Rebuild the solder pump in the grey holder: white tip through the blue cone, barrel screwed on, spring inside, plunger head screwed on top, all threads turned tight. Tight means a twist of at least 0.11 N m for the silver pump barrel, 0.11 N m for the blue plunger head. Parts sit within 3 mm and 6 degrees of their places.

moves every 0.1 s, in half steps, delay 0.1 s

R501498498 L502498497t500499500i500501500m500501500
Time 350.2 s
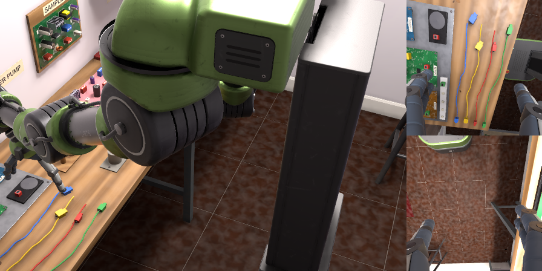C540 R531760605500600500406500533126t500425646i512574647m488574647e526696525 L404749504500600500595500467126t500575645i512426647m488426647e442662450

L500500500506506501500t500491500i500509500m500509500
L495504509513516505500t500488500i500512500m500512500
L487508518526530511500t500489500i500511500m500511500
L483512529537544515500t500489500i500511500m500511500
L479512534547562519500t500489500i500511500m500511500
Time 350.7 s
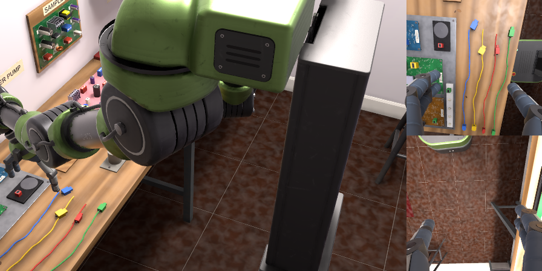C540 R531760605500600500406500533126t500425646i512574647m488574647e526696525 L402750507497599510590507457107t500563646i512439647m488439647e443664449

L481508540553580525500t500489500i500511500m500511500
L487502534554594530500t500489500i500511500m500511500
L496496526551600535500t500489500i500511500m500511500
L506492510544604536500t500489500i500511500m500511500
R502498497 L513490498536606538500t500489500i500511500m500511500
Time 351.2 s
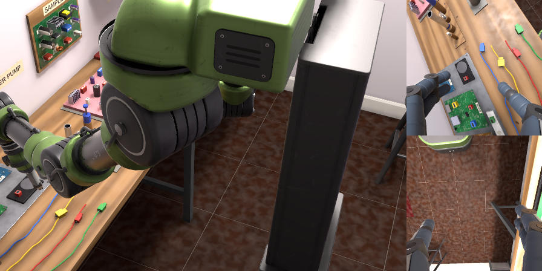C540 R531760605500600500406500533126t500425646i512574647m488574647e526696525 L399751516498587549544545422074t500546646i512455647m488455647e450675441

L517490482526608539500t500489500i500512500m500512500
L521490468517608542500t500488500i500512500m500512500
L520492451508610545500t500488500i500512500m500512500
L519492437500610547500t500495499i500504499m500504499
L514492422493608547500t500485495i500512497m500512497
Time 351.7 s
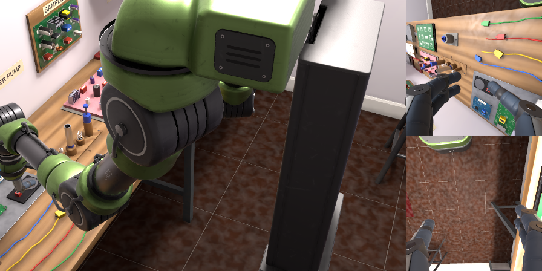C540 R531760605500600500406500533126t500425646i512574647m488574647e526696525 L403749511519581556461558429040t500529646i512472647m488472647e459686431

L510492413485606549500t500495499i500504499m500504499
L499490404475604550500t500488497i500509498m500509498
L490486396468600553500t500503502i500498501m500498501
L481478395463592550500t500505502
L477474402462580547500
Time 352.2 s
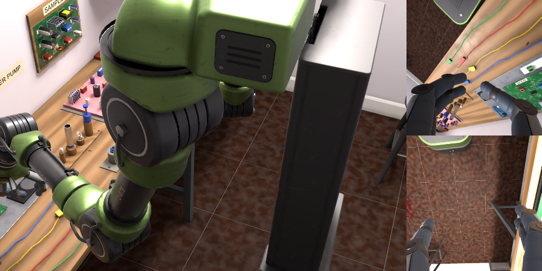C540 R531760605500600500406500533126t500425646i512574647m488574647e526696525 L403747490519595525405524480024t500520644i512479645m488479645e469693419

L478474419466562538500i500498501m500498501
L482478440474542529500
L488486462484524516500
L492492481493512508500
hold
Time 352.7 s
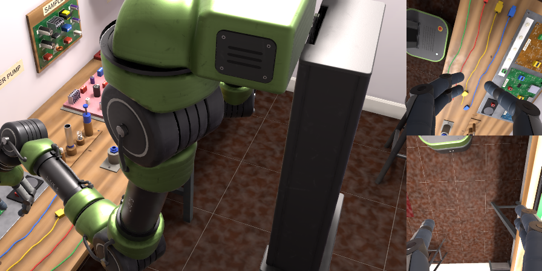C540 R531760605500600500406500533126t500425646i512574647m488574647e526696525 L398743476501600501401500515033t500525646i512476647m488475647e476697412

hold
hold
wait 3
L505498496
hold
L503498495
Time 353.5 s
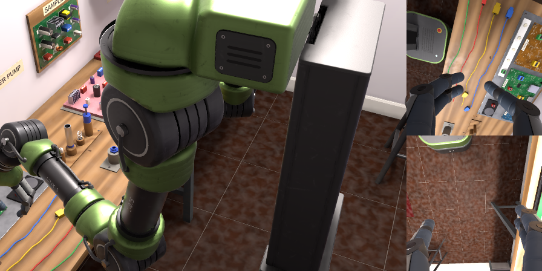C540 R531760605500600500406500533126t500425646i512574647m488574647e526696525 L398743475500600500401500516033t500525646i512475647m488475647e476697411

hold
hold
hold
B500499500
B501495498
B504486494
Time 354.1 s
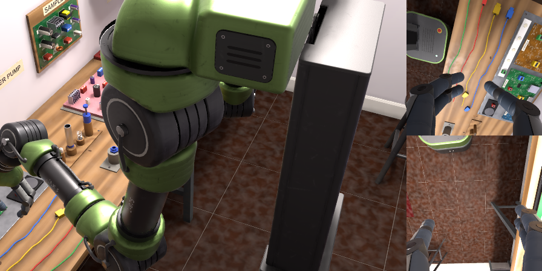C540 R531760605500600500406500533126t500425646i512574647m488574647e526696525 L398742475500600500401500516033t500525646i512475647m488475647e477697411

B506476489
B508466485
B510458482
B512451479
B513447477
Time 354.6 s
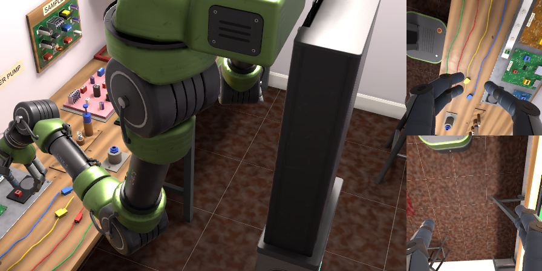C540 R541759621500600500407500537126t500425646i512574647m488574647e531696540 L402743498500600501402500521033t500525646i512475647m488475647e477697428

B514443475
B514441474
B514441474
B514443474
B513445475
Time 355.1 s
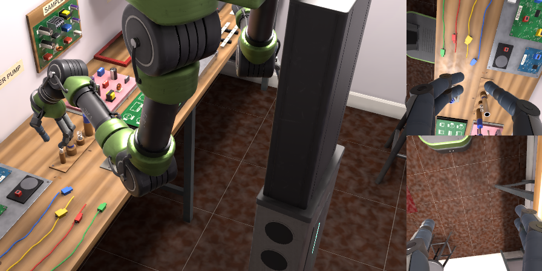C540 R562760651500600500411500546126t500425646i512574647m488574647e544696570 L412742541500600500405500530033t500525646i512475647m488475647e480697463

B512449478
B510455481
B509463484
B507472487
B505482491
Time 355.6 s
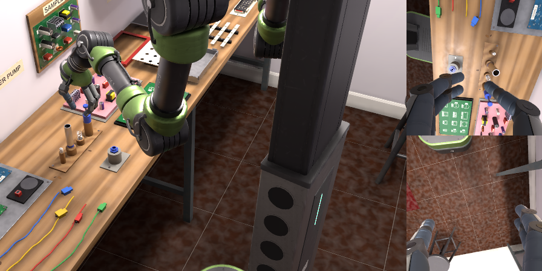C540 R580760673500600499415500552126t500425646i512574647m488574647e557696594 L423742575500600500407500537033t500525646i512475647m488475647e485697493

L500500493500500500500 B502491496
hold
hold
hold
L502498501
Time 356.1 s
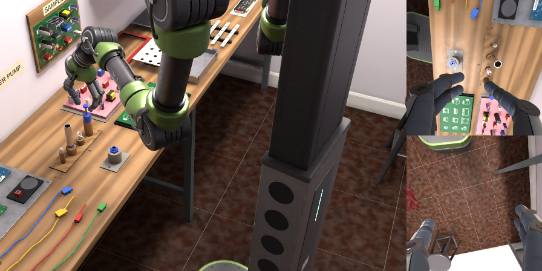C540 R582759675500600500415500553126t500425646i512574647m488574647e560696598 L424743578500600500407500538033t500525646i512475647m488475647e486697499

hold
hold
hold
hold
hold
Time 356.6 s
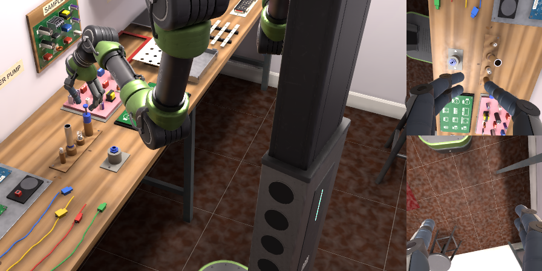C540 R583760676500600500415500553126t500425646i512574647m488574647e560696599 L424743579500600500407500538033t500525646i512475647m488475647e486697499

L487512490t500495500i500505500m500505500
R501498498 L470528484
L446548477t500495500i500505500m500505500
L431564471t500498500i500502500m500502500
L420576466t500496499i500503499m500503499
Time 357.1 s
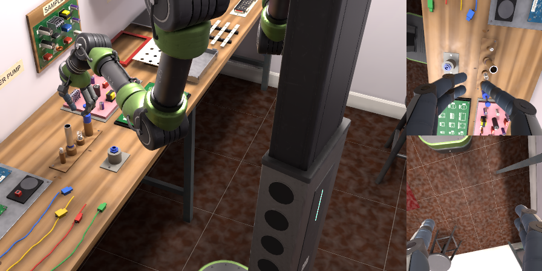C540 R583760676500600500415500553126t500425646i512574647m488574647e560696599 L418748576500600500407500538023t500520646i512480647m488480647e485697499

L421584464t500498500i500503500m500503500
L439594470t500497499i500502499m500502499
L461602479i500502500m500502500
L481592489t500499500i500501500m500501500
L494576494t500498500i500501500m500501500
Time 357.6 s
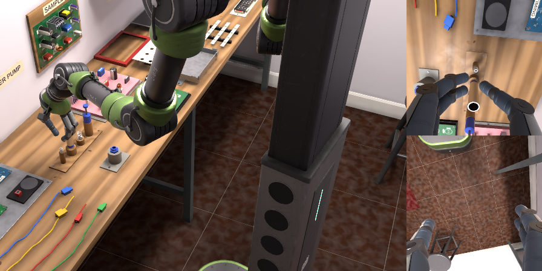C540 R583760676500600500415500553126t500425646i512574647m488574647e560696599 L404769571501600500407501538017t500517645i512483646m488483646e478695501

L499556497502502501500i500501500m500501500
L502542497t500501501i500500501m500500501
L502524497
hold
Lt500501500
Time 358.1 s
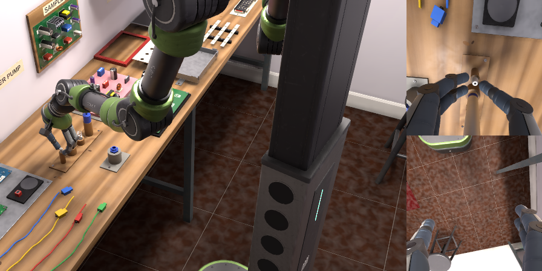C540 R583760676500600500415500553126t500425646i512574647m488574647e560696599 L404779570500600500408500538016t500517646i512483647m488483647e475694504

hold
L501498498
hold
hold
L498498499
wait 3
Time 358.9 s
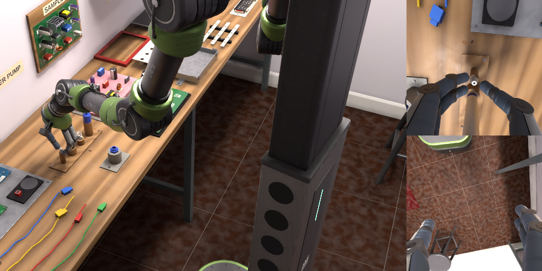C540 R583760676500600500415500553126t500425646i512574647m488574647e560696599 L404779571500600500408500538017t500517646i512483647m488483647e475694504

Lt500496500i500505500m500505500
Lt500495500i500506500m500506500
L501500498t500495500i500506499m500506499
Lt500495500i500507499m500507499
Lt500495500i500506500m500506500
L501498498t500499500i500501500m500505500
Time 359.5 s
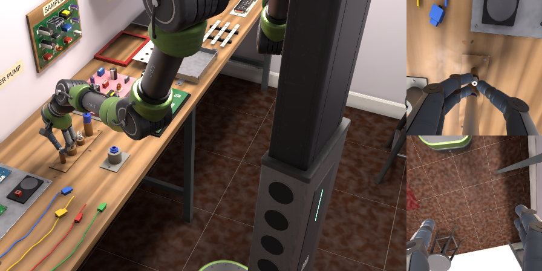C540 R583760676500600500415500553126t500425646i512574647m488574647e560696599 L404780571500600500408500538004t500512646i512490647m488491647e475694504

Lt500498499i500502499m500500499
Lt500496498i500504498m500501499
Lm500500499
Lm500501500
Li500505498
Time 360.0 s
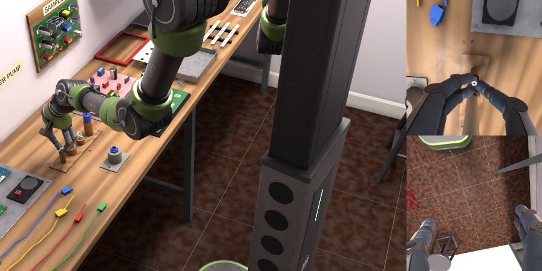C540 R583760676500600500415500553126t500425646i512574647m488574647e560696599 L404779571500600500408500538001t500510645i512490647m488494646e475694504

hold
hold
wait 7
L501496498
L501480498
L501460498
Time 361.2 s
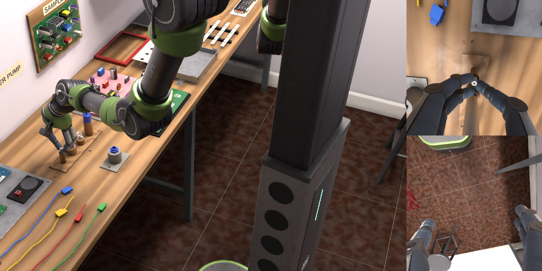C540 R583760676500600500415500553126t500425646i512574647m488574647e560696599 L404779571500600500408500538001t500510645i512490647m488494646e475694504

L502440497
L505428496
L526430499
L552438503
L583462505
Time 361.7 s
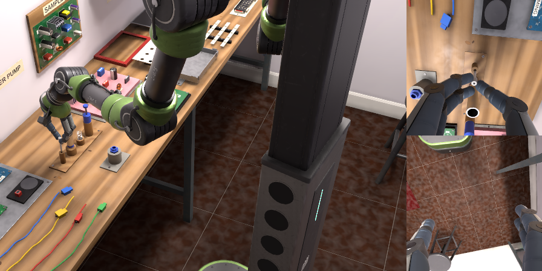C540 R583760676500600500415500553126t500425646i512574647m488574647e560696599 L405767571500600500408500538001t500510645i512490647m488494646e479695501

L603480508
L616496509
L616500509
L611504508500498500500
L601508507
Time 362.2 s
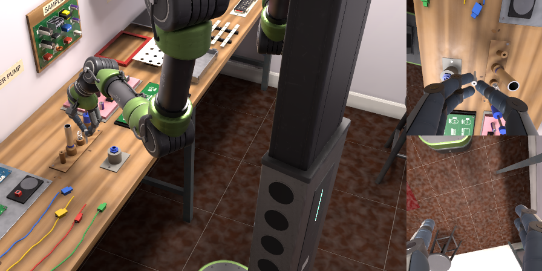C540 R583760676500600500415500553126t500425646i512574647m488574647e560696599 L426763573500600500408500538001t500510645i512490647m488494646e489699493

L579510505
L556510503
L532510501
L514510499
hold
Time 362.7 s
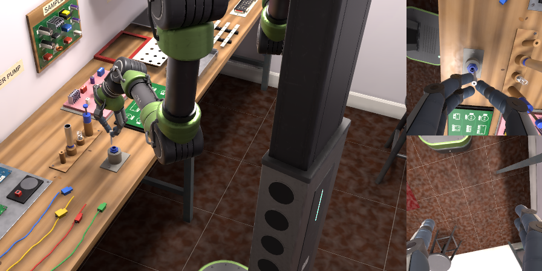C540 R583760676500600500415500553126t500425646i512574647m488574647e560696599 L443765575500600500407500538001t500510645i512490647m488494646e494700489

hold
hold
hold
L500502496500500496500
L500508496501500491500
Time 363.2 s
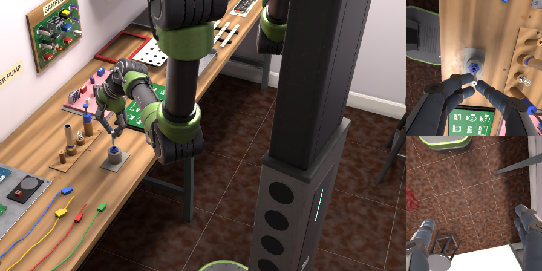C540 R583760676500600500415500553126t500425646i512574647m488574647e560696599 L443766575500600500407500538001t500510645i512490647m488494646e494700489

L500516496
L499524497499502495500
L499530497
L499530497500500500500
L500530496
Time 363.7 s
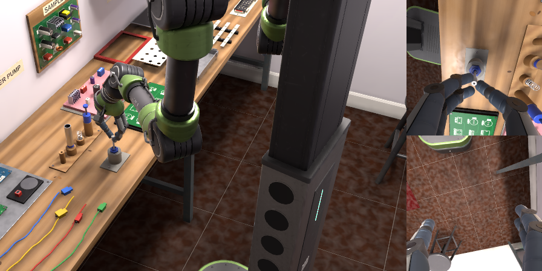C540 R583760676500600500415500553126t500425646i512574647m488574647e560696599 L443770575505600499408505538001t500510645i512490647m488494646e493699491

L502530497
L501530498
L501528498
hold
hold
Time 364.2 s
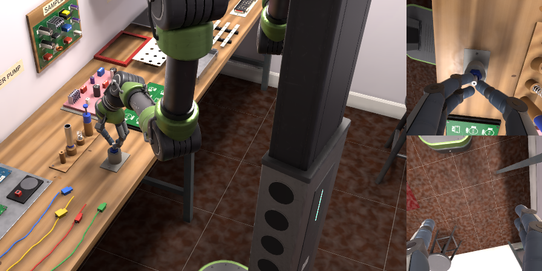C540 R583760676500600500415500553126t500425646i512574647m488574647e560696599 L443777574504600500407504538001t500510645i512490647m488494646e493699492

hold
hold
Lt500499500i500503499
Lt500501500i500501500
L499500497t500502500i500498500m500498500
Lt500503500i500497500m500497500
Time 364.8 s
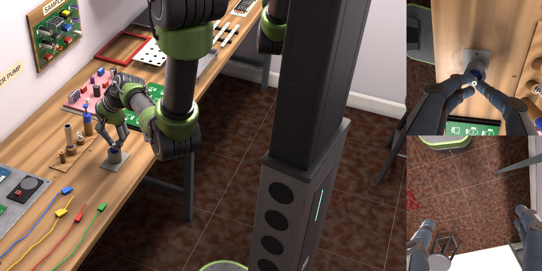C540 R583760676500600500415500553126t500425646i512574647m488574647e560696599 L443777575504600500407504538002t500511646i512490647m488494646e493699492

Lt500504500i500496500m500495500
Lt500506500i500494500m500491501
Lt500504500
hold
Li500499500m500497500
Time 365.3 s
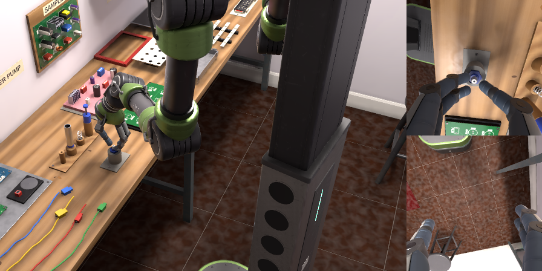C540 R583760676500600500415500553126t500425646i512574647m488574647e560696599 L443778575504600500407504538015t500517646i512484647m488486647e493699492

hold
hold
Li500500499
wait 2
L499476497t500504500i500496500m500496500
L494454499
L467432504501500503500
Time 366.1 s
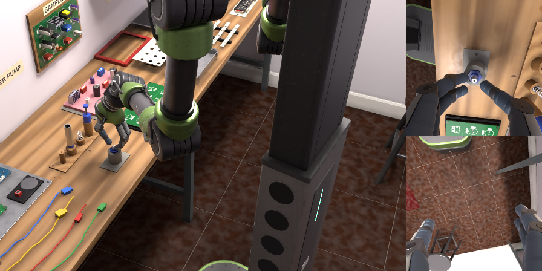C540 R583760676500600500415500553126t500425646i512574647m488574647e560696599 L443776574504600500408504538021t500519646i512482646m488482647e493699492

L437426509
L407428515500500504500
L390436516500500504500
L382452518500500504500
L380470517500500504500
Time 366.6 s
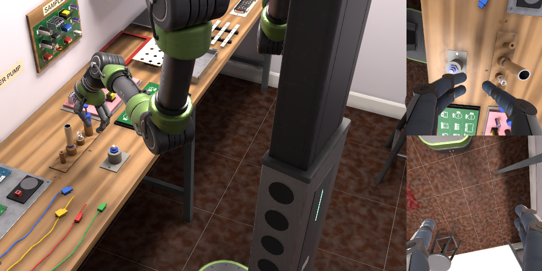C540 R583760676500600500415500553126t500425646i512574647m488574647e560696599 L426761577502600500407502538025t500521646i512479647m488480647e488698496

L396508515
L417544511
L451568504
L478572501
L497560498
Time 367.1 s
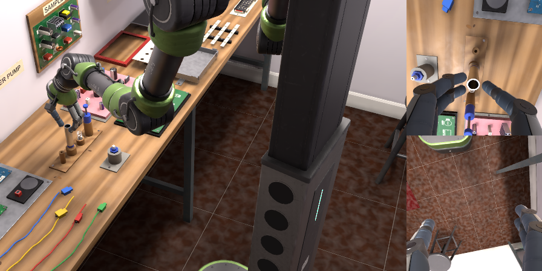C540 R583760676500600500415500553126t500425646i512574647m488574647e560696599 L407767581501600499407501538025t500522646i512479647m488480647e476693507

L501546498
L504526498
hold
hold
hold
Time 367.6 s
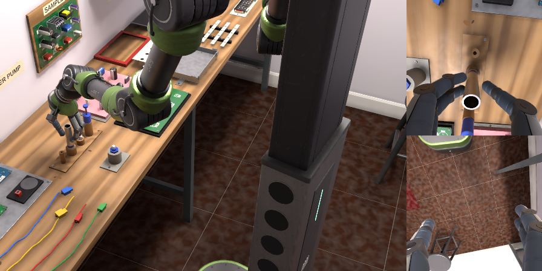C540 R583760676500600500415500553126t500425646i512574647m488574647e560696599 L407775581500600500407500538025t500522646i512479647m488480647e474692509

Lt500495500i500504500m500504500
Li500505500m500505500
Lt500495500i500505500m500505500
Lt500495500i500505500m500505500
Lt500495500i500505500m500505500
Lt500499500i500501500m500505500
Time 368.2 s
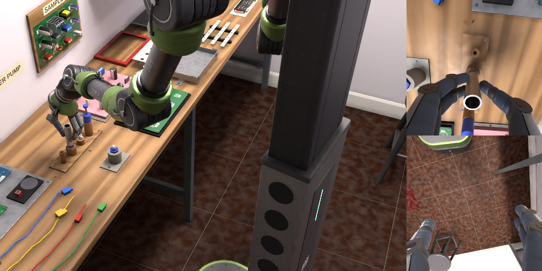C540 R583760676500600500415500553126t500425646i512574647m488574647e560696599 L407775581500600500407500538014t500516646i512484647m488485647e474692509

Lt500497499i500502499m500502499
Lt500493497i500505498m500504498
L499496497t500491496i500506497m500505497
L499478497t500493497i500505498m500504498
L502456497i500506498m500506498
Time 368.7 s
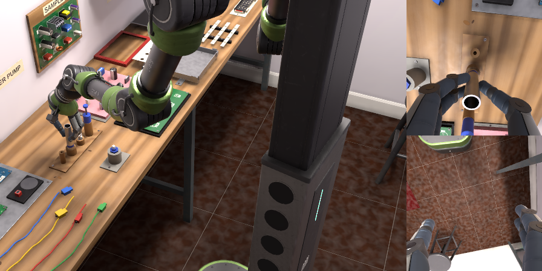C540 R583760676500600500415500553126t500425646i512574647m488574647e560696599 L407775581500600500407500538012t500514645i512485646m488486647e474692509

L510438494502488501500
L520434493502474501500
L534446490500448500500t500493498
L546464486500430500500i500507498
L556478484500416500500t500492497m500507498
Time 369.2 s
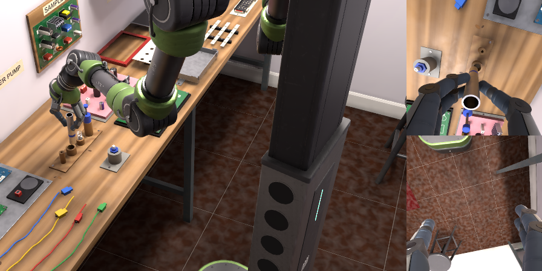C540 R583760676500600500415500553126t500425646i512574647m488574647e560696599 L411763580500600500402500519012t500514645i512485646m488486647e478694507

L558480485500412500500t500491497i500508498
L558480485500410500500
L558480485500410500500i500508497m500507497
L559482484500410500500
L559482484499412497500
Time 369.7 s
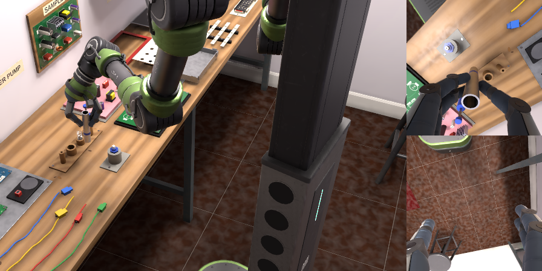C540 R583760676500600500415500553126t500425646i512574647m488574647e560696599 L424759577499600501411500454011t500514645i512485647m488486647e482694509

L561484483499418497500
L564486482499428497500
L567492482498452499500
L565500481
L549506485
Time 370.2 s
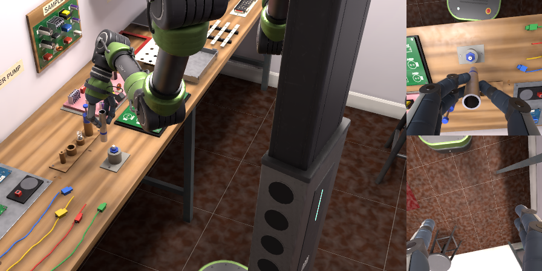C540 R583760676500600500415500553126t500425646i512574647m488574647e560696599 L437756574499600500447500415011t500514646i512486647m488487646e483693510

L528510491
L512512496501500498500
L504512498
hold
hold
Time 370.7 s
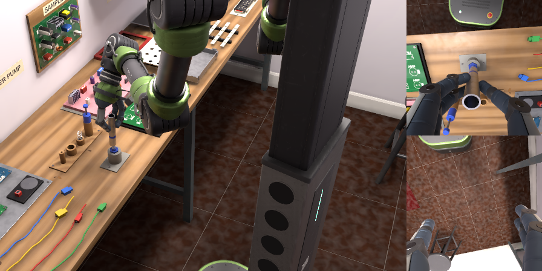C540 R583760676500600500415500553126t500425646i512574647m488574647e560696599 L442758572500600500448500415011t500514646i512486647m488487646e486695508

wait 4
L500500496
hold
hold
L501500498501500498500
L501504498500500496500
L501508498
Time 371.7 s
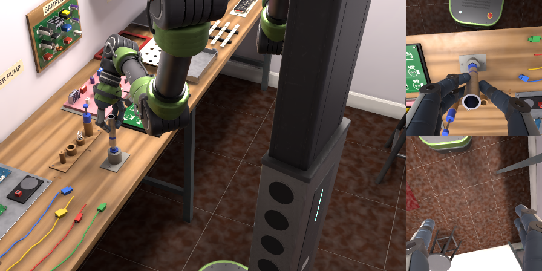C540 R583760676500600500415500553126t500425646i512574647m488574647e560696599 L442759572500600500448500415011t500514646i512486647m488487646e486695508

L501510498
L501512498
L501512498
L501512498
L501510498
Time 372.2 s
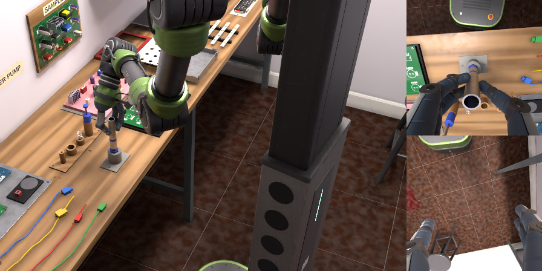C540 R583760676500600500415500553126t500425646i512574647m488574647e560696599 L442762572502600500448501415011t500514646i512486647m488487646e485694509

L499510497
L499512497
L499510497
L501498498
hold
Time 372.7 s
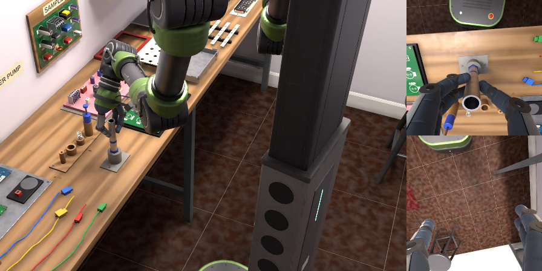C540 R583760676500600500415500553126t500425646i512574647m488574647e560696599 L442763573502600500448501415011t500514646i512486646m488487646e485694509

hold
hold
hold
hold
L502500497500510500500
L500500496500522500500
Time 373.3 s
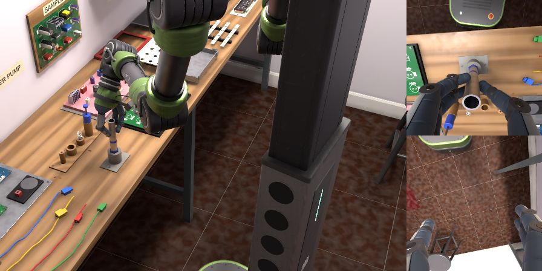C540 R583760676500600500415500553126t500425646i512574647m488574647e560696599 L442763573502600500448501415011t500514646i512486646m488487646e485694509

L499500497500540500500
L499500497500556500500
L501500498500578500500
L501500498500594500500
L501500498500604500500
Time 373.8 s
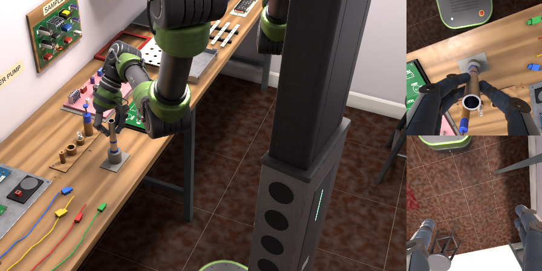C540 R583760676500600500415500553126t500425646i512574647m488574647e560696599 L442763573502600499423501436011t500514646i512486646m488487646e488696505

L501500498502608501500
L503500499502610501500
L503500499502610501500
L503500499502608501500m500506498
L503500499502608501500
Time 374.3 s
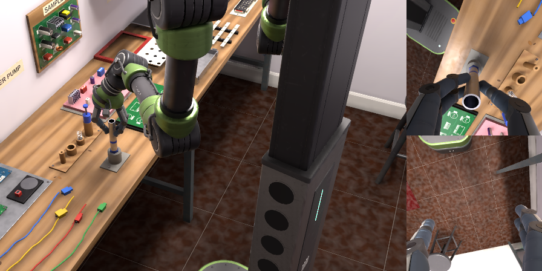C540 R583760676500600500415500553126t500425646i512574647m488574647e560696599 L442763573501600498401502512011t500514646i512486646m488487646e493699493

L503500499503608499500
L503500499503604499500
L501500498502572501500
L498500499502536501500
Lt500492497i500507498m500504499
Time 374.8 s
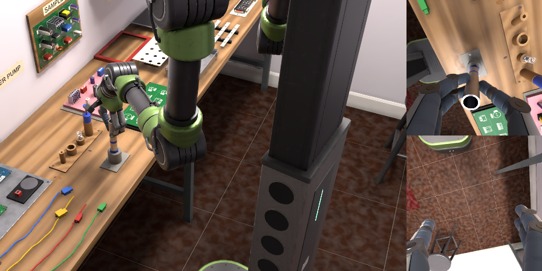C540 R583760676500600500415500553126t500425646i512574647m488574647e560696599 L443763574500600498437501577011t500514646i512486646m488487646e495700485

hold
hold
L500500496503500499500t500494498i500506498m500504499
L500500496504498498500t500498499i500502499m500501499
L500500496502490497500t500501500i500499500m500499500
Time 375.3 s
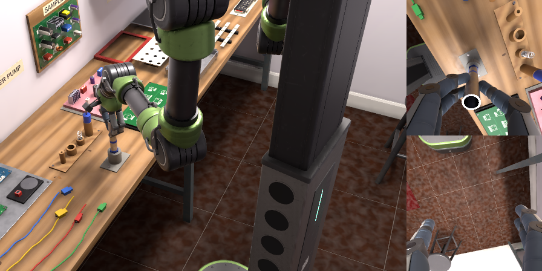C540 R583760676500600500415500553126t500425646i512574647m488574647e560696599 L443763574500600499440500580012t500514645i512485647m488486647e495700485

L500500496498478496500t500502500i500498500m500498500
L498502496494454494500t500503500i500497500m500497500
L498502496492428490500t500504500i500495500m500495500
L495500497492398486500t500505500
L496500495492376481500t500503500i500498500
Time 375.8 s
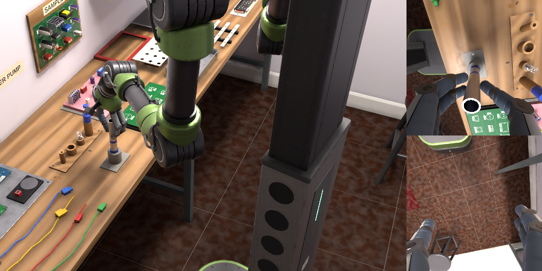C540 R583760676500600500415500553126t500425646i512574647m488574647e560696599 L442764573506600497418506558020t500519646i512481647m488482646e494700487

L496500495494362478500
L497502493498356476500
L498502492503356476500
L499502490508356479500
L502500489508358486500
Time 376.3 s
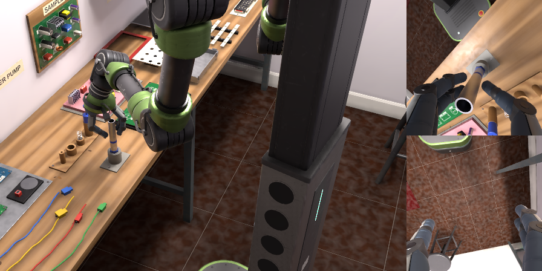C540 R583760676500600500415500553126t500425646i512574647m488574647e560696599 L442764573521597511412524459024t500521646i512480647m488480647e488698498

L505500491507358492500
L509500493504358498500
L509500493501358498500
L509498496500358500500
L507498500498358499500
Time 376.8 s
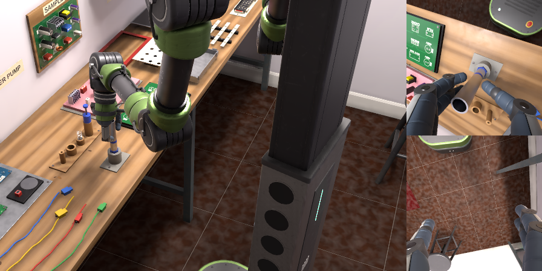C540 R583760676500600500415500553126t500425646i512574647m488574647e560696599 L443765572502595530495530405024t500521646i512480647m488480647e487698498

L506498501500356500500
L506500501501356498500
L506500501501356498500
L505498503501358498500
L502498504501358498500
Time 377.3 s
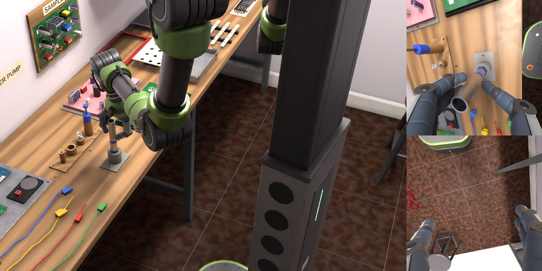C540 R583760676500600500415500553126t500425646i512574647m488574647e560696599 L444765573475596515582530451024t500521646i512480647m488480647e487697498

L501498505500356500500
L500500504501356498500
L498498503501356498500
L496498502501358498500
L495498501500358500500
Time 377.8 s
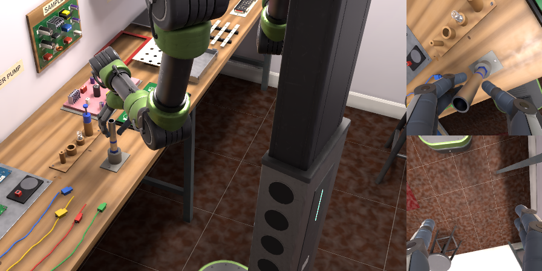C540 R583760676500600500415500553126t500425646i512574647m488574647e560696599 L444765574475596484581529550024t500521646i512480647m488480647e487697499

L495500501502358501500
L496500500502356501500
L494498499502356501500
L494498499502366501500
L496498500502406501500
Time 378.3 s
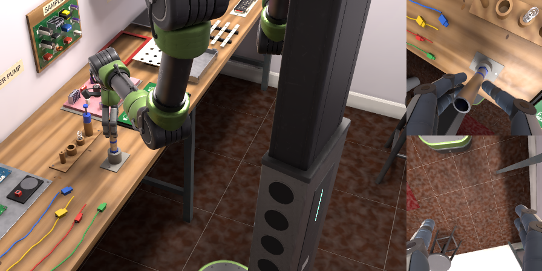C540 R583760676500600500415500553126t500425646i512574647m488574647e560696599 L443765574503595470493530595024t500521646i512480647m488480647e486697499

hold
hold
L502498497500498500500
hold
Lt500495500i500505500m500504500
Lt500494500m500505500
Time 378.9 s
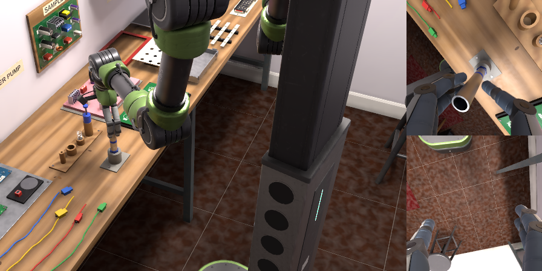C540 R583760676500600500415500553126t500425646i512574647m488574647e560696599 L442764574511596473464529589024t500521646i512480647m488480647e486697499

Li500505500m500505500
Lt500494500i500506500m500505500
L501500498500502500500t500499500i500503500m500501500
L501502498500510500500t500494497i500504498m500504498
L502502497500520500500t500488494i500508496m500509496
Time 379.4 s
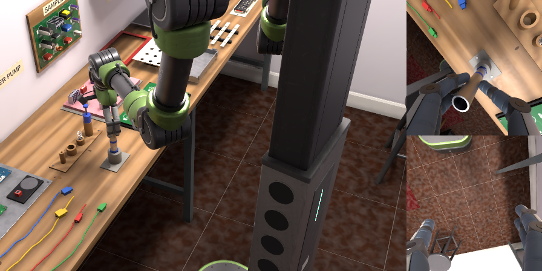C540 R583760676500600500415500553126t500425646i512574647m488574647e560696599 L442764574511596473465529589015t500516646i512485648m488484647e486697499

L504500498500536500500t500486494i500510496m500510496
L504500498500556500500t500488495
L507500497500580500500m500510496
L508500495500600500500
L509500493500618500500
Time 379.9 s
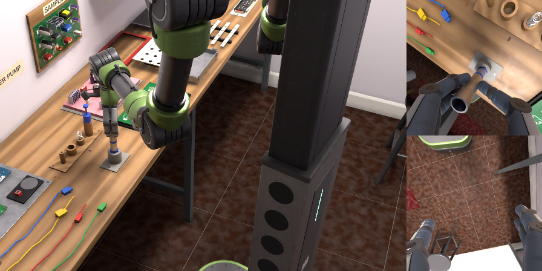C540 R583760676500600500415500553126t500425646i512574647m488574647e560696599 L443765574500596470502530596011t500514645i512486646m488485646e487697499

L509500493500632500500t500487495i500510496m500511496
L507500492501640498500m500512496
L505500491501644498500
L503500490500644500500
L503500490500644500500
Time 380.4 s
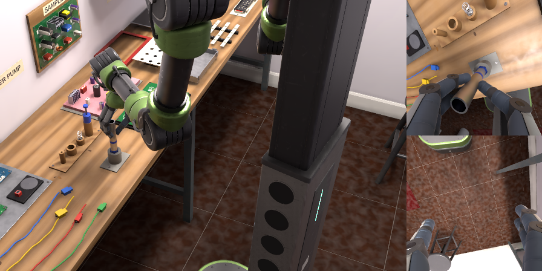C540 R583760676500600500415500553126t500425646i512574647m488574647e560696599 L444765573475596485582529549011t500514645i512486646m488485646e487697499

L502500489498642499500
L499500490498642499500
L496500491500642500500
L496500491500644500500
L495500492500644500500
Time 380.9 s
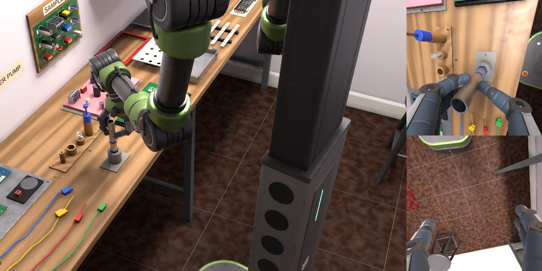C540 R583760676500600500415500553126t500425646i512574647m488574647e560696599 L444765572475596516582530450011t500514645i512486646m488485646e487698498

L494500494497644501500
L493500496499644502500
L493500496499644502500
L494500499500644500500
L494498499500644500500
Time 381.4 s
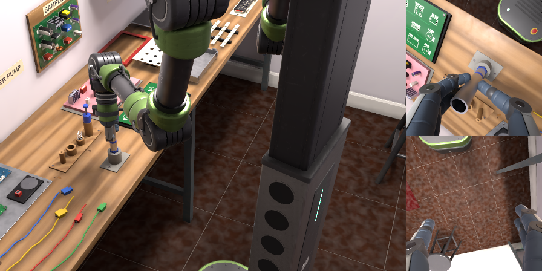C540 R583760676500600500415500553126t500425646i512574647m488574647e560696599 L443765572502595530493530405011t500514645i512486646m488485646e487697498

L495498501499644502500
L496500502499644502500
L497500505499644502500
L497500505500642500500
L500500504502642501500
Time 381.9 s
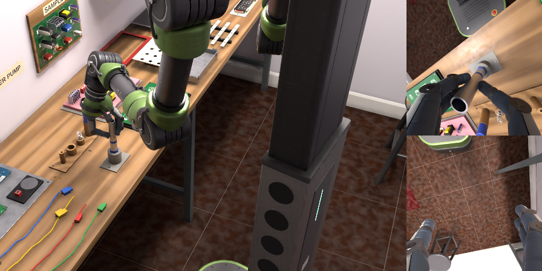C540 R583760676500600500415500553126t500425646i512574647m488574647e560696599 L442765573528595511412530462011t500514645i512486646m488485646e486697499

L501500505502642501500
L504500505502644501500
L505498503502638501500
L503500502502608501500
L503500499502570501500
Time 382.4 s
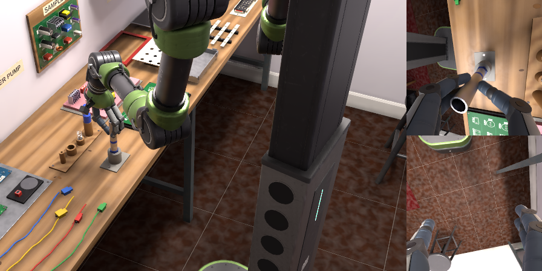C540 R583760676500600500415500553126t500425646i512574647m488574647e560696599 L442765574524595482425530559011t500514645i512486646m488485646e486697500

L501500498500536500500
hold
hold
hold
L500498496500498500500t500491496i500508497m500510496
L500498496500496500500t500497499i500503499m500503499
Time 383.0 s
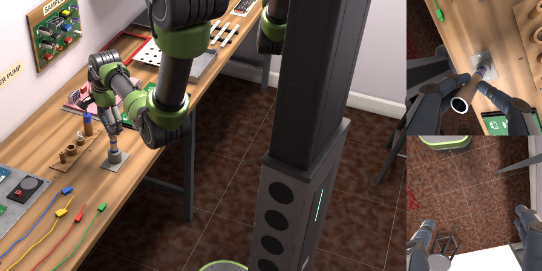C540 R583760676500600500415500553126t500425646i512574647m488574647e560696599 L442765574519596477440529575011t500514645i512486646m488485646e486697500

L500500496500488500500t500501500i500499500m500499500
L500500496500476500500t500502500i500498500m500498500
L499500495500454500500t500503500i500497500m500497500
L497498493500428500500t500503500i500496500m500497500
L498498492500398500500m500497500
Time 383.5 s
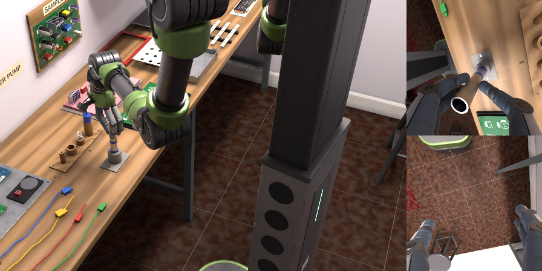C540 R583760676500600500415500553126t500425646i512574647m488574647e560696599 L442765574522596480431530566016t500517645i512484646m488483647e486697499

L499498490500376500500t500502500
L499498490500364500500m500499500
L499498490500360500500t500502500
L501498491499358502500
L503498490499358502500
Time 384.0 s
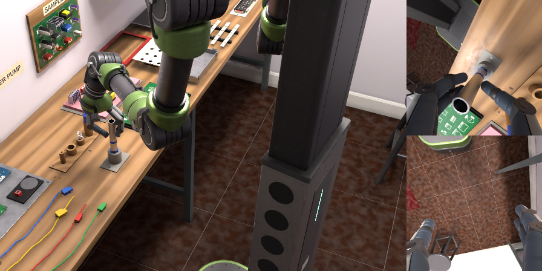C540 R583760676500600500415500553126t500425646i512574647m488574647e560696599 L442765573530595504406531486022t500520645i512481647m488480647e487697499

L505498491499358502500
L507498492500358500500
L508498495500358500500
L508500495500358500500
L507500497500360500500
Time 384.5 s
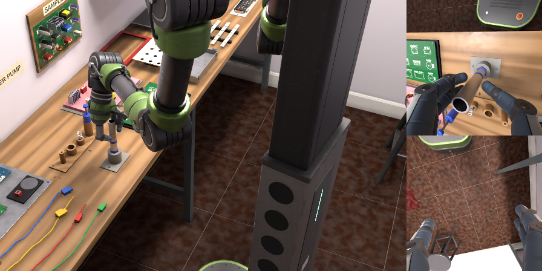C540 R583760676500600500415500553126t500425646i512574647m488574647e560696599 L443765572510595528468530410023t500521645i512481647m488480647e487698498

L508500498500360500500
L507498500501358498500
L506498501501358498500
L505498503501358498500
L504498505499358497500
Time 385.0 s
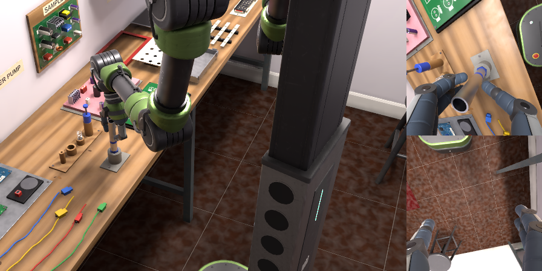C540 R583760676500600500415500553126t500425646i512574647m488574647e560696599 L444765572480595523564530429023t500521645i512481647m488480647e487698498

L502498504501358498500
L502498504501358498500
L500500504500358500500
L498500503501358498500
L496498502501358498500
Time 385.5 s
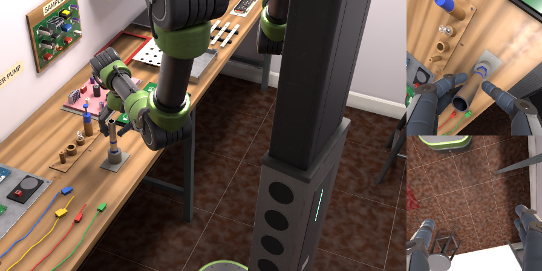C540 R583760676500600500415500553126t500425646i512574647m488574647e560696599 L444765573471596493593530523023t500521645i512481647m488480647e487697499

L496498502503358499500
L495498501502358501500
L495500501502358501500
L494500499500358500500
L494498499500366500500
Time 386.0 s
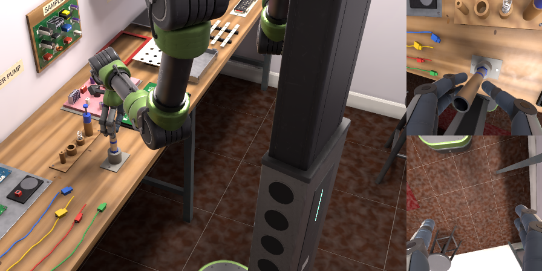C540 R583760676500600500415500553126t500425646i512574647m488574647e560696599 L443765574493596471524529593023t500521645i512481647m488480647e487697499

L497498498502406501500
L498498499
L501500498502486501500
hold
L502498497
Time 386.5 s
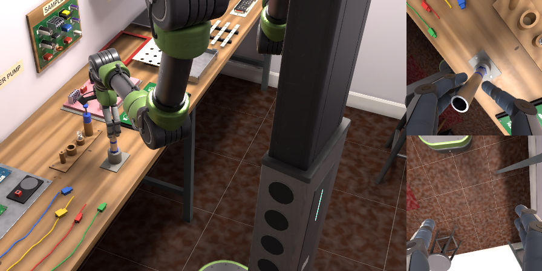C540 R583760676500600500415500553126t500425646i512574647m488574647e560696599 L442765574511596473464529589023t500521645i512481647m488480647e486697499

Lt500497500i500504500m500504500
Lt500496500i500505500m500505500
Li500505500m500505500
L500500496500502500500t500496500i500505500m500505500
L502500497500504500500t500499500i500505500m500505500
L501500498500510500500i500501500m500501500
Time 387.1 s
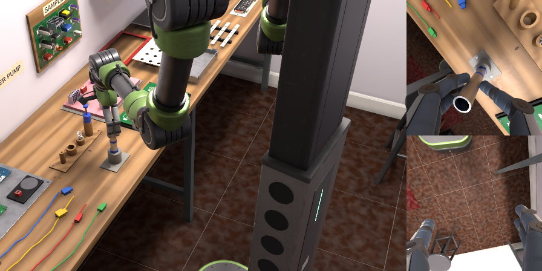C540 R583760676500600500415500553126t500425646i512574647m488574647e560696599 L442765574511596473464529589015t500517645i512485647m488485647e487697499

L501500498500518500500t500495498i500504498m500504498
L503502499500536500500t500489495i500508496m500508496
L504502498500556500500t500485494i500511495m500511495
L507500497500580500500
L508498495500600500500t500487495
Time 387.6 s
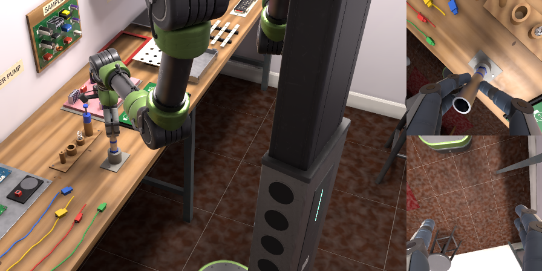C540 R583760676500600500415500553126t500425646i512574647m488574647e560696599 L443765574505596471483529594012t500515644i512487646m488487646e486697499

L509498493500618500500t500488495i500511496
L509498493500632500500
L509500493500640500500
L507500492500644500500
L505500491498644499500
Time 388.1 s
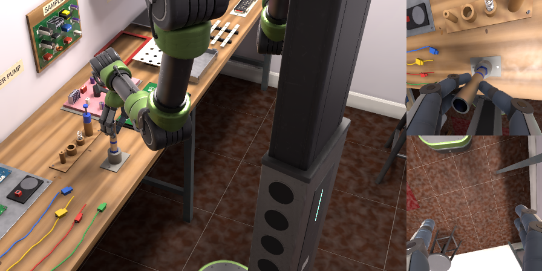C540 R583760676500600500415500553126t500425646i512574647m488574647e560696599 L444765574481596478562530573011t500515644i512487646m488487646e487697499

L503498490498644499500
L499498490498642499500
L499498490499642497500
L496500491498642499500
L496500491500644500500
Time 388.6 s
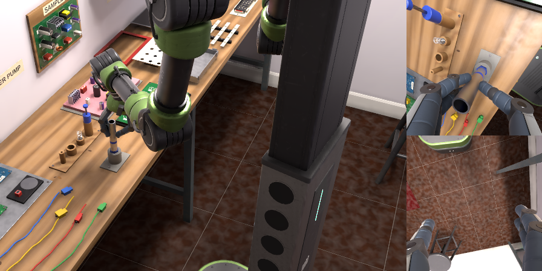C540 R583760676500600500415500553126t500425646i512574647m488574647e560696599 L444765573471596507593529479011t500515644i512487646m488487646e487698498

L495500492500644500500
L495498492500644500500
L494498494499642502500
L493498496499644502500
L494500499499644502500
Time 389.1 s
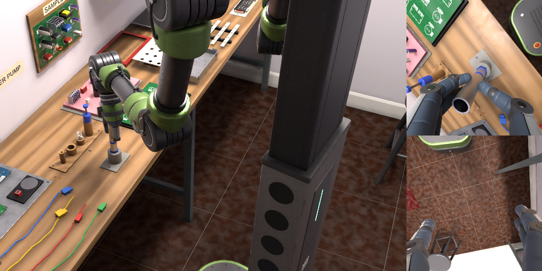C540 R583760676500600500415500553126t500425646i512574647m488574647e560696599 L443765572493595529524530408011t500515644i512487646m488487646e487698498

L493500500499644502500
L495498501499644502500
L495498504499644502500
L497498505500644500500
L497500505500644500500
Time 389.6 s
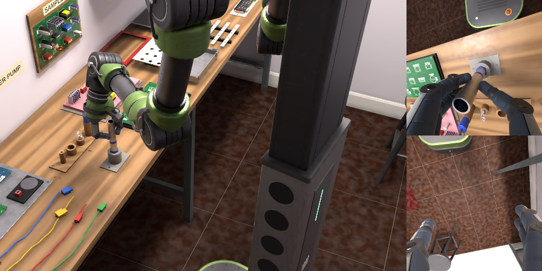C540 R583760676500600500415500553126t500425646i512574647m488574647e560696599 L442765572522595520429530436011t500515644i512487646m488487646e487697499

L500500504500642500500
L502500504501642503500
L504498505502642501500
L505498503502638501500
L502498501502608501500
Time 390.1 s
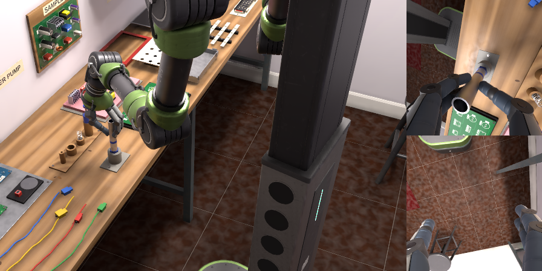C540 R583760676500600500415500553126t500425646i512574647m488574647e560696599 L442765574528595489411530533011t500515644i512487646m488487646e486697500

L500500500502572501500
L501500498502536501500
hold
hold
hold
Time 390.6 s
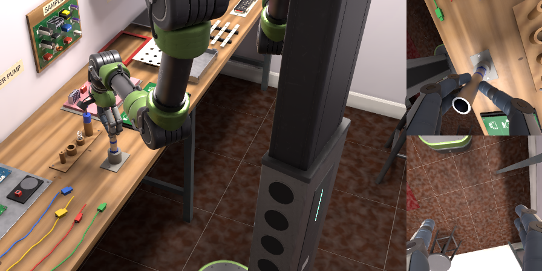C540 R583760676500600500415500553126t500425646i512574647m488574647e560696599 L442765574518596478440529575011t500515644i512487646m488487646e487697499

Lt500492497i500509496m500508497
L499498497498496499500t500497499i500503499m500503499
L499498497498488499500t500501500i500499500m500499500
L499498497500476500500t500502500i500498500m500498500
L499500495500454500500t500503500i500497500m500497500
L498500492500428500500
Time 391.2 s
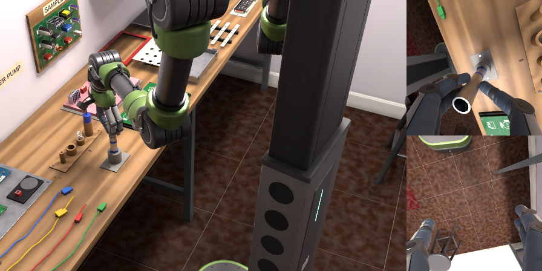C540 R583760676500600500415500553126t500425646i512574647m488574647e560696599 L442765574520596478436530571015t500517644i512485647m488485646e486697500

L497498489500398500500i500498500
L497498489500376500500t500499500
L499498490500364500500t500499500i500497500m500498500
L501498491500360500500t500501501
L503498490500358500500m500498500
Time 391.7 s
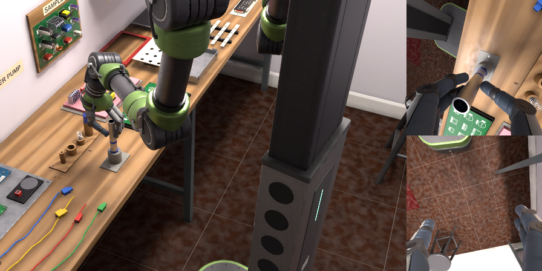C540 R583760676500600500415500553126t500425646i512574647m488574647e560696599 L442765573530595498405530507019t500518644i512482647m488482646e486697499

L503498490499358502500
L505498491499358502500t500501500
L506498494499358502500t500501500
L506498494500358500500
L508498495500358500500
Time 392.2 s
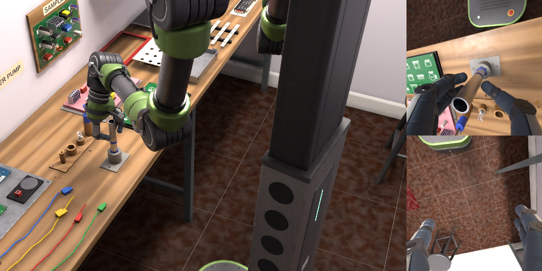C540 R583760676500600500415500553126t500425646i512574647m488574647e560696599 L443765572516595525449530419022t500520645i512480647m488481647e487697498

L507500497500358500500t500501500
L508500498500358500500
L507500500501358498500
L506498501501358498500
L505498503501358498500
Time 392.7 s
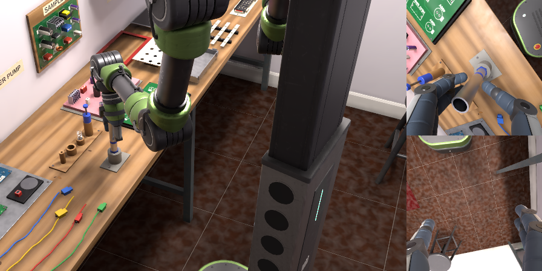C540 R583760676500600500415500553126t500425646i512574647m488574647e560696599 L444765572485595526547530417024t500521645i512480647m488481647e487698498

L505498503501358498500
L502498504501358498500
L502498504501358498500
L500498504501358498500
L498500503501358498500
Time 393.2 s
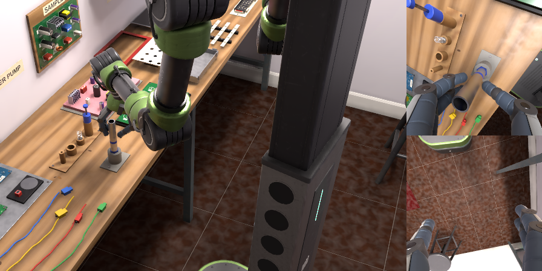C540 R583760676500600500415500553126t500425646i512574647m488574647e560696599 L444765573470596499595530503024t500521645i512480647m488481647e487697499

L495500504501358498500
L496498502500358500500
L495498501500358500500
L496498500502358501500
L494500499502358501500
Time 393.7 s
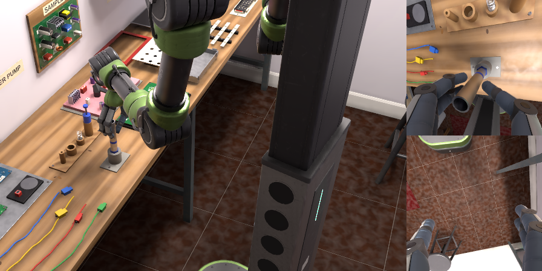C540 R583760676500600500415500553126t500425646i512574647m488574647e560696599 L443765574487595473543530585024t500521645i512480647m488481647e486697500

L494500499502366501500
L497498498502406501500
L498498499502452501500
hold
hold
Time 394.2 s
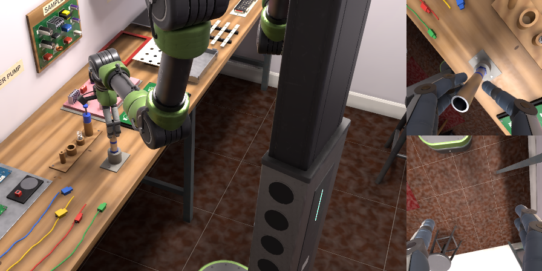C540 R583760676500600500415500553126t500425646i512574647m488574647e560696599 L442765574511596473465529589024t500521645i512480647m488481647e486697500

hold
Lt500497500i500504500m500504500
L500500496t500496500i500505500m500505500
Lt500496500i500505500m500505500
L500500496500502500500t500496500i500505500m500505500
L501500498500510500500t500496500i500505500m500505500
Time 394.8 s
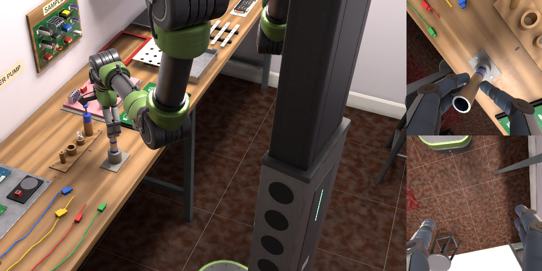C540 R583760676500600500415500553126t500425646i512574647m488574647e560696599 L442765574511596473464529589016t500518645i512485647m488485647e486697499

L503500499500520500500t500497499i500503499m500503499
L504500498500536500500t500487494i500510495m500510495
L504502498500556500500t500478489i500517492m500517492
L507500497500580500500t500476487i500520491m500518491
L508500498500600500500i500520491m500518492
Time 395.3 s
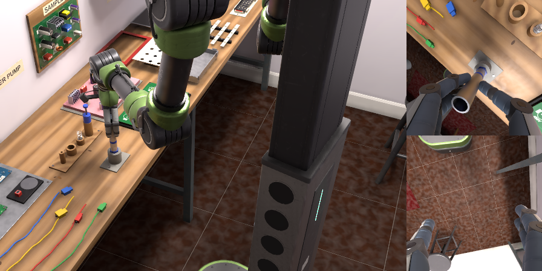C540 R583760676500600500415500553126t500425646i512574647m488574647e560696599 L443765574504596471487529595010t500514644i512486646m488488646e487697499

L508498495500618500500t500478489
L509498493501632498500t500479490
L507498492501640498500
L507498492500644500500
L505498491500644500500
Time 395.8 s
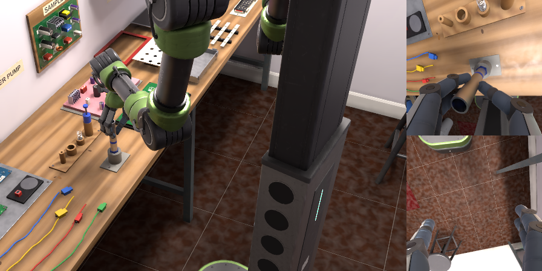C540 R583760676500600500415500553126t500425646i512574647m488574647e560696599 L444766574479596480569529566010t500514643i512486646m488488646e487697499

L503498490500644500500
L501498491498642499500
L499498490498642499500
L496498491498642499500
L496500491500644500500
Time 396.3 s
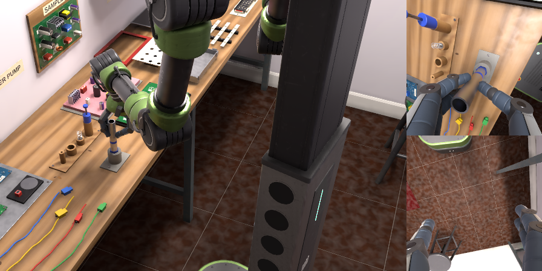C540 R583760676500600500415500553126t500425646i512574647m488574647e560696599 L444766573472596510591529469010t500514643i512486646m488488646e487697498

L495500492500644500500
L495500492500644500500
L494498494499644502500i500521490m500518492
L493498496499644502500
L494498499499644502500
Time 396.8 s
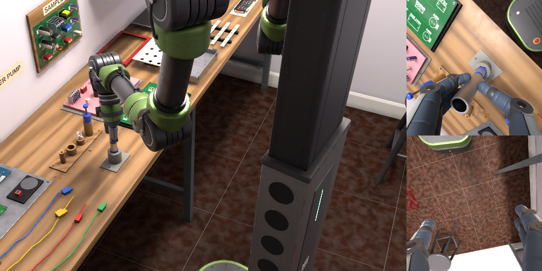C540 R583760676500600500415500553126t500425646i512574647m488574647e560696599 L443766572496595530515530406009t500514643i512486646m488488646e487697498

L493498500500644500500
L495498501500644500500
L496500502499638502500
L497500501499616502500
L499500502499590502500
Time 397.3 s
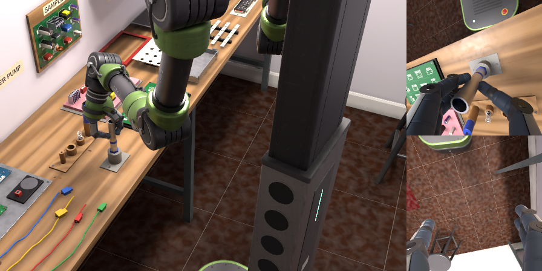C540 R583760676500600500415500553126t500425646i512574647m488574647e560696599 L442766573524595518424530442009t500514643i512486646m488488646e486697499

L500498500500570500500
L500498500502562501500
L500498500502558501500
L500498500502556501500
L502498501500556500500
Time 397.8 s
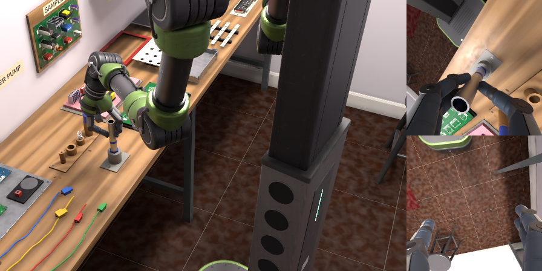C540 R583760676500600500415500553126t500425646i512574647m488574647e560696599 L442766573529596503405529489009t500514643i512486646m488488646e486697499

L502498501500556500500
L502498501500558500500
L502498501501556498500
L502500501501544498500
L499498497500496500500t500480491i500522489
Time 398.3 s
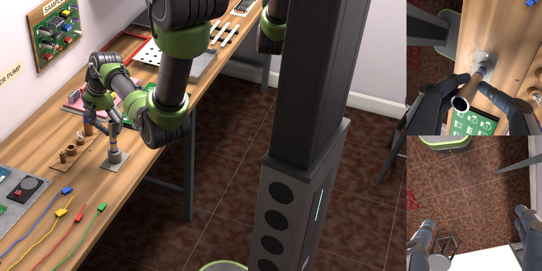C540 R583760676500600500415500553126t500425646i512574647m488574647e560696599 L442766574528596491409530529009t500514643i512486646m488489645e486697500

L500498496
hold
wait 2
Lt500483493i500519491m500514494
Lt500493497i500508497m500506498
Lt500501500i500499500m500499500
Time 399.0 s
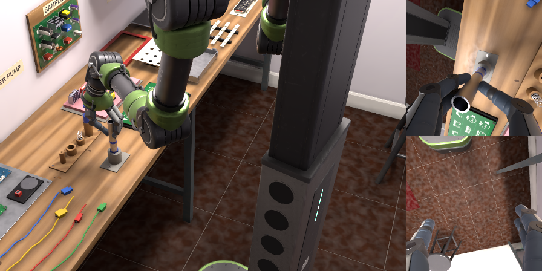C540 R583760676500600500415500553126t500425646i512574647m488574647e560696599 L442765574528596492407529524010t500514644i512486646m488489646e486697500

Lt500502500i500498500m500498500
Lt500502500i500497500m500497500
Lt500502500
Lm500498500
Li500499500
Lt500499500
L501480498
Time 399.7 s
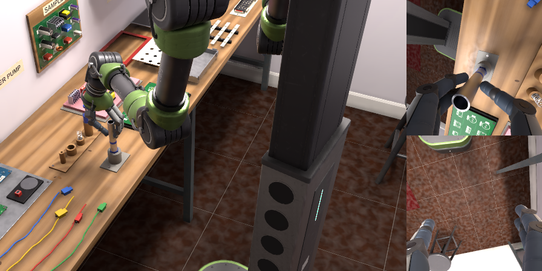C540 R583760676500600500415500553126t500425646i512574647m488574647e560696599 L442766574528596492408529524017t500518644i512482647m488485646e486697500

L501456498
L499422497
L496400500
L466414517
L430450542500500500500i500499500m500498500
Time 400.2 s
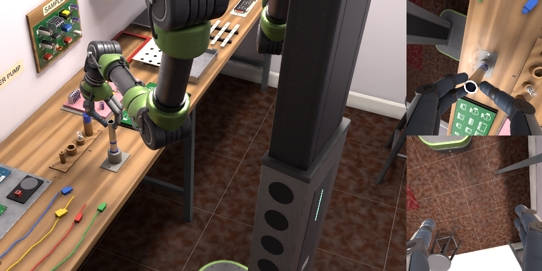C540 R583760676500600500415500553126t500425646i512574647m488574647e560696599 L442754574528596492407529524017t500517644i512482647m488485646e487697499

L406496560501504505500t500502501m500497500
L398530565505506515500t500503501i500499500m500496500
L408560557509512524500t500503501i500499500
L421580551513516533500
L437598539515518537500t500502501
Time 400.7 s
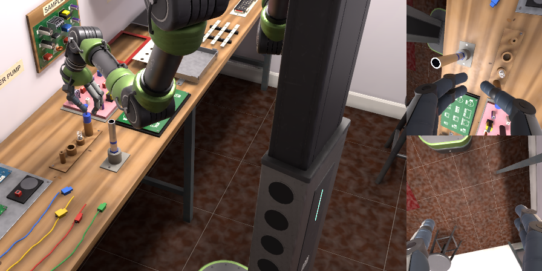C540 R582760676500600500415500553126t500425646i512574647m488574647e560696599 L423753585522597493407523528021t500519645i512481647m488481646e476691512

L448608532514516534500
L467604520511512525500m500500501
L484590511
L498572503
L503552499
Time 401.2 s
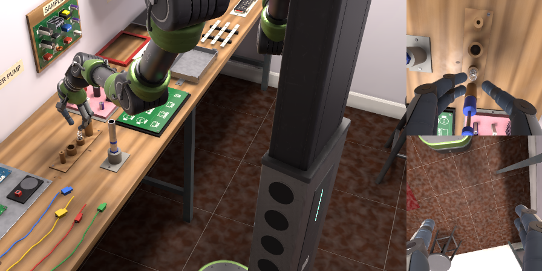C540 R583760675500600500415500553126t500425646i512574647m488574647e560696599 L412775592501600499408501538024t500521646i512480647m488480647e472687519

L502532497
L503514495
hold
L502498497
hold
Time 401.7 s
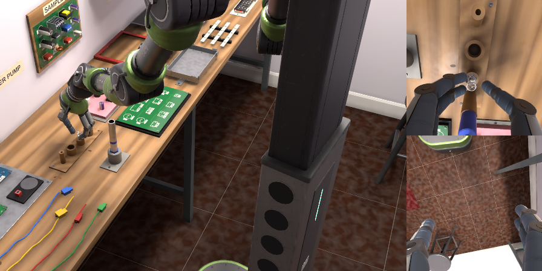C540 R583760676500600500415500553126t500425646i512574647m488574647e560696599 L412782593500600500408500538024t500521646i512480647m488480647e470684523

Lt500497500i500503500m500503500
Lt500494500i500505500m500506500
Li500505500
Lt500494500i500505500m500506500
Lt500494500i500506500m500506500
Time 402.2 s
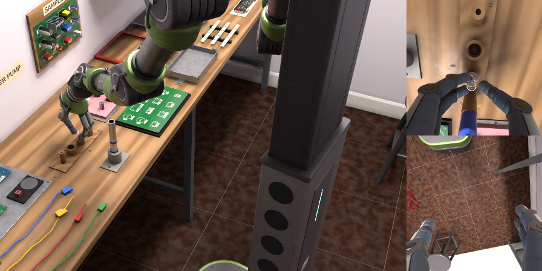C540 R583760676500600500415500553126t500425646i512574647m488574647e560696599 L412782593500600500408500538014t500516646i512485647m488485647e470684523

Lt500494500i500505500m500506500
Lt500494500i500506500m500506500
Lt500497499i500502499m500503499
Lt500494497i500505498m500504498
Lt500491495i500507496m500506496
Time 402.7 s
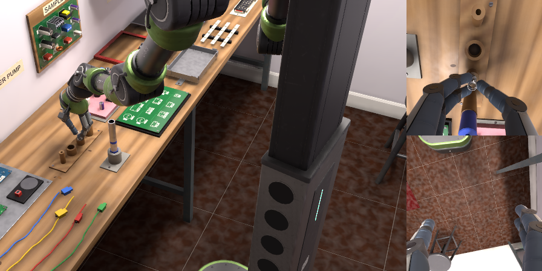C540 R583760676500600500415500553126t500425646i512574647m488574647e560696599 L412782593500600500408500538006t500512647i512488647m488490648e470684523

hold
L499482497t500491496i500509496m500507497
L499462497i500509497
L507436492
L519416483
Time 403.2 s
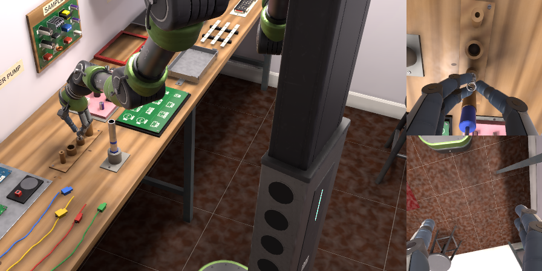C540 R583760676500600500415500553126t500425646i512574647m488574647e560696599 L412779593500600500408500538003t500510645i512488647m488491646e471685521

L537404473
L554400465
L562402458
L566402456
L566404456
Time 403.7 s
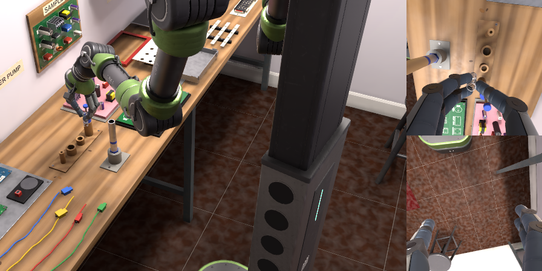C540 R583760676500600500415500553126t500425646i512574647m488574647e560696599 L421758587500600501408499538003t500510645i512488647m488491646e481694507

L566404456
L568418452
L572438450
L565468453
L553490462
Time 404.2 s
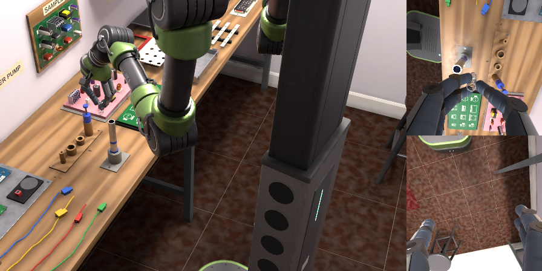C540 R583760676500600500415500553126t500425646i512574647m488574647e560696599 L436740577500600501408499539003t500510645i512489647m488491646e490699495

L533506476
L516510489
L505508496
L501504498
hold
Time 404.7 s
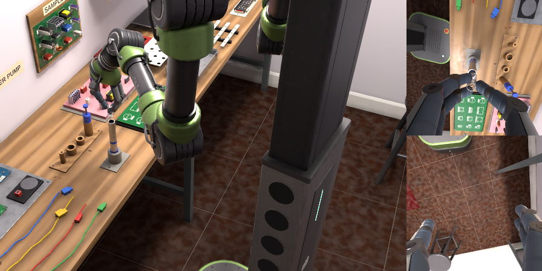C540 R583760676500600500415500553126t500425646i512574647m488574647e560696599 L442741573500600500408500538003t500510645i512489647m488491646e494700489

hold
Lt500492497i500510496m500506498
L501502498498500496500
L500504500492500493500
L499506502491500492500
L500508500492500493500
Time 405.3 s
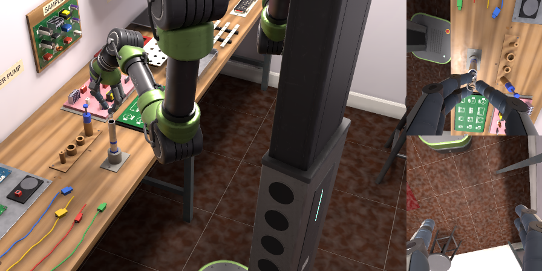C540 R583760675500600500415500553126t500425646i512574647m488574647e560696599 L442742574502600499408502539003t500510645i512489647m488491646e493699490

L501508498
L500510496
L500512496
L500512496
L501512498
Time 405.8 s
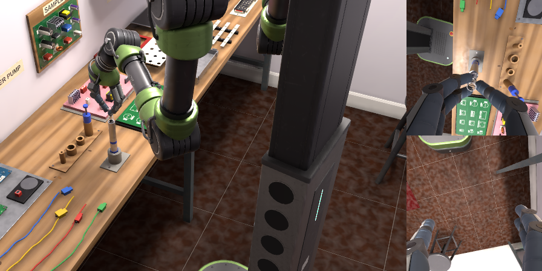C540 R583760676500600500415500553126t500425646i512574647m488574647e560696599 L442744574505600495408506538003t500510645i512489647m488491646e492699492

L501512498
L501514498
L501514498
L502512497
L500512496
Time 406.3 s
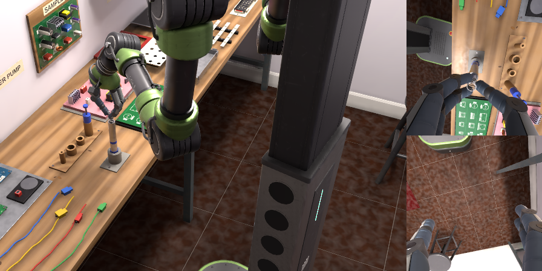C540 R583760676500600500415500553126t500425646i512574647m488574647e560696599 L442747574505600495408506538003t500510645i512489647m488491646e492699492

L500512496
L499512497
L501512498
L501512498
hold
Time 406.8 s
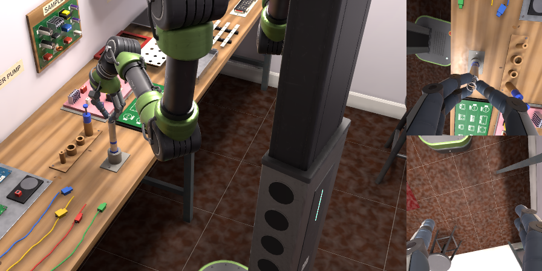C540 R583760676500600500415500553126t500425646i512574647m488574647e560696599 L442750574505600495408506538003t500510645i512489647m488491646e493699492

hold
hold
L499500497t500493498i500509497m500504499
Lt500497499i500504499m500502500
Lt500501500i500499500m500499500
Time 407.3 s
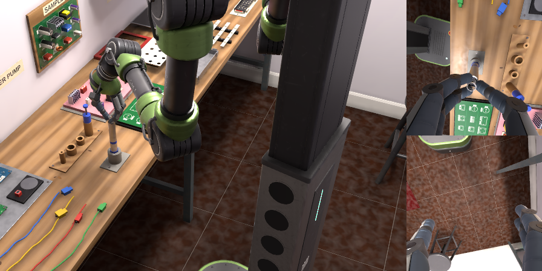C540 R583760676500600500415500553126t500425646i512574647m488574647e560696599 L442751574505600495408506538003t500510645i512489647m488491647e493699492

Lt500502500i500498500m500498500
Lt500503499i500497499m500497499
Lt500504500i500496500m500496500
Lt500506500i500493500m500492500
Li500495500
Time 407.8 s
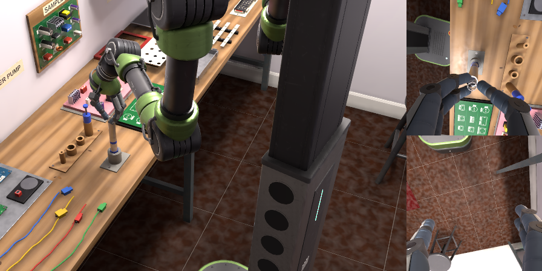C540 R583760676500600500415500553126t500425646i512574647m488574647e560696599 L442751574505600495408506538010t500514645i512486647m488488647e493699492

Li500498500m500496500
hold
Lt500501500
hold
hold
L495484504t500505500i500496500m500495500
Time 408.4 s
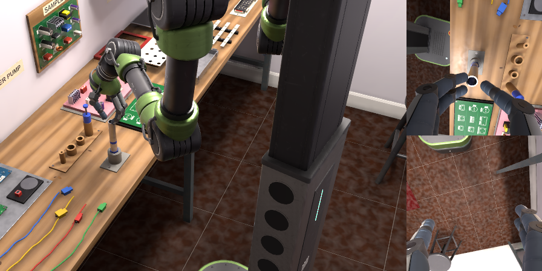C540 R583760676500600500415500553126t500425646i512574647m488574647e560696599 L442751574505600495408506538020t500519646i512482647m488482647e493699492

L486474515
L466474541m500496500
L449486563
L433496581502500501500
L427502587503500502500
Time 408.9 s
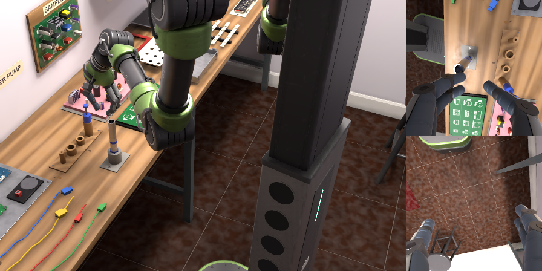C540 R583760675500600500415500553126t500425646i512574647m488574647e560696599 L435748582505600495408506538029t500524646i512478647m488478647e489698499

L426508589506500506500
L428514585508500507500
L440536574508500507500
L451560559508500507500
L471584534
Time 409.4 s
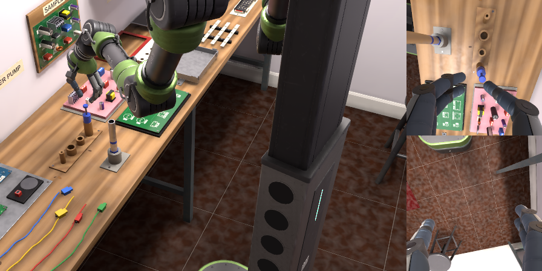C540 R583760676500600500415500553126t500425646i512574647m488574647e560696599 L420752601502600498408502538029t500524646i512478647m488477647e478689518

L486596515
L497588501
L502572497
L502552497
L502538497
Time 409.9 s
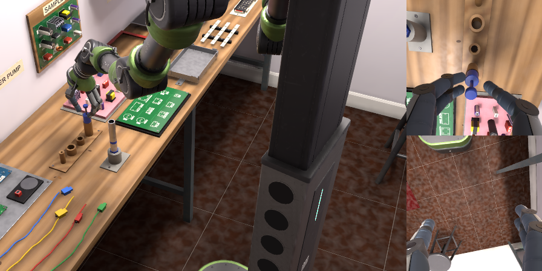C540 R583760676500600500415500553126t500425646i512574647m488574647e560696599 L417771604500600500408500538029t500524646i512478647m488477647e472683527

L502522497
hold
hold
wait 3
L500496496t500495500i500506500m500506500
L501496494
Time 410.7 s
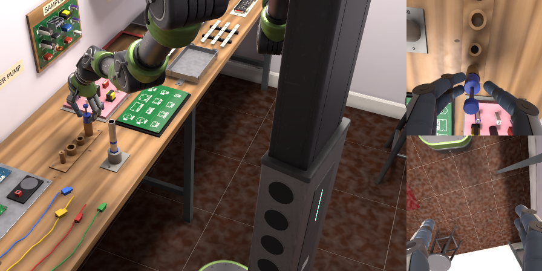C540 R583760676500600500415500553126t500425646i512574647m488574647e560696599 L417775604500600500408500538029t500524646i512478647m488477647e471680529

Lt500495500i500506500m500506500
Lt500495500i500506500m500506500
Lt500499500i500506500m500503500
Lt500497499i500503499m500503499
Lt500494497i500504497m500505497
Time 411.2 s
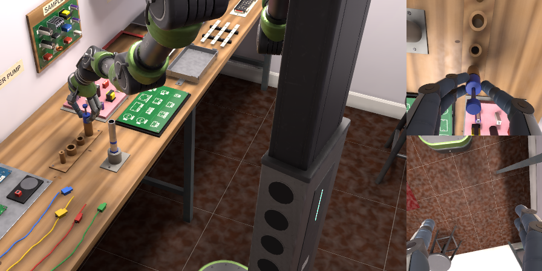C540 R583760676500600500415500553126t500425646i512574647m488574647e560696599 L417775604500600500408500538018t500519646i512484648m488483648e471681529

L499496497t500490496i500506497m500507497
L499476497
L500452496i500507498
L502430497
L501418494500496500500
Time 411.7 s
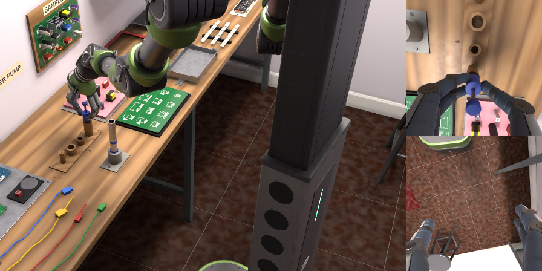C540 R583760676500600500415500553126t500425646i512574647m488574647e560696599 L417771604500600500408500538017t500518645i512484647m488484646e472683527

L496416491500484500500
L490422485500466500500
L486436477500444500500
L482446471500426500500
L479454469500414500500
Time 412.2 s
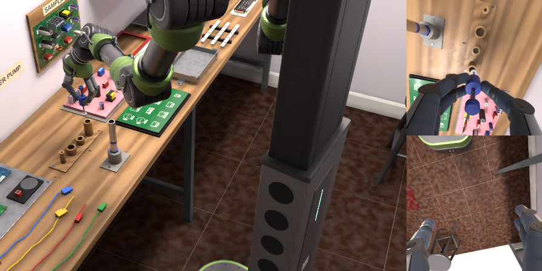C540 R583760676500600500415500553126t500425646i512574647m488574647e560696599 L416755602500600501402500522017t500518645i512484647m488484647e474686523

L478456466500410500500
L477456465498410499500
L478456466498410499500
L478456466498410499500
L479456464498412499500
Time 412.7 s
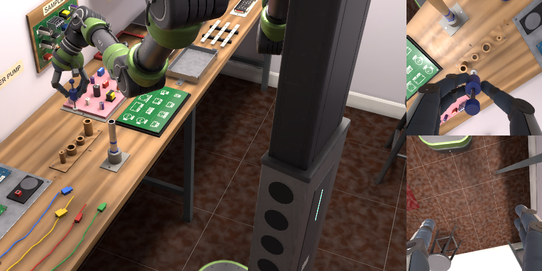C540 R583760676500600500415500553126t500425646i512574647m488574647e560696599 L411745595500600501410500456017t500518645i512484647m488484647e470681528

L478458466500414500500
L482460468500420500500
L484468472498434499500
L489476479498454499500
L494486487498474499500
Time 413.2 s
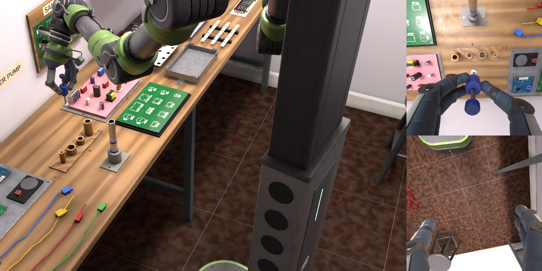C540 R583760676500600500415500553126t500425646i512574647m488574647e560696599 L406737589500600501453500412017t500518645i512484647m488484647e463675532

hold
hold
hold
L501498498 B499500500
B492499500
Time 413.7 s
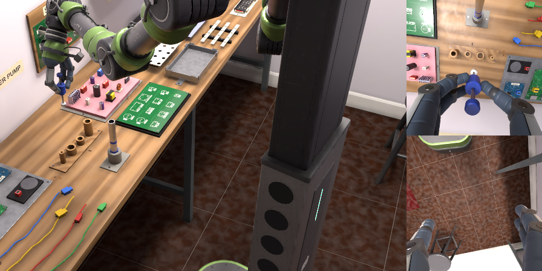C540 R583760676500600500415500553126t500425646i512574647m488574647e560696599 L406735587500600500464500407017t500518645i512484647m488484647e461673533

B478496500
B463493500
B451492501
B444491501
B442490500
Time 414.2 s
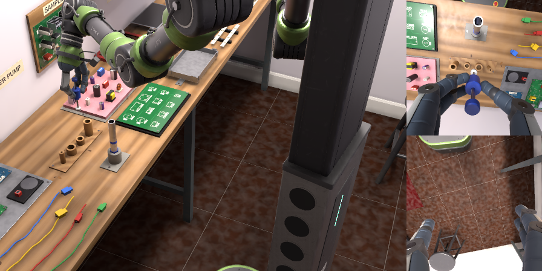C540 R598760669500600500415500553126t500425646i512574647m488574647e573696593 L421735581500600500464500407017t500518645i512484647m488484647e475674527

B447491500
B457493500
B470495500
B485497500
hold
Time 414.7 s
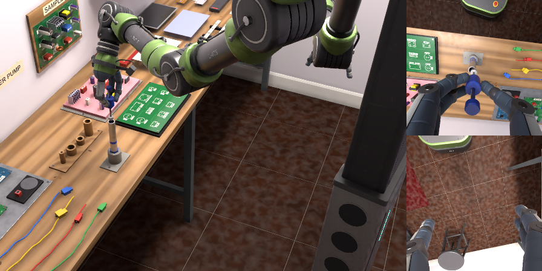C540 R621760660500600500415500553126t500425646i512574647m488574647e596696584 L444734571500600500464500407017t500518645i512484647m488484647e497673518

hold
hold
hold
hold
hold
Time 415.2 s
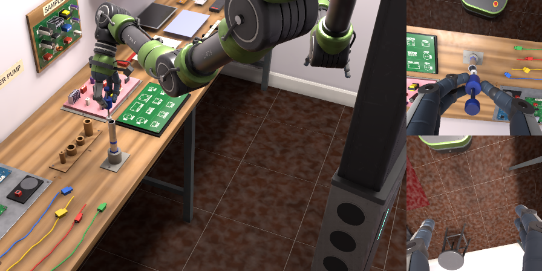C540 R619760661500600500415500553126t500425646i512574647m488574647e597696584 L442735572500600500464500407017t500518645i512484647m488484647e498673518

hold
hold
hold
hold
hold
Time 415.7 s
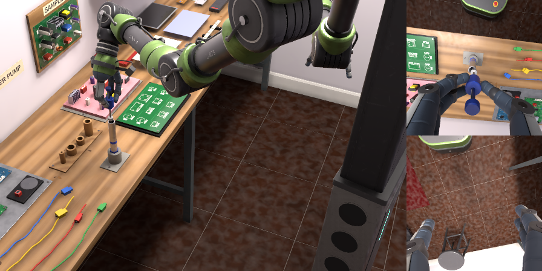C540 R620760660500600500415500553126t500425646i512574647m488574647e597696584 L443735572500600500464500407017t500518645i512484647m488484647e498673517

hold
L504500498
L502504501503500499500
L501508503504500498500
L500510500
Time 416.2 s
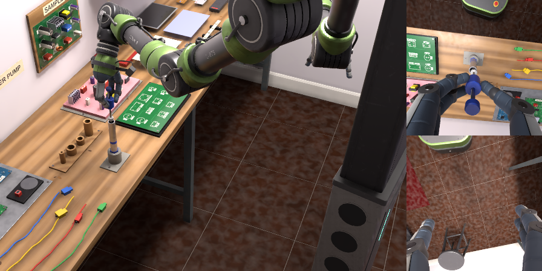C540 R620760660500600500415500553126t500425646i512574647m488574647e597696584 L443736572500600500464501407017t500518645i512484647m488484647e498673518

L499510497
L500510496500500500500
L502512497
L502512497
L502512497
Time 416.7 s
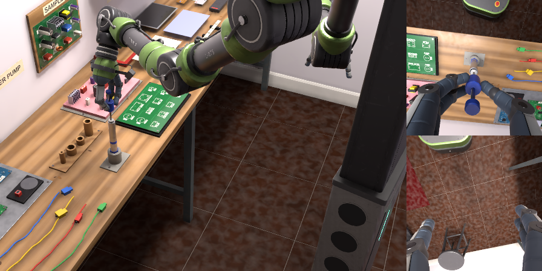C540 R620760660500600500415500553126t500425646i512574647m488574647e597696584 L443739573501600501464501407017t500518645i512484647m488484646e498673518

L502510497
L502512497
L501512498
L499512497
L500510496
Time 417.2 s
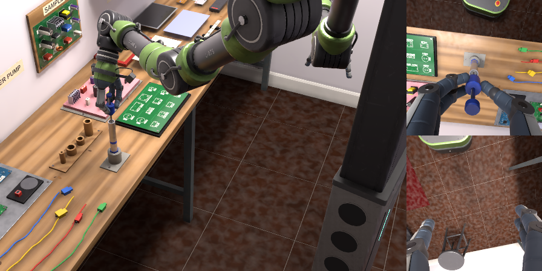C540 R620760660500600500415500553126t500425646i512574647m488574647e597696584 L443741573501600501464501407017t500518645i512484647m488484647e498672518

L500512496
L502512497
L502512497
L502510497t500493498i500508497
L500510496
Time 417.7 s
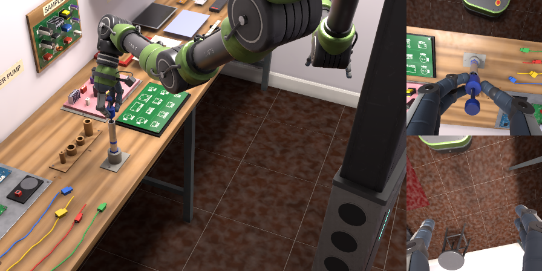C540 R620760660500600500415500553126t500425646i512574647m488574647e597696584 L443744573501600501464501407017t500518645i512484647m488484647e497672519

L500510496
L500512496
L501510498
L502512497
L502510497
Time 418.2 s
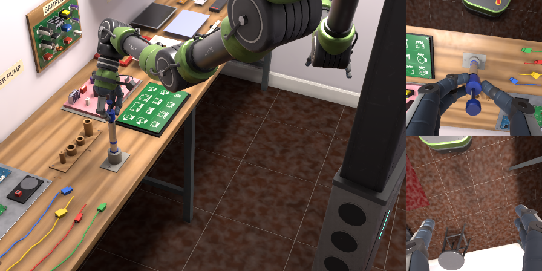C540 R620760660500600500415500553126t500425646i512574647m488574647e597696584 L443747573501600501464501407017t500518645i512485646m488484646e497671519

L502512497
L500510496
L500508496
hold
L502498497
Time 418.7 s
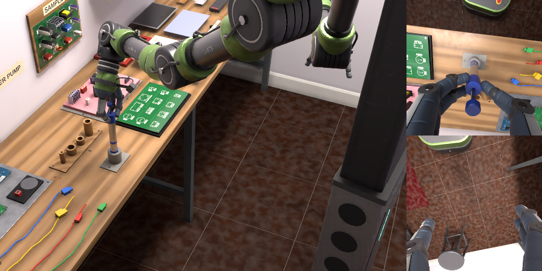C540 R620760660500600500415500553126t500425646i512574647m488574647e597696584 L443749573501600501464501407016t500518645i512485646m488484646e496670520

hold
hold
hold
hold
hold
L503498495500510500500
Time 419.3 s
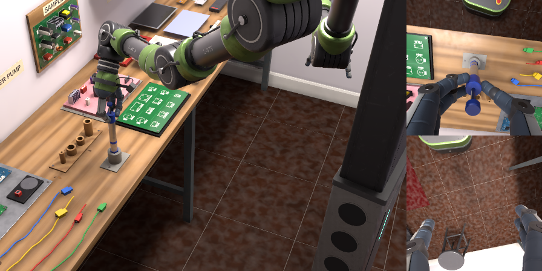C540 R620760660500600500415500553126t500425646i512574647m488574647e597696584 L443749573501600501464501407016t500518645i512485646m488484646e497670520

L500498496500522500500
L500498496500540500500
L499498497500556500500
L500500496500578500500
L499500497500594500500
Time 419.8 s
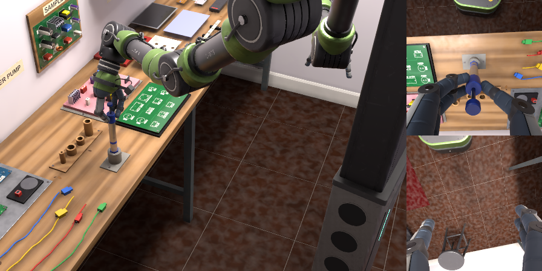C540 R620760660500600500415500553126t500425646i512574647m488574647e597696584 L443749573502600500445501416016t500518645i512485646m488484646e499674517

L499500497500604500500
L499498497502608501500
L499500497502610501500
L498500496502610501500
L499500497500608500500
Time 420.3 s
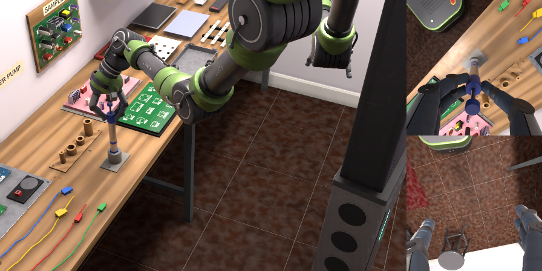C540 R620760660500600500415500553126t500425646i512574647m488574647e597696584 L443749573502600499403502478016t500518645i512485646m488484646e507685506

L499500497500608500500
L499500497500608500500
L499498497502602501500
L499498497502572501500
hold
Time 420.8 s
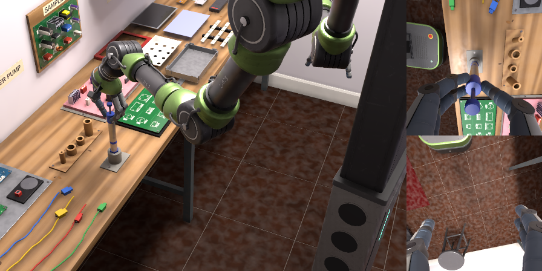C540 R620760660500600500415500553126t500425646i512574647m488574647e597696584 L442749573501600498417502556016t500518645i512485646m488484646e510690496

L499500497502512501500
hold
hold
Lt500494498i500505498m500505498
L501500498502496501500t500498499i500502499m500502499
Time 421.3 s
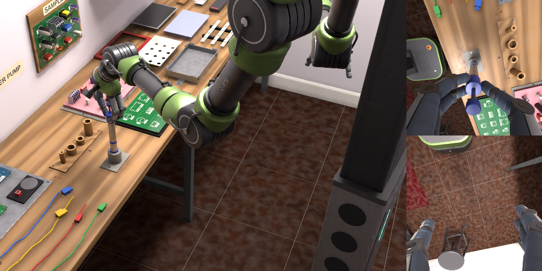C540 R620760660500600500415500553126t500425646i512574647m488574647e597696584 L442749573500600499427501569017t500518645i512485646m488484646e510691495

L501500498501488498500t500501500i500499500m500499500
L501500498499476497500t500502500i500498500m500498500
L499500497497454493500t500503500i500497500m500497500
L499500497494428490500t500503500i500496500m500496500
L498498496495398485500i500497500m500497500
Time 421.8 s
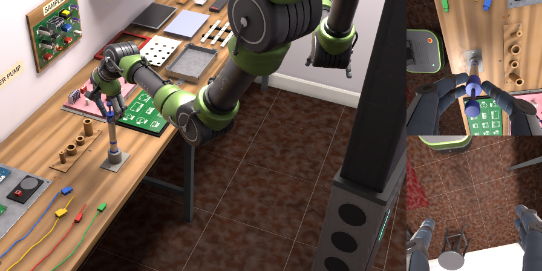C540 R620760660500600500415500553126t500425646i512574647m488574647e597696584 L442750573503600499416503554022t500521645i512482646m488482646e510690496

L498500496496376484500i500497500
L497500493500362481500m500498500
L497500493502358480500m500499500
L498498492507358481500
L501498491510358483500
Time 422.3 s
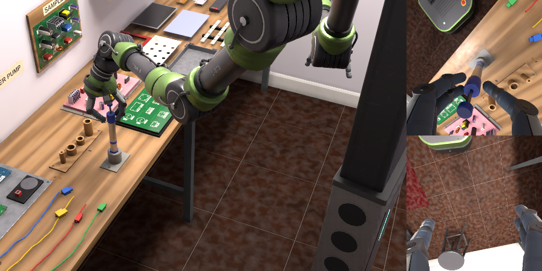C540 R620760660500600500415500553126t500425646i512574647m488574647e597696584 L442750573516598507409518463027t500522645i512479646m488478646e503683506

L503500490512358488500
L505500491508356495500
L507498492504356498500
L508498495501356498500
L508498498500358500500
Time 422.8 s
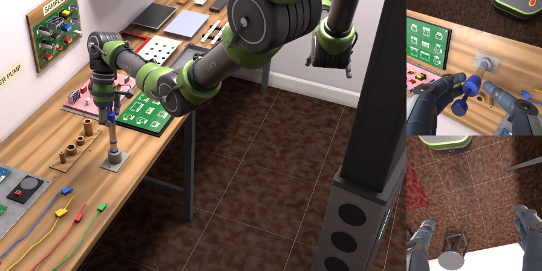C540 R620760660500600500415500553126t500425646i512574647m488574647e597696584 L443750572502596526492527404027t500522645i512479646m488478646e499680508

L507500500500358500500
L506498501500358500500
L504498500501358498500
L503498502501358498500
L503498502501356498500
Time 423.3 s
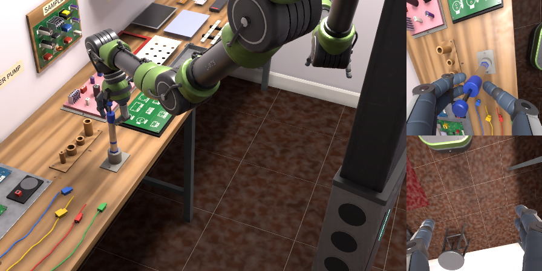C540 R620760660500600500415500553126t500425646i512574647m488574647e597696584 L444750573478596514581526447027t500522645i512479646m488478646e497679509

L502498504501356498500
L501498503500356500500
L499498502500356500500
L497498501502356501500
L497498501503358499500
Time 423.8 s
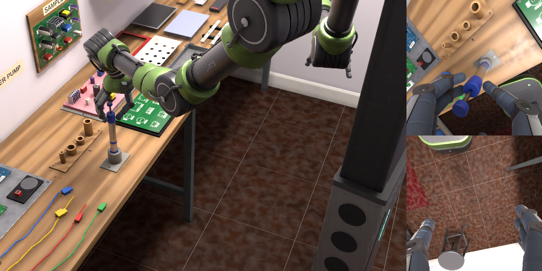C540 R620760660500600500415500553126t500425646i512574647m488574647e597696584 L443750574477596486584527548027t500522645i512479646m488478646e497679508

L497500501503358499500
L496498500502358501500
L494498499502358501500
L495498497502358501500
L495498497502366501500
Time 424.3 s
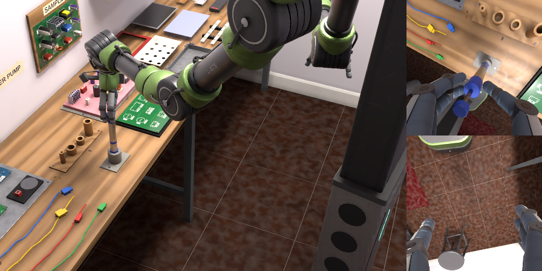C540 R620760660500600500415500553126t500425646i512574647m488574647e597696584 L442750574501596473497527596027t500522645i512479646m488478646e499681506

L497498498502406501500
L500498500502452501500
hold
hold
hold
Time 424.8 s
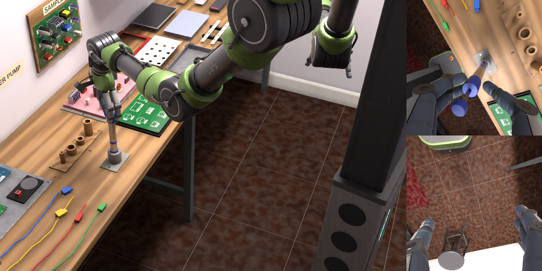C540 R620760660500600500415500553126t500425646i512574647m488574647e597696584 L442750574514597478449526582027t500522645i512479646m488478646e499681506

L502500497500500500500t500496500i500504500m500504500
Lt500495500i500505500m500505500
hold
L500498496500502500500t500495500i500505500m500505500
L500498496500510500500t500498499i500502499m500502499
L502500497500520500500t500492497i500506498m500506498
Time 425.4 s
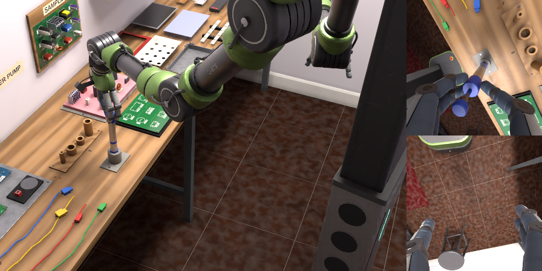C540 R620760660500600500415500553126t500425646i512574647m488574647e597696584 L442750574514597478449526582019t500519646i512482647m488482647e499681506

L504500498500536500500t500487494i500510496m500510496
L504500498500556500500t500485494i500511496m500511496
L505500499500580500500i500511496m500511496
L507498497500600500500
L507498497500618500500t500487495
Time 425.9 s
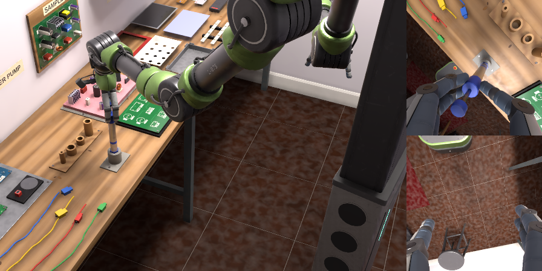C540 R620760660500600500415500553126t500425646i512574647m488574647e597696584 L443751574506597474477526594016t500517644i512483646m488483646e499681506

L508498495500632500500
L506498494500640500500
L506498494501644498500
L504498493499644497500
L502498492498644499500
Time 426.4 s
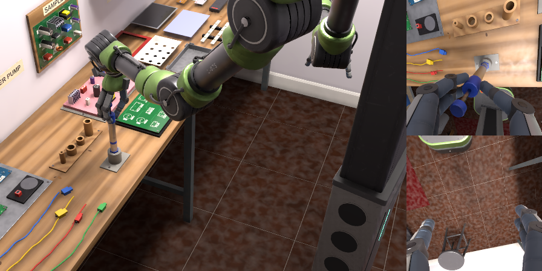C540 R620760660500600500415500553126t500425646i512574647m488574647e597696584 L444751573482596481565526571016t500517644i512483646m488483646e499681506

L502498489498642499500
L502500489500642500500
L501500491498642499500
L500498493498644499500
L498498492498644499500
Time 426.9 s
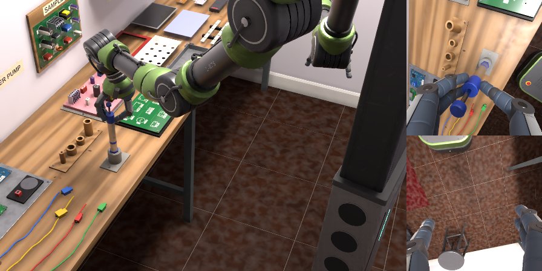C540 R620760660500600500415500553126t500425646i512574647m488574647e597696584 L443751573474596507593527475016t500517644i512483646m488483646e497679508

L497498493498644499500
L496500495500644500500
L496500495500644500500
L496498495500644500500
L495498497497644501500
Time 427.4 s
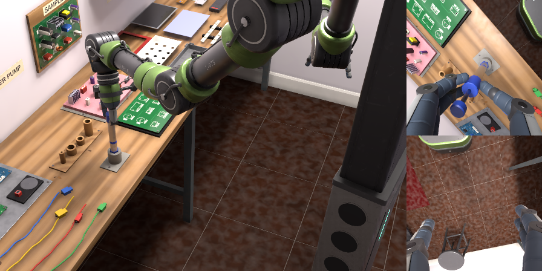C540 R620760660500600500415500553126t500425646i512574647m488574647e597696584 L443751572495596526521527406016t500517644i512483646m488483646e497679509

L496498500499644502500
L495500501499644502500
L495500501499644502500
L497500501499642502500
L499500502500642500500
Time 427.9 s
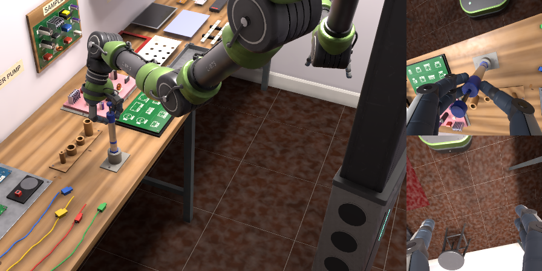C540 R620760660500600500415500553126t500425646i512574647m488574647e597696584 L442751573520596517426526438016t500517644i512483646m488483646e499680508

L501500503500642500500
L501498503500644500500
L502498504502638501500
L502498501502610501500
L500498500502574501500
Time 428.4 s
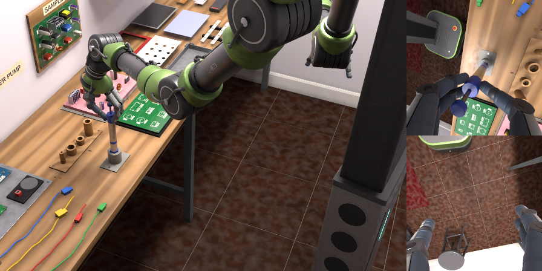C540 R620760660500600500415500553126t500425646i512574647m488574647e597696584 L442751574525596489411527537016t500517644i512483646m488483646e499681507

L501498498502538501500
hold
hold
hold
Lt500491497i500509497m500509497
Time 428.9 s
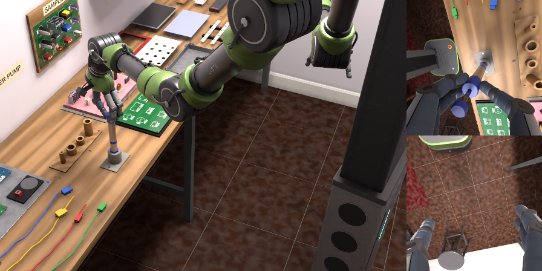C540 R620760660500600500415500553126t500425646i512574647m488574647e597696584 L442751574519597483428526564016t500517644i512483646m488483646e500681506

L500500496500498500500t500497499i500503499m500503499
L500500496500490500500t500501500i500499500m500499500
L500500496500478500500t500502500i500498500m500498500
L500500493500454500500t500503500i500497500m500497500
L500498493500428500500
L500498493500398500500
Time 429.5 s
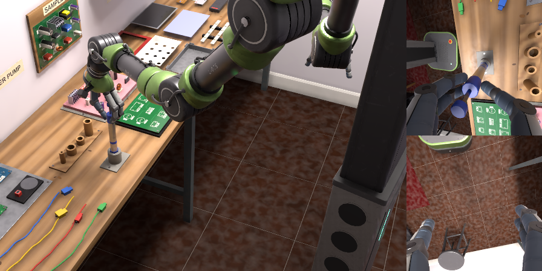C540 R620760660500600500415500553126t500425646i512574647m488574647e597696584 L442751573522597487418526550022t500520645i512481646m488480646e500681506

L501496491500376500500i500499500m500499500
L501498491500362500500t500501500i500499500m500499500
L501498491500358500500t500502500i500499500m500499500
L501498491499358502500i500499500
L503496490499358502500
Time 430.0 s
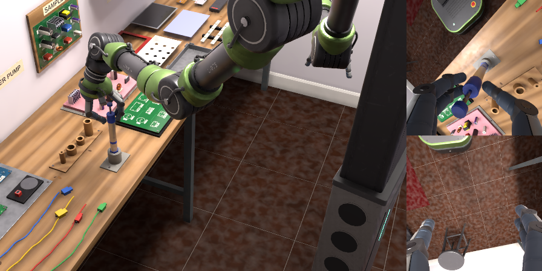C540 R620760660500600500415500553126t500425646i512574647m488574647e597696584 L442751573525596511412527461026t500522645i512479646m488479646e499681507

L505496491499358502500
L506498494500358500500t500500501
L508498495500358500500
L508500495500358500500
L507498497500358500500
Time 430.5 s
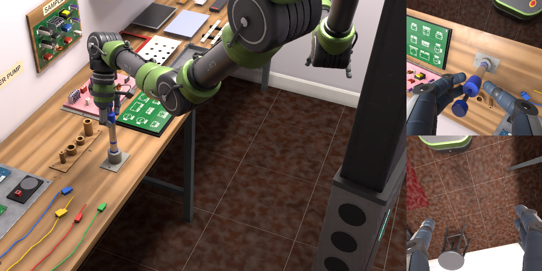C540 R620760660500600500415500553126t500425646i512574647m488574647e597696584 L443751572502597526493526404027t500523646i512479646m488479646e498679509

L505498499500358500500
L504498500500358500500
L506498501501358498500
L503498502501358498500
L503498502501358498500
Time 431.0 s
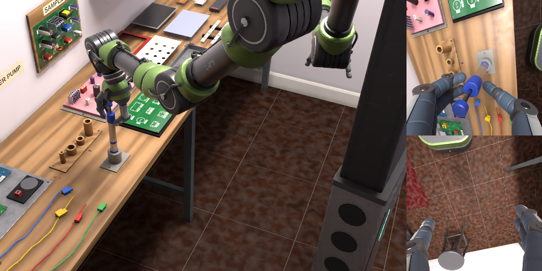C540 R620760660500600500415500553126t500425646i512574647m488574647e597696584 L444751573478597514582526448027t500523646i512479646m488479646e497679509

L503498502500356500500
L501498503500356500500
L501498503502358501500
L496498502502358501500
L497500501502358501500
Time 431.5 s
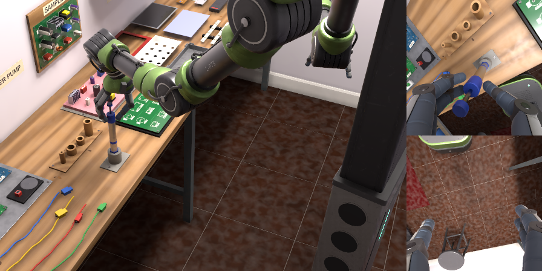C540 R620760660500600500415500553126t500425646i512574647m488574647e597696584 L443750574477596486584527548027t500523646i512479646m488479646e497679508

L496500500503358499500
L496500500503358499500
L494498499502358501500
L495498497502358501500
L495498497502366501500
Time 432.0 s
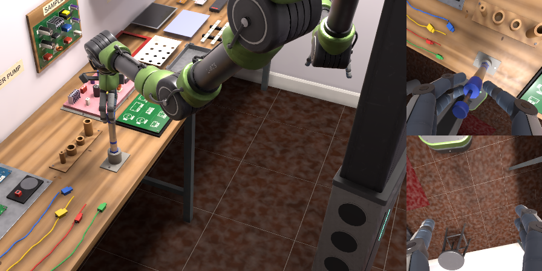C540 R620760660500600500415500553126t500425646i512574647m488574647e597696584 L442751574501596473497527596027t500523646i512479646m488479646e498681507

L498498499502406501500
L500498500502452501500
hold
L502498497
hold
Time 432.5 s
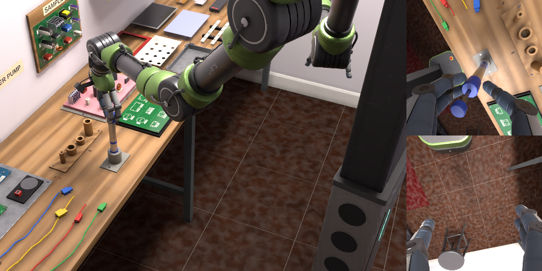C540 R620760660500600500415500553126t500425646i512574647m488574647e597696584 L442751574514597478448526582027t500523646i512479646m488479646e499681506

Lt500495500i500504500m500504500
Lt500494500
Lt500494500i500505500m500505500
Li500505500m500502500
L502500497500502500500t500498499i500501500m500501500
L502500497500510500500t500492497i500504498m500505498
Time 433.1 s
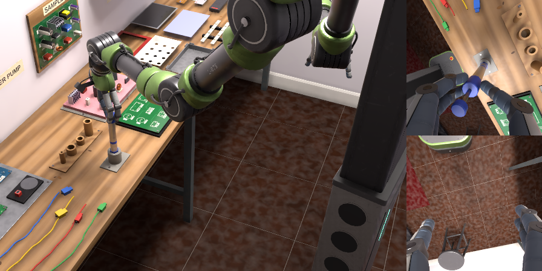C540 R620760660500600500415500553126t500425646i512574647m488574647e597696584 L442751574514597478449526582019t500518646i512482647m488481647e499681506

L502500497500520500500t500487495i500508497m500509497
L501500498500536500500t500484493i500511495m500512495
L504500498500554500500i500511496m500512496
L504500498500580500500i500512496
L507498497500600500500m500512496
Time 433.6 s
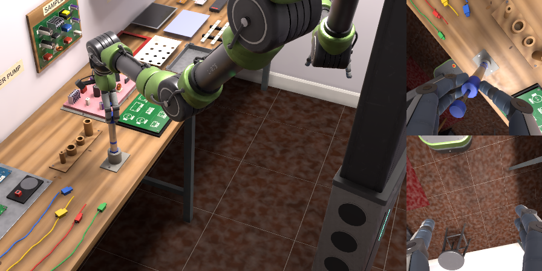C540 R620760660500600500415500553126t500425646i512574647m488574647e597696584 L442751574508597475471526592016t500516645i512483646m488482646e499681506

L507498497500620500500
L508498495500632500500
L506498494500640500500
L506500494501642498500
L505500491499644497500
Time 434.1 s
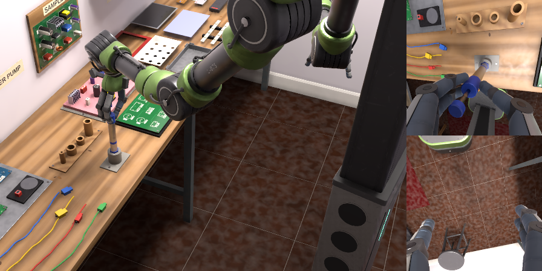C540 R620760660500600500415500553126t500425646i512574647m488574647e597696584 L443751574484596479557527578016t500516645i512483646m488482646e499681506

L503498490498644499500
L502498489500644500500
L501500491500644500500
L501500491498642499500
L500500493498642499500
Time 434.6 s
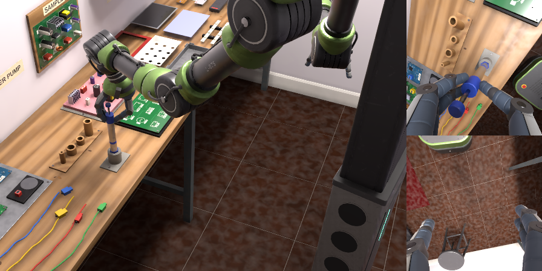C540 R620760660500600500415500553126t500425646i512574647m488574647e597696584 L443751573474596505595527485016t500515645i512483646m488482646e497680508

L498498492498644499500
L497498493498644499500
L497500493498644499500t500487495m500513495
L496500495500644500500
L495500497499644502500
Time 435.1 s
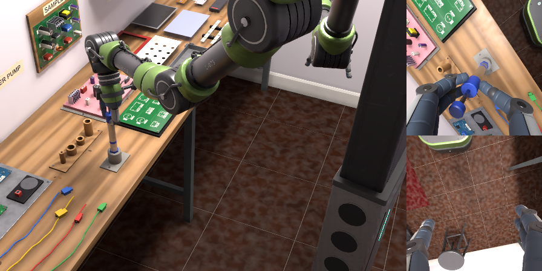C540 R620760660500600500415500553126t500425646i512574647m488574647e597696584 L443751572492597525531526409016t500515645i512483646m488482646e497679509

L495500497499644502500
L496498500499644502500
L496500500499644502500
L496500502499644502500
L496500502499642502500
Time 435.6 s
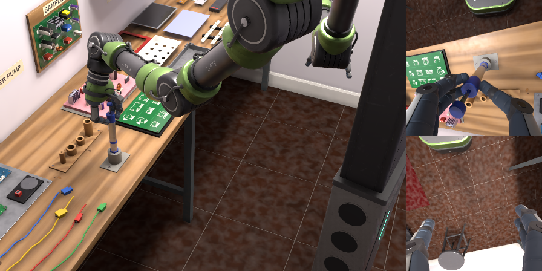C540 R620760660500600500415500553126t500425646i512574647m488574647e597696584 L442751573518596519433526431016t500516645i512483646m488482646e498680508

L499500502500642500500
L501500503500642500500
L501500503500644500500
L502500504502638501500
L502500501502610501500
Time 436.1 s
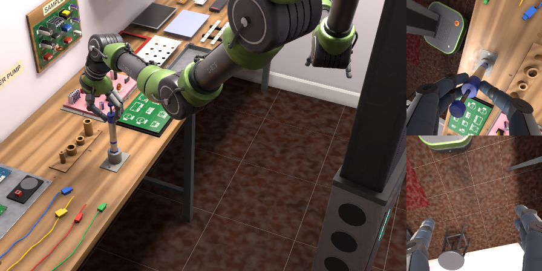C540 R620760660500600500415500553126t500425646i512574647m488574647e597696584 L442751573526596492408527527016t500516645i512483646m488482646e499681507

L500500500502574501500
L501498498502538501500
L502498497500516500500
hold
hold
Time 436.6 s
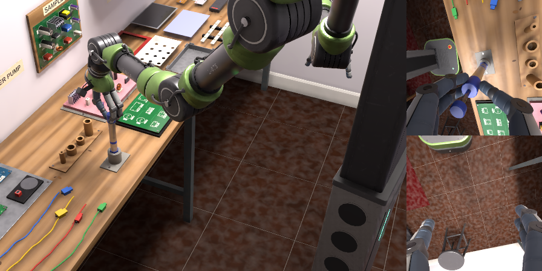C540 R620760660500600500415500553126t500425646i512574647m488574647e597696584 L442751574519597483428526564016t500516645i512483646m488482646e500681506

hold
Lt500493498i500506498m500506498
L500500496500498500500t500499500i500501500m500501500
L500500496500490500500t500501500i500498500m500499500
L500500496500476500500t500503500i500497500m500497500
L499500495500452500500t500503500i500497500m500497500
L499498495500428500500
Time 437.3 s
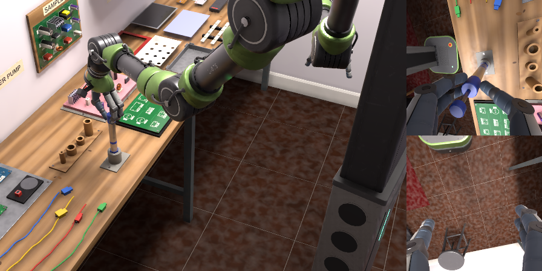C540 R620760660500600500415500553126t500425646i512574647m488574647e597696584 L442751574521597484423526558021t500518645i512480646m488480646e499681506

L498498492502398501500i500499500m500499500
L501498491500376500500t500502500
L502498489500364500500t500503500
L501496491499358502500i500499500
L501496491499358502500
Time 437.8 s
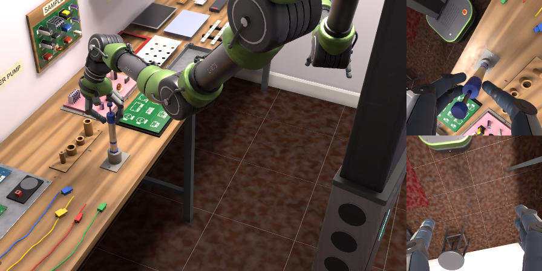C540 R620760660500600500415500553126t500425646i512574647m488574647e597696584 L442751573526596505405527481026t500522645i512479646m488478646e499681507

L502496492499358502500
L504498493500358500500
L506498494500358500500
L508500495500358500500
L508498495500358500500
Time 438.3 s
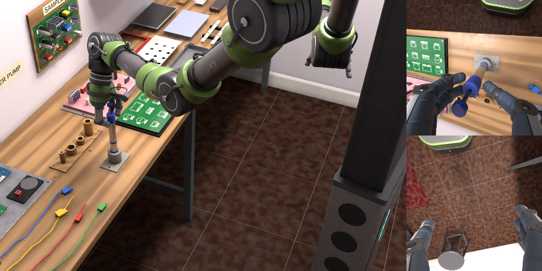C540 R620760660500600500415500553126t500425646i512574647m488574647e597696584 L443751572508596525472526408028t500523645i512478647m488478646e498679508

L507498497500358500500
L505498499500358500500
L507498500500358500500
L506498501500358500500
L504498500501358498500
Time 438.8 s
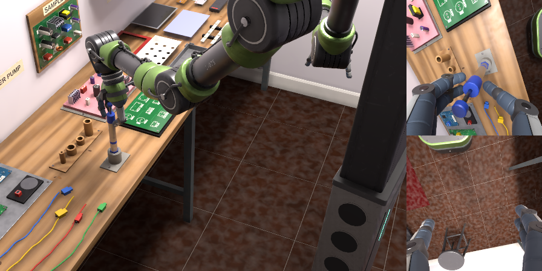C540 R620760660500600500415500553126t500425646i512574647m488574647e597696584 L443751573481596518569526432028t500523645i512478647m488478646e497679509

L503498502501358498500
L502500501501356498500
L501500503500356500500
L499498502502356501500
L498498503502358501500
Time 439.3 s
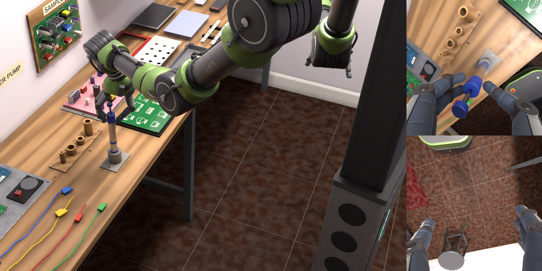C540 R620760660500600500415500553126t500425646i512574647m488574647e597696584 L443751573475596491592526529028t500523645i512478647m488478646e497679508

L496498502503358499500
L497498501503358499500
L496498500502358501500
L495498497502358501500
L495498497502358501500
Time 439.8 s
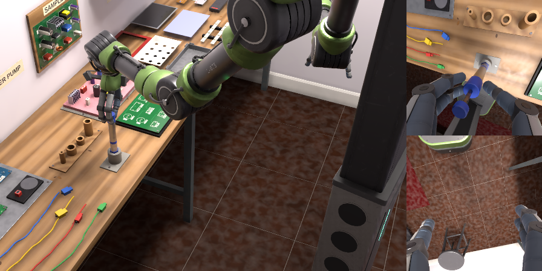C540 R620760660500600500415500553126t500425646i512574647m488574647e597696584 L443751574496596474517527595028t500523645i512478647m488478646e498681507

L495498497502366501500
L497498498502406501500
hold
hold
hold
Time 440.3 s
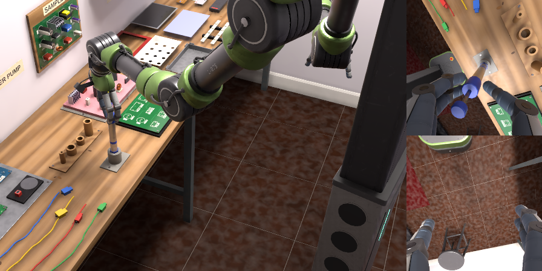C540 R620760660500600500415500553126t500425646i512574647m488574647e597696584 L442751574514597478449526582028t500523645i512478647m488478646e499681506

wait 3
Lt500495500i500505500m500505500
L501500498
Lt500495500i500505500
L501500498500502500500i500505500m500501500
L502500497500508500500t500501500i500505500
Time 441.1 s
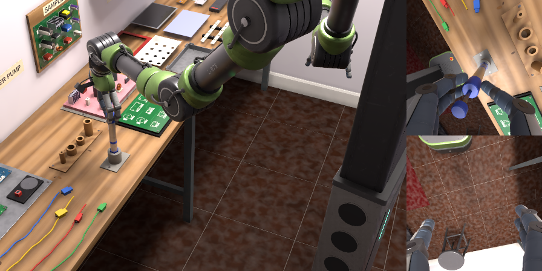C540 R620760660500600500415500553126t500425646i512574647m488574647e597696584 L442751574514597478449526582020t500519646i512482647m488481647e499681506

L502500497500518500500t500495499i500503499m500504499
L504500498500536500500t500488495i500507497m500510497
L504500498500556500500t500485494i500509496m500511496
L505500499500580500500m500511496
L507500497500600500500i500510496m500512496
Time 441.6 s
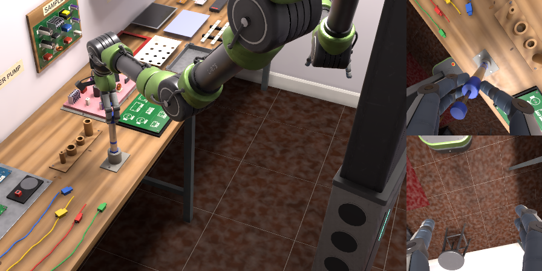C540 R620760660500600500415500553126t500425646i512574647m488574647e597696584 L442751574509596475465526590017t500517645i512484646m488482647e499681506

L507500497500620500500
L508500495501632498500t500487495
L506500494501640498500
L507500492501642498500t500485494i500512496m500514495
L505500491500644500500t500483493i500513495m500516494
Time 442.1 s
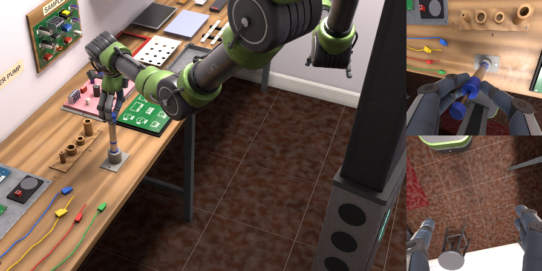C540 R620760660500600500415500553126t500425646i512574647m488574647e597696584 L443751574487596477548526584016t500516645i512485646m488482647e498681507

L503500490498644499500i500514495
L501500491498644499500
L501500491498644499500t500483493
L501500491500642500500
L499500490500642500500
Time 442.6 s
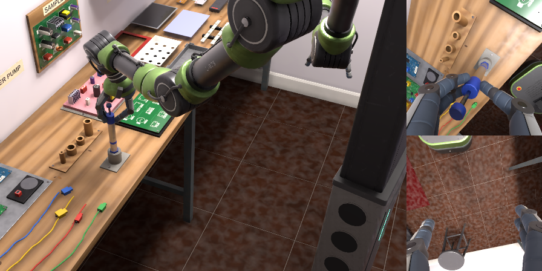C540 R620760660500600500415500553126t500425646i512574647m488574647e597696584 L443751573474596501596526495016t500516644i512485646m488482646e497679508

L496500491498644499500
L495500492497644501500
L494500494497644501500
L495500497499644502500
L495500497500644500500
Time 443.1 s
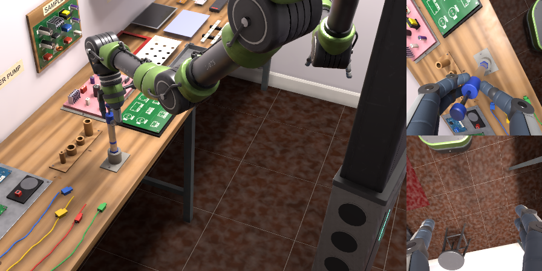C540 R620760660500600500415500553126t500425646i512574647m488574647e597696584 L443752572489596524541526413016t500516644i512485646m488482646e497679509

L494500499500644500500
L494500499499642502500
L496500500499636502500
L497500501499612502500
L497498501499586502500
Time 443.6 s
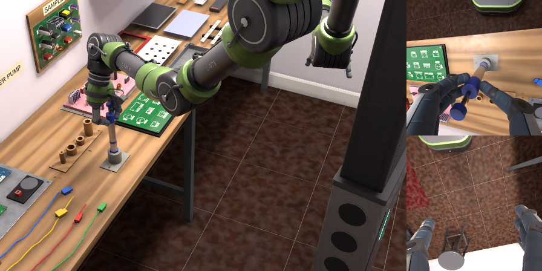C540 R620760660500600500415500553126t500425646i512574647m488574647e597696584 L442752572516596521442526423016t500516644i512485646m488482646e498679508

L498498499500568500500
L498500499502560501500
L500500500502558501500
L500500500502556501500
L500498500500556500500
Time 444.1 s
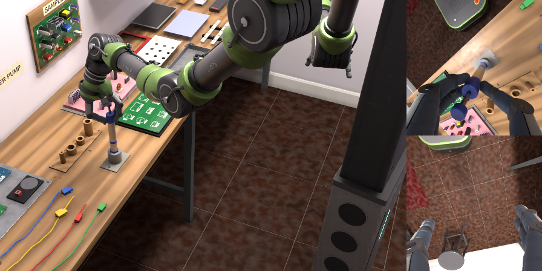C540 R620760660500600500415500553126t500425646i512574647m488574647e597696584 L442752573524597509410526466015t500516644i512485646m488483646e499680508

L500498500500556500500
L500498500500558500500
L502498501502556501500
L502498501502546501500
L500498496500494500500
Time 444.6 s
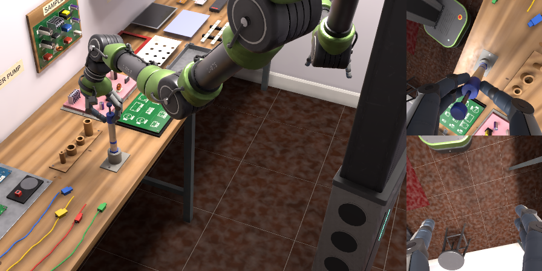C540 R620760660500600500415500553126t500425646i512574647m488574647e597696584 L442752573526597498404526507015t500516644i512485647m488483646e499681507

Li500515493
hold
hold
hold
L503498499500512500500
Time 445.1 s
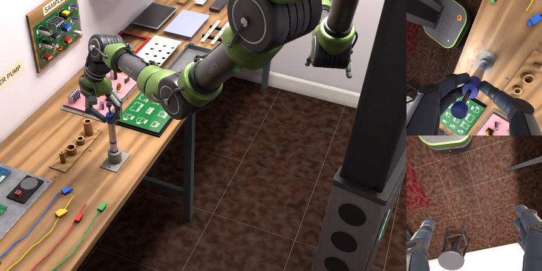C540 R620760660500600500415500553126t500425646i512574647m488574647e597696584 L441752573526597498403526504015t500516644i512485646m488484646e499681507

L502498501503522499500
L503498502503530499500
L503498499501528498500
L501498498500522500500
L501498498
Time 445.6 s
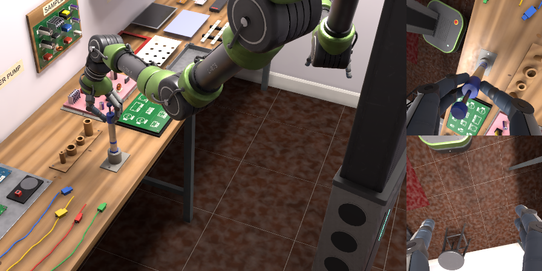C540 R620760660500600500415500553126t500425646i512574647m488574647e597696584 L442752573526597495405526518015t500516644i512484646m488484646e499681507

hold
hold
hold
Lt500492497i500508497m500507498
Lt500501500i500501500m500501500
Lt500502500i500499500m500499500
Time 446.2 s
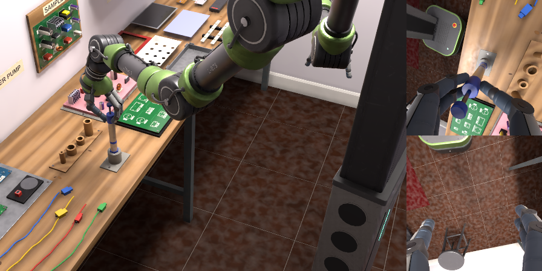C540 R620760660500600500415500553126t500425646i512574647m488574647e597696584 L442752573525597494406526522016t500516644i512484647m488484646e500681507

Lt500502500i500498500m500497500
Lt500503500i500497500m500496500
Lt500508500i500492499m500491500
Lt500513500i500487499m500487500
Lt500510501i500490500m500490500
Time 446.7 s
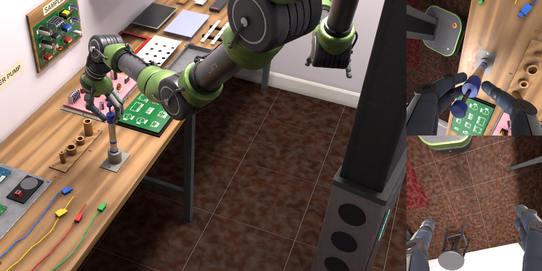C540 R620760660500600500415500553126t500425646i512574647m488574647e597696584 L442751574525597494406526523025t500522645i512479647m488479646e499681507

hold
hold
L502488497
L502470497
L502442497
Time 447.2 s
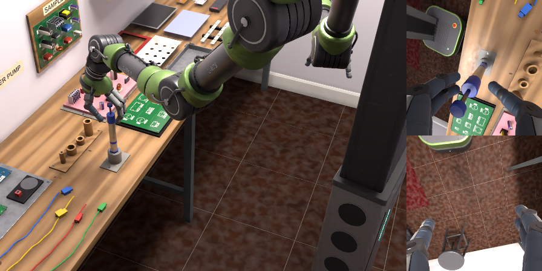C540 R620760660500600500415500553126t500425646i512574647m488574647e597696584 L442751573525597494406526523045t500531646i512469647m488469646e499681507

L500416496
L510402499
L529402506
L553418513
L575440519
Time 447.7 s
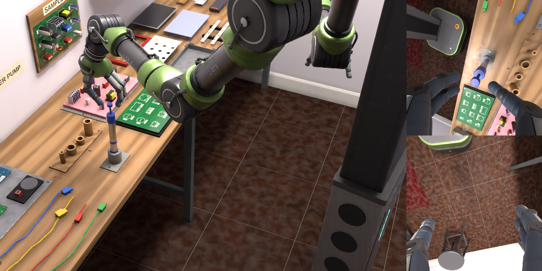C540 R620760660500600500415500553126t500425646i512574647m488574647e597696584 L443734574525597494406525523045t500532646i512469647m488469646e501682506

L579462519
L567476517
L542486508
L520492502
hold
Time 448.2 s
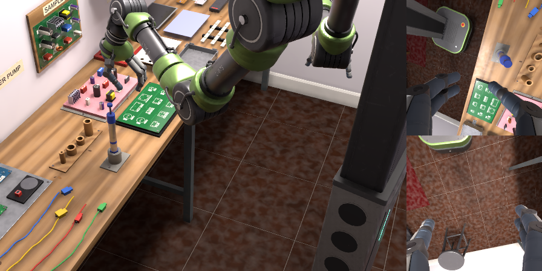C540 R620760660500600500415500553126t500425646i512574647m488574647e597696584 L458725578525597494406525523045t500532646i512469647m488469646e507684507

hold
hold
hold
hold
hold
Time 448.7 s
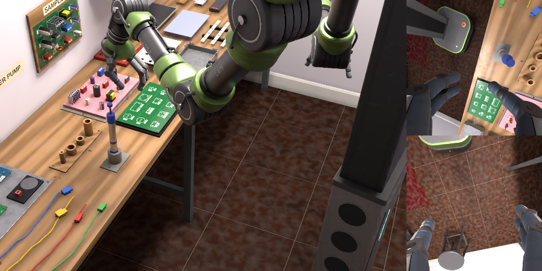C540 R620760660500600500415500553126t500425646i512574647m488574647e597696584 L458725578525597494406526523045t500532646i512469647m488469646e507685507

hold
hold
hold
hold
hold
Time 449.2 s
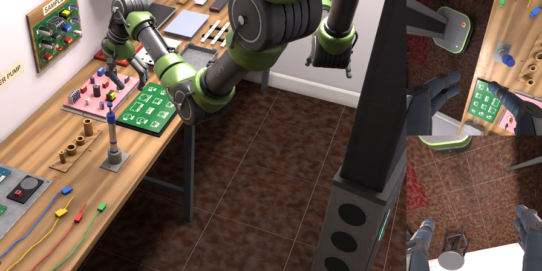C540 R620760660500600500415500553126t500425646i512574647m488574647e597696584 L458725578525597494406526523045t500532646i512469647m488469646e507684507

done
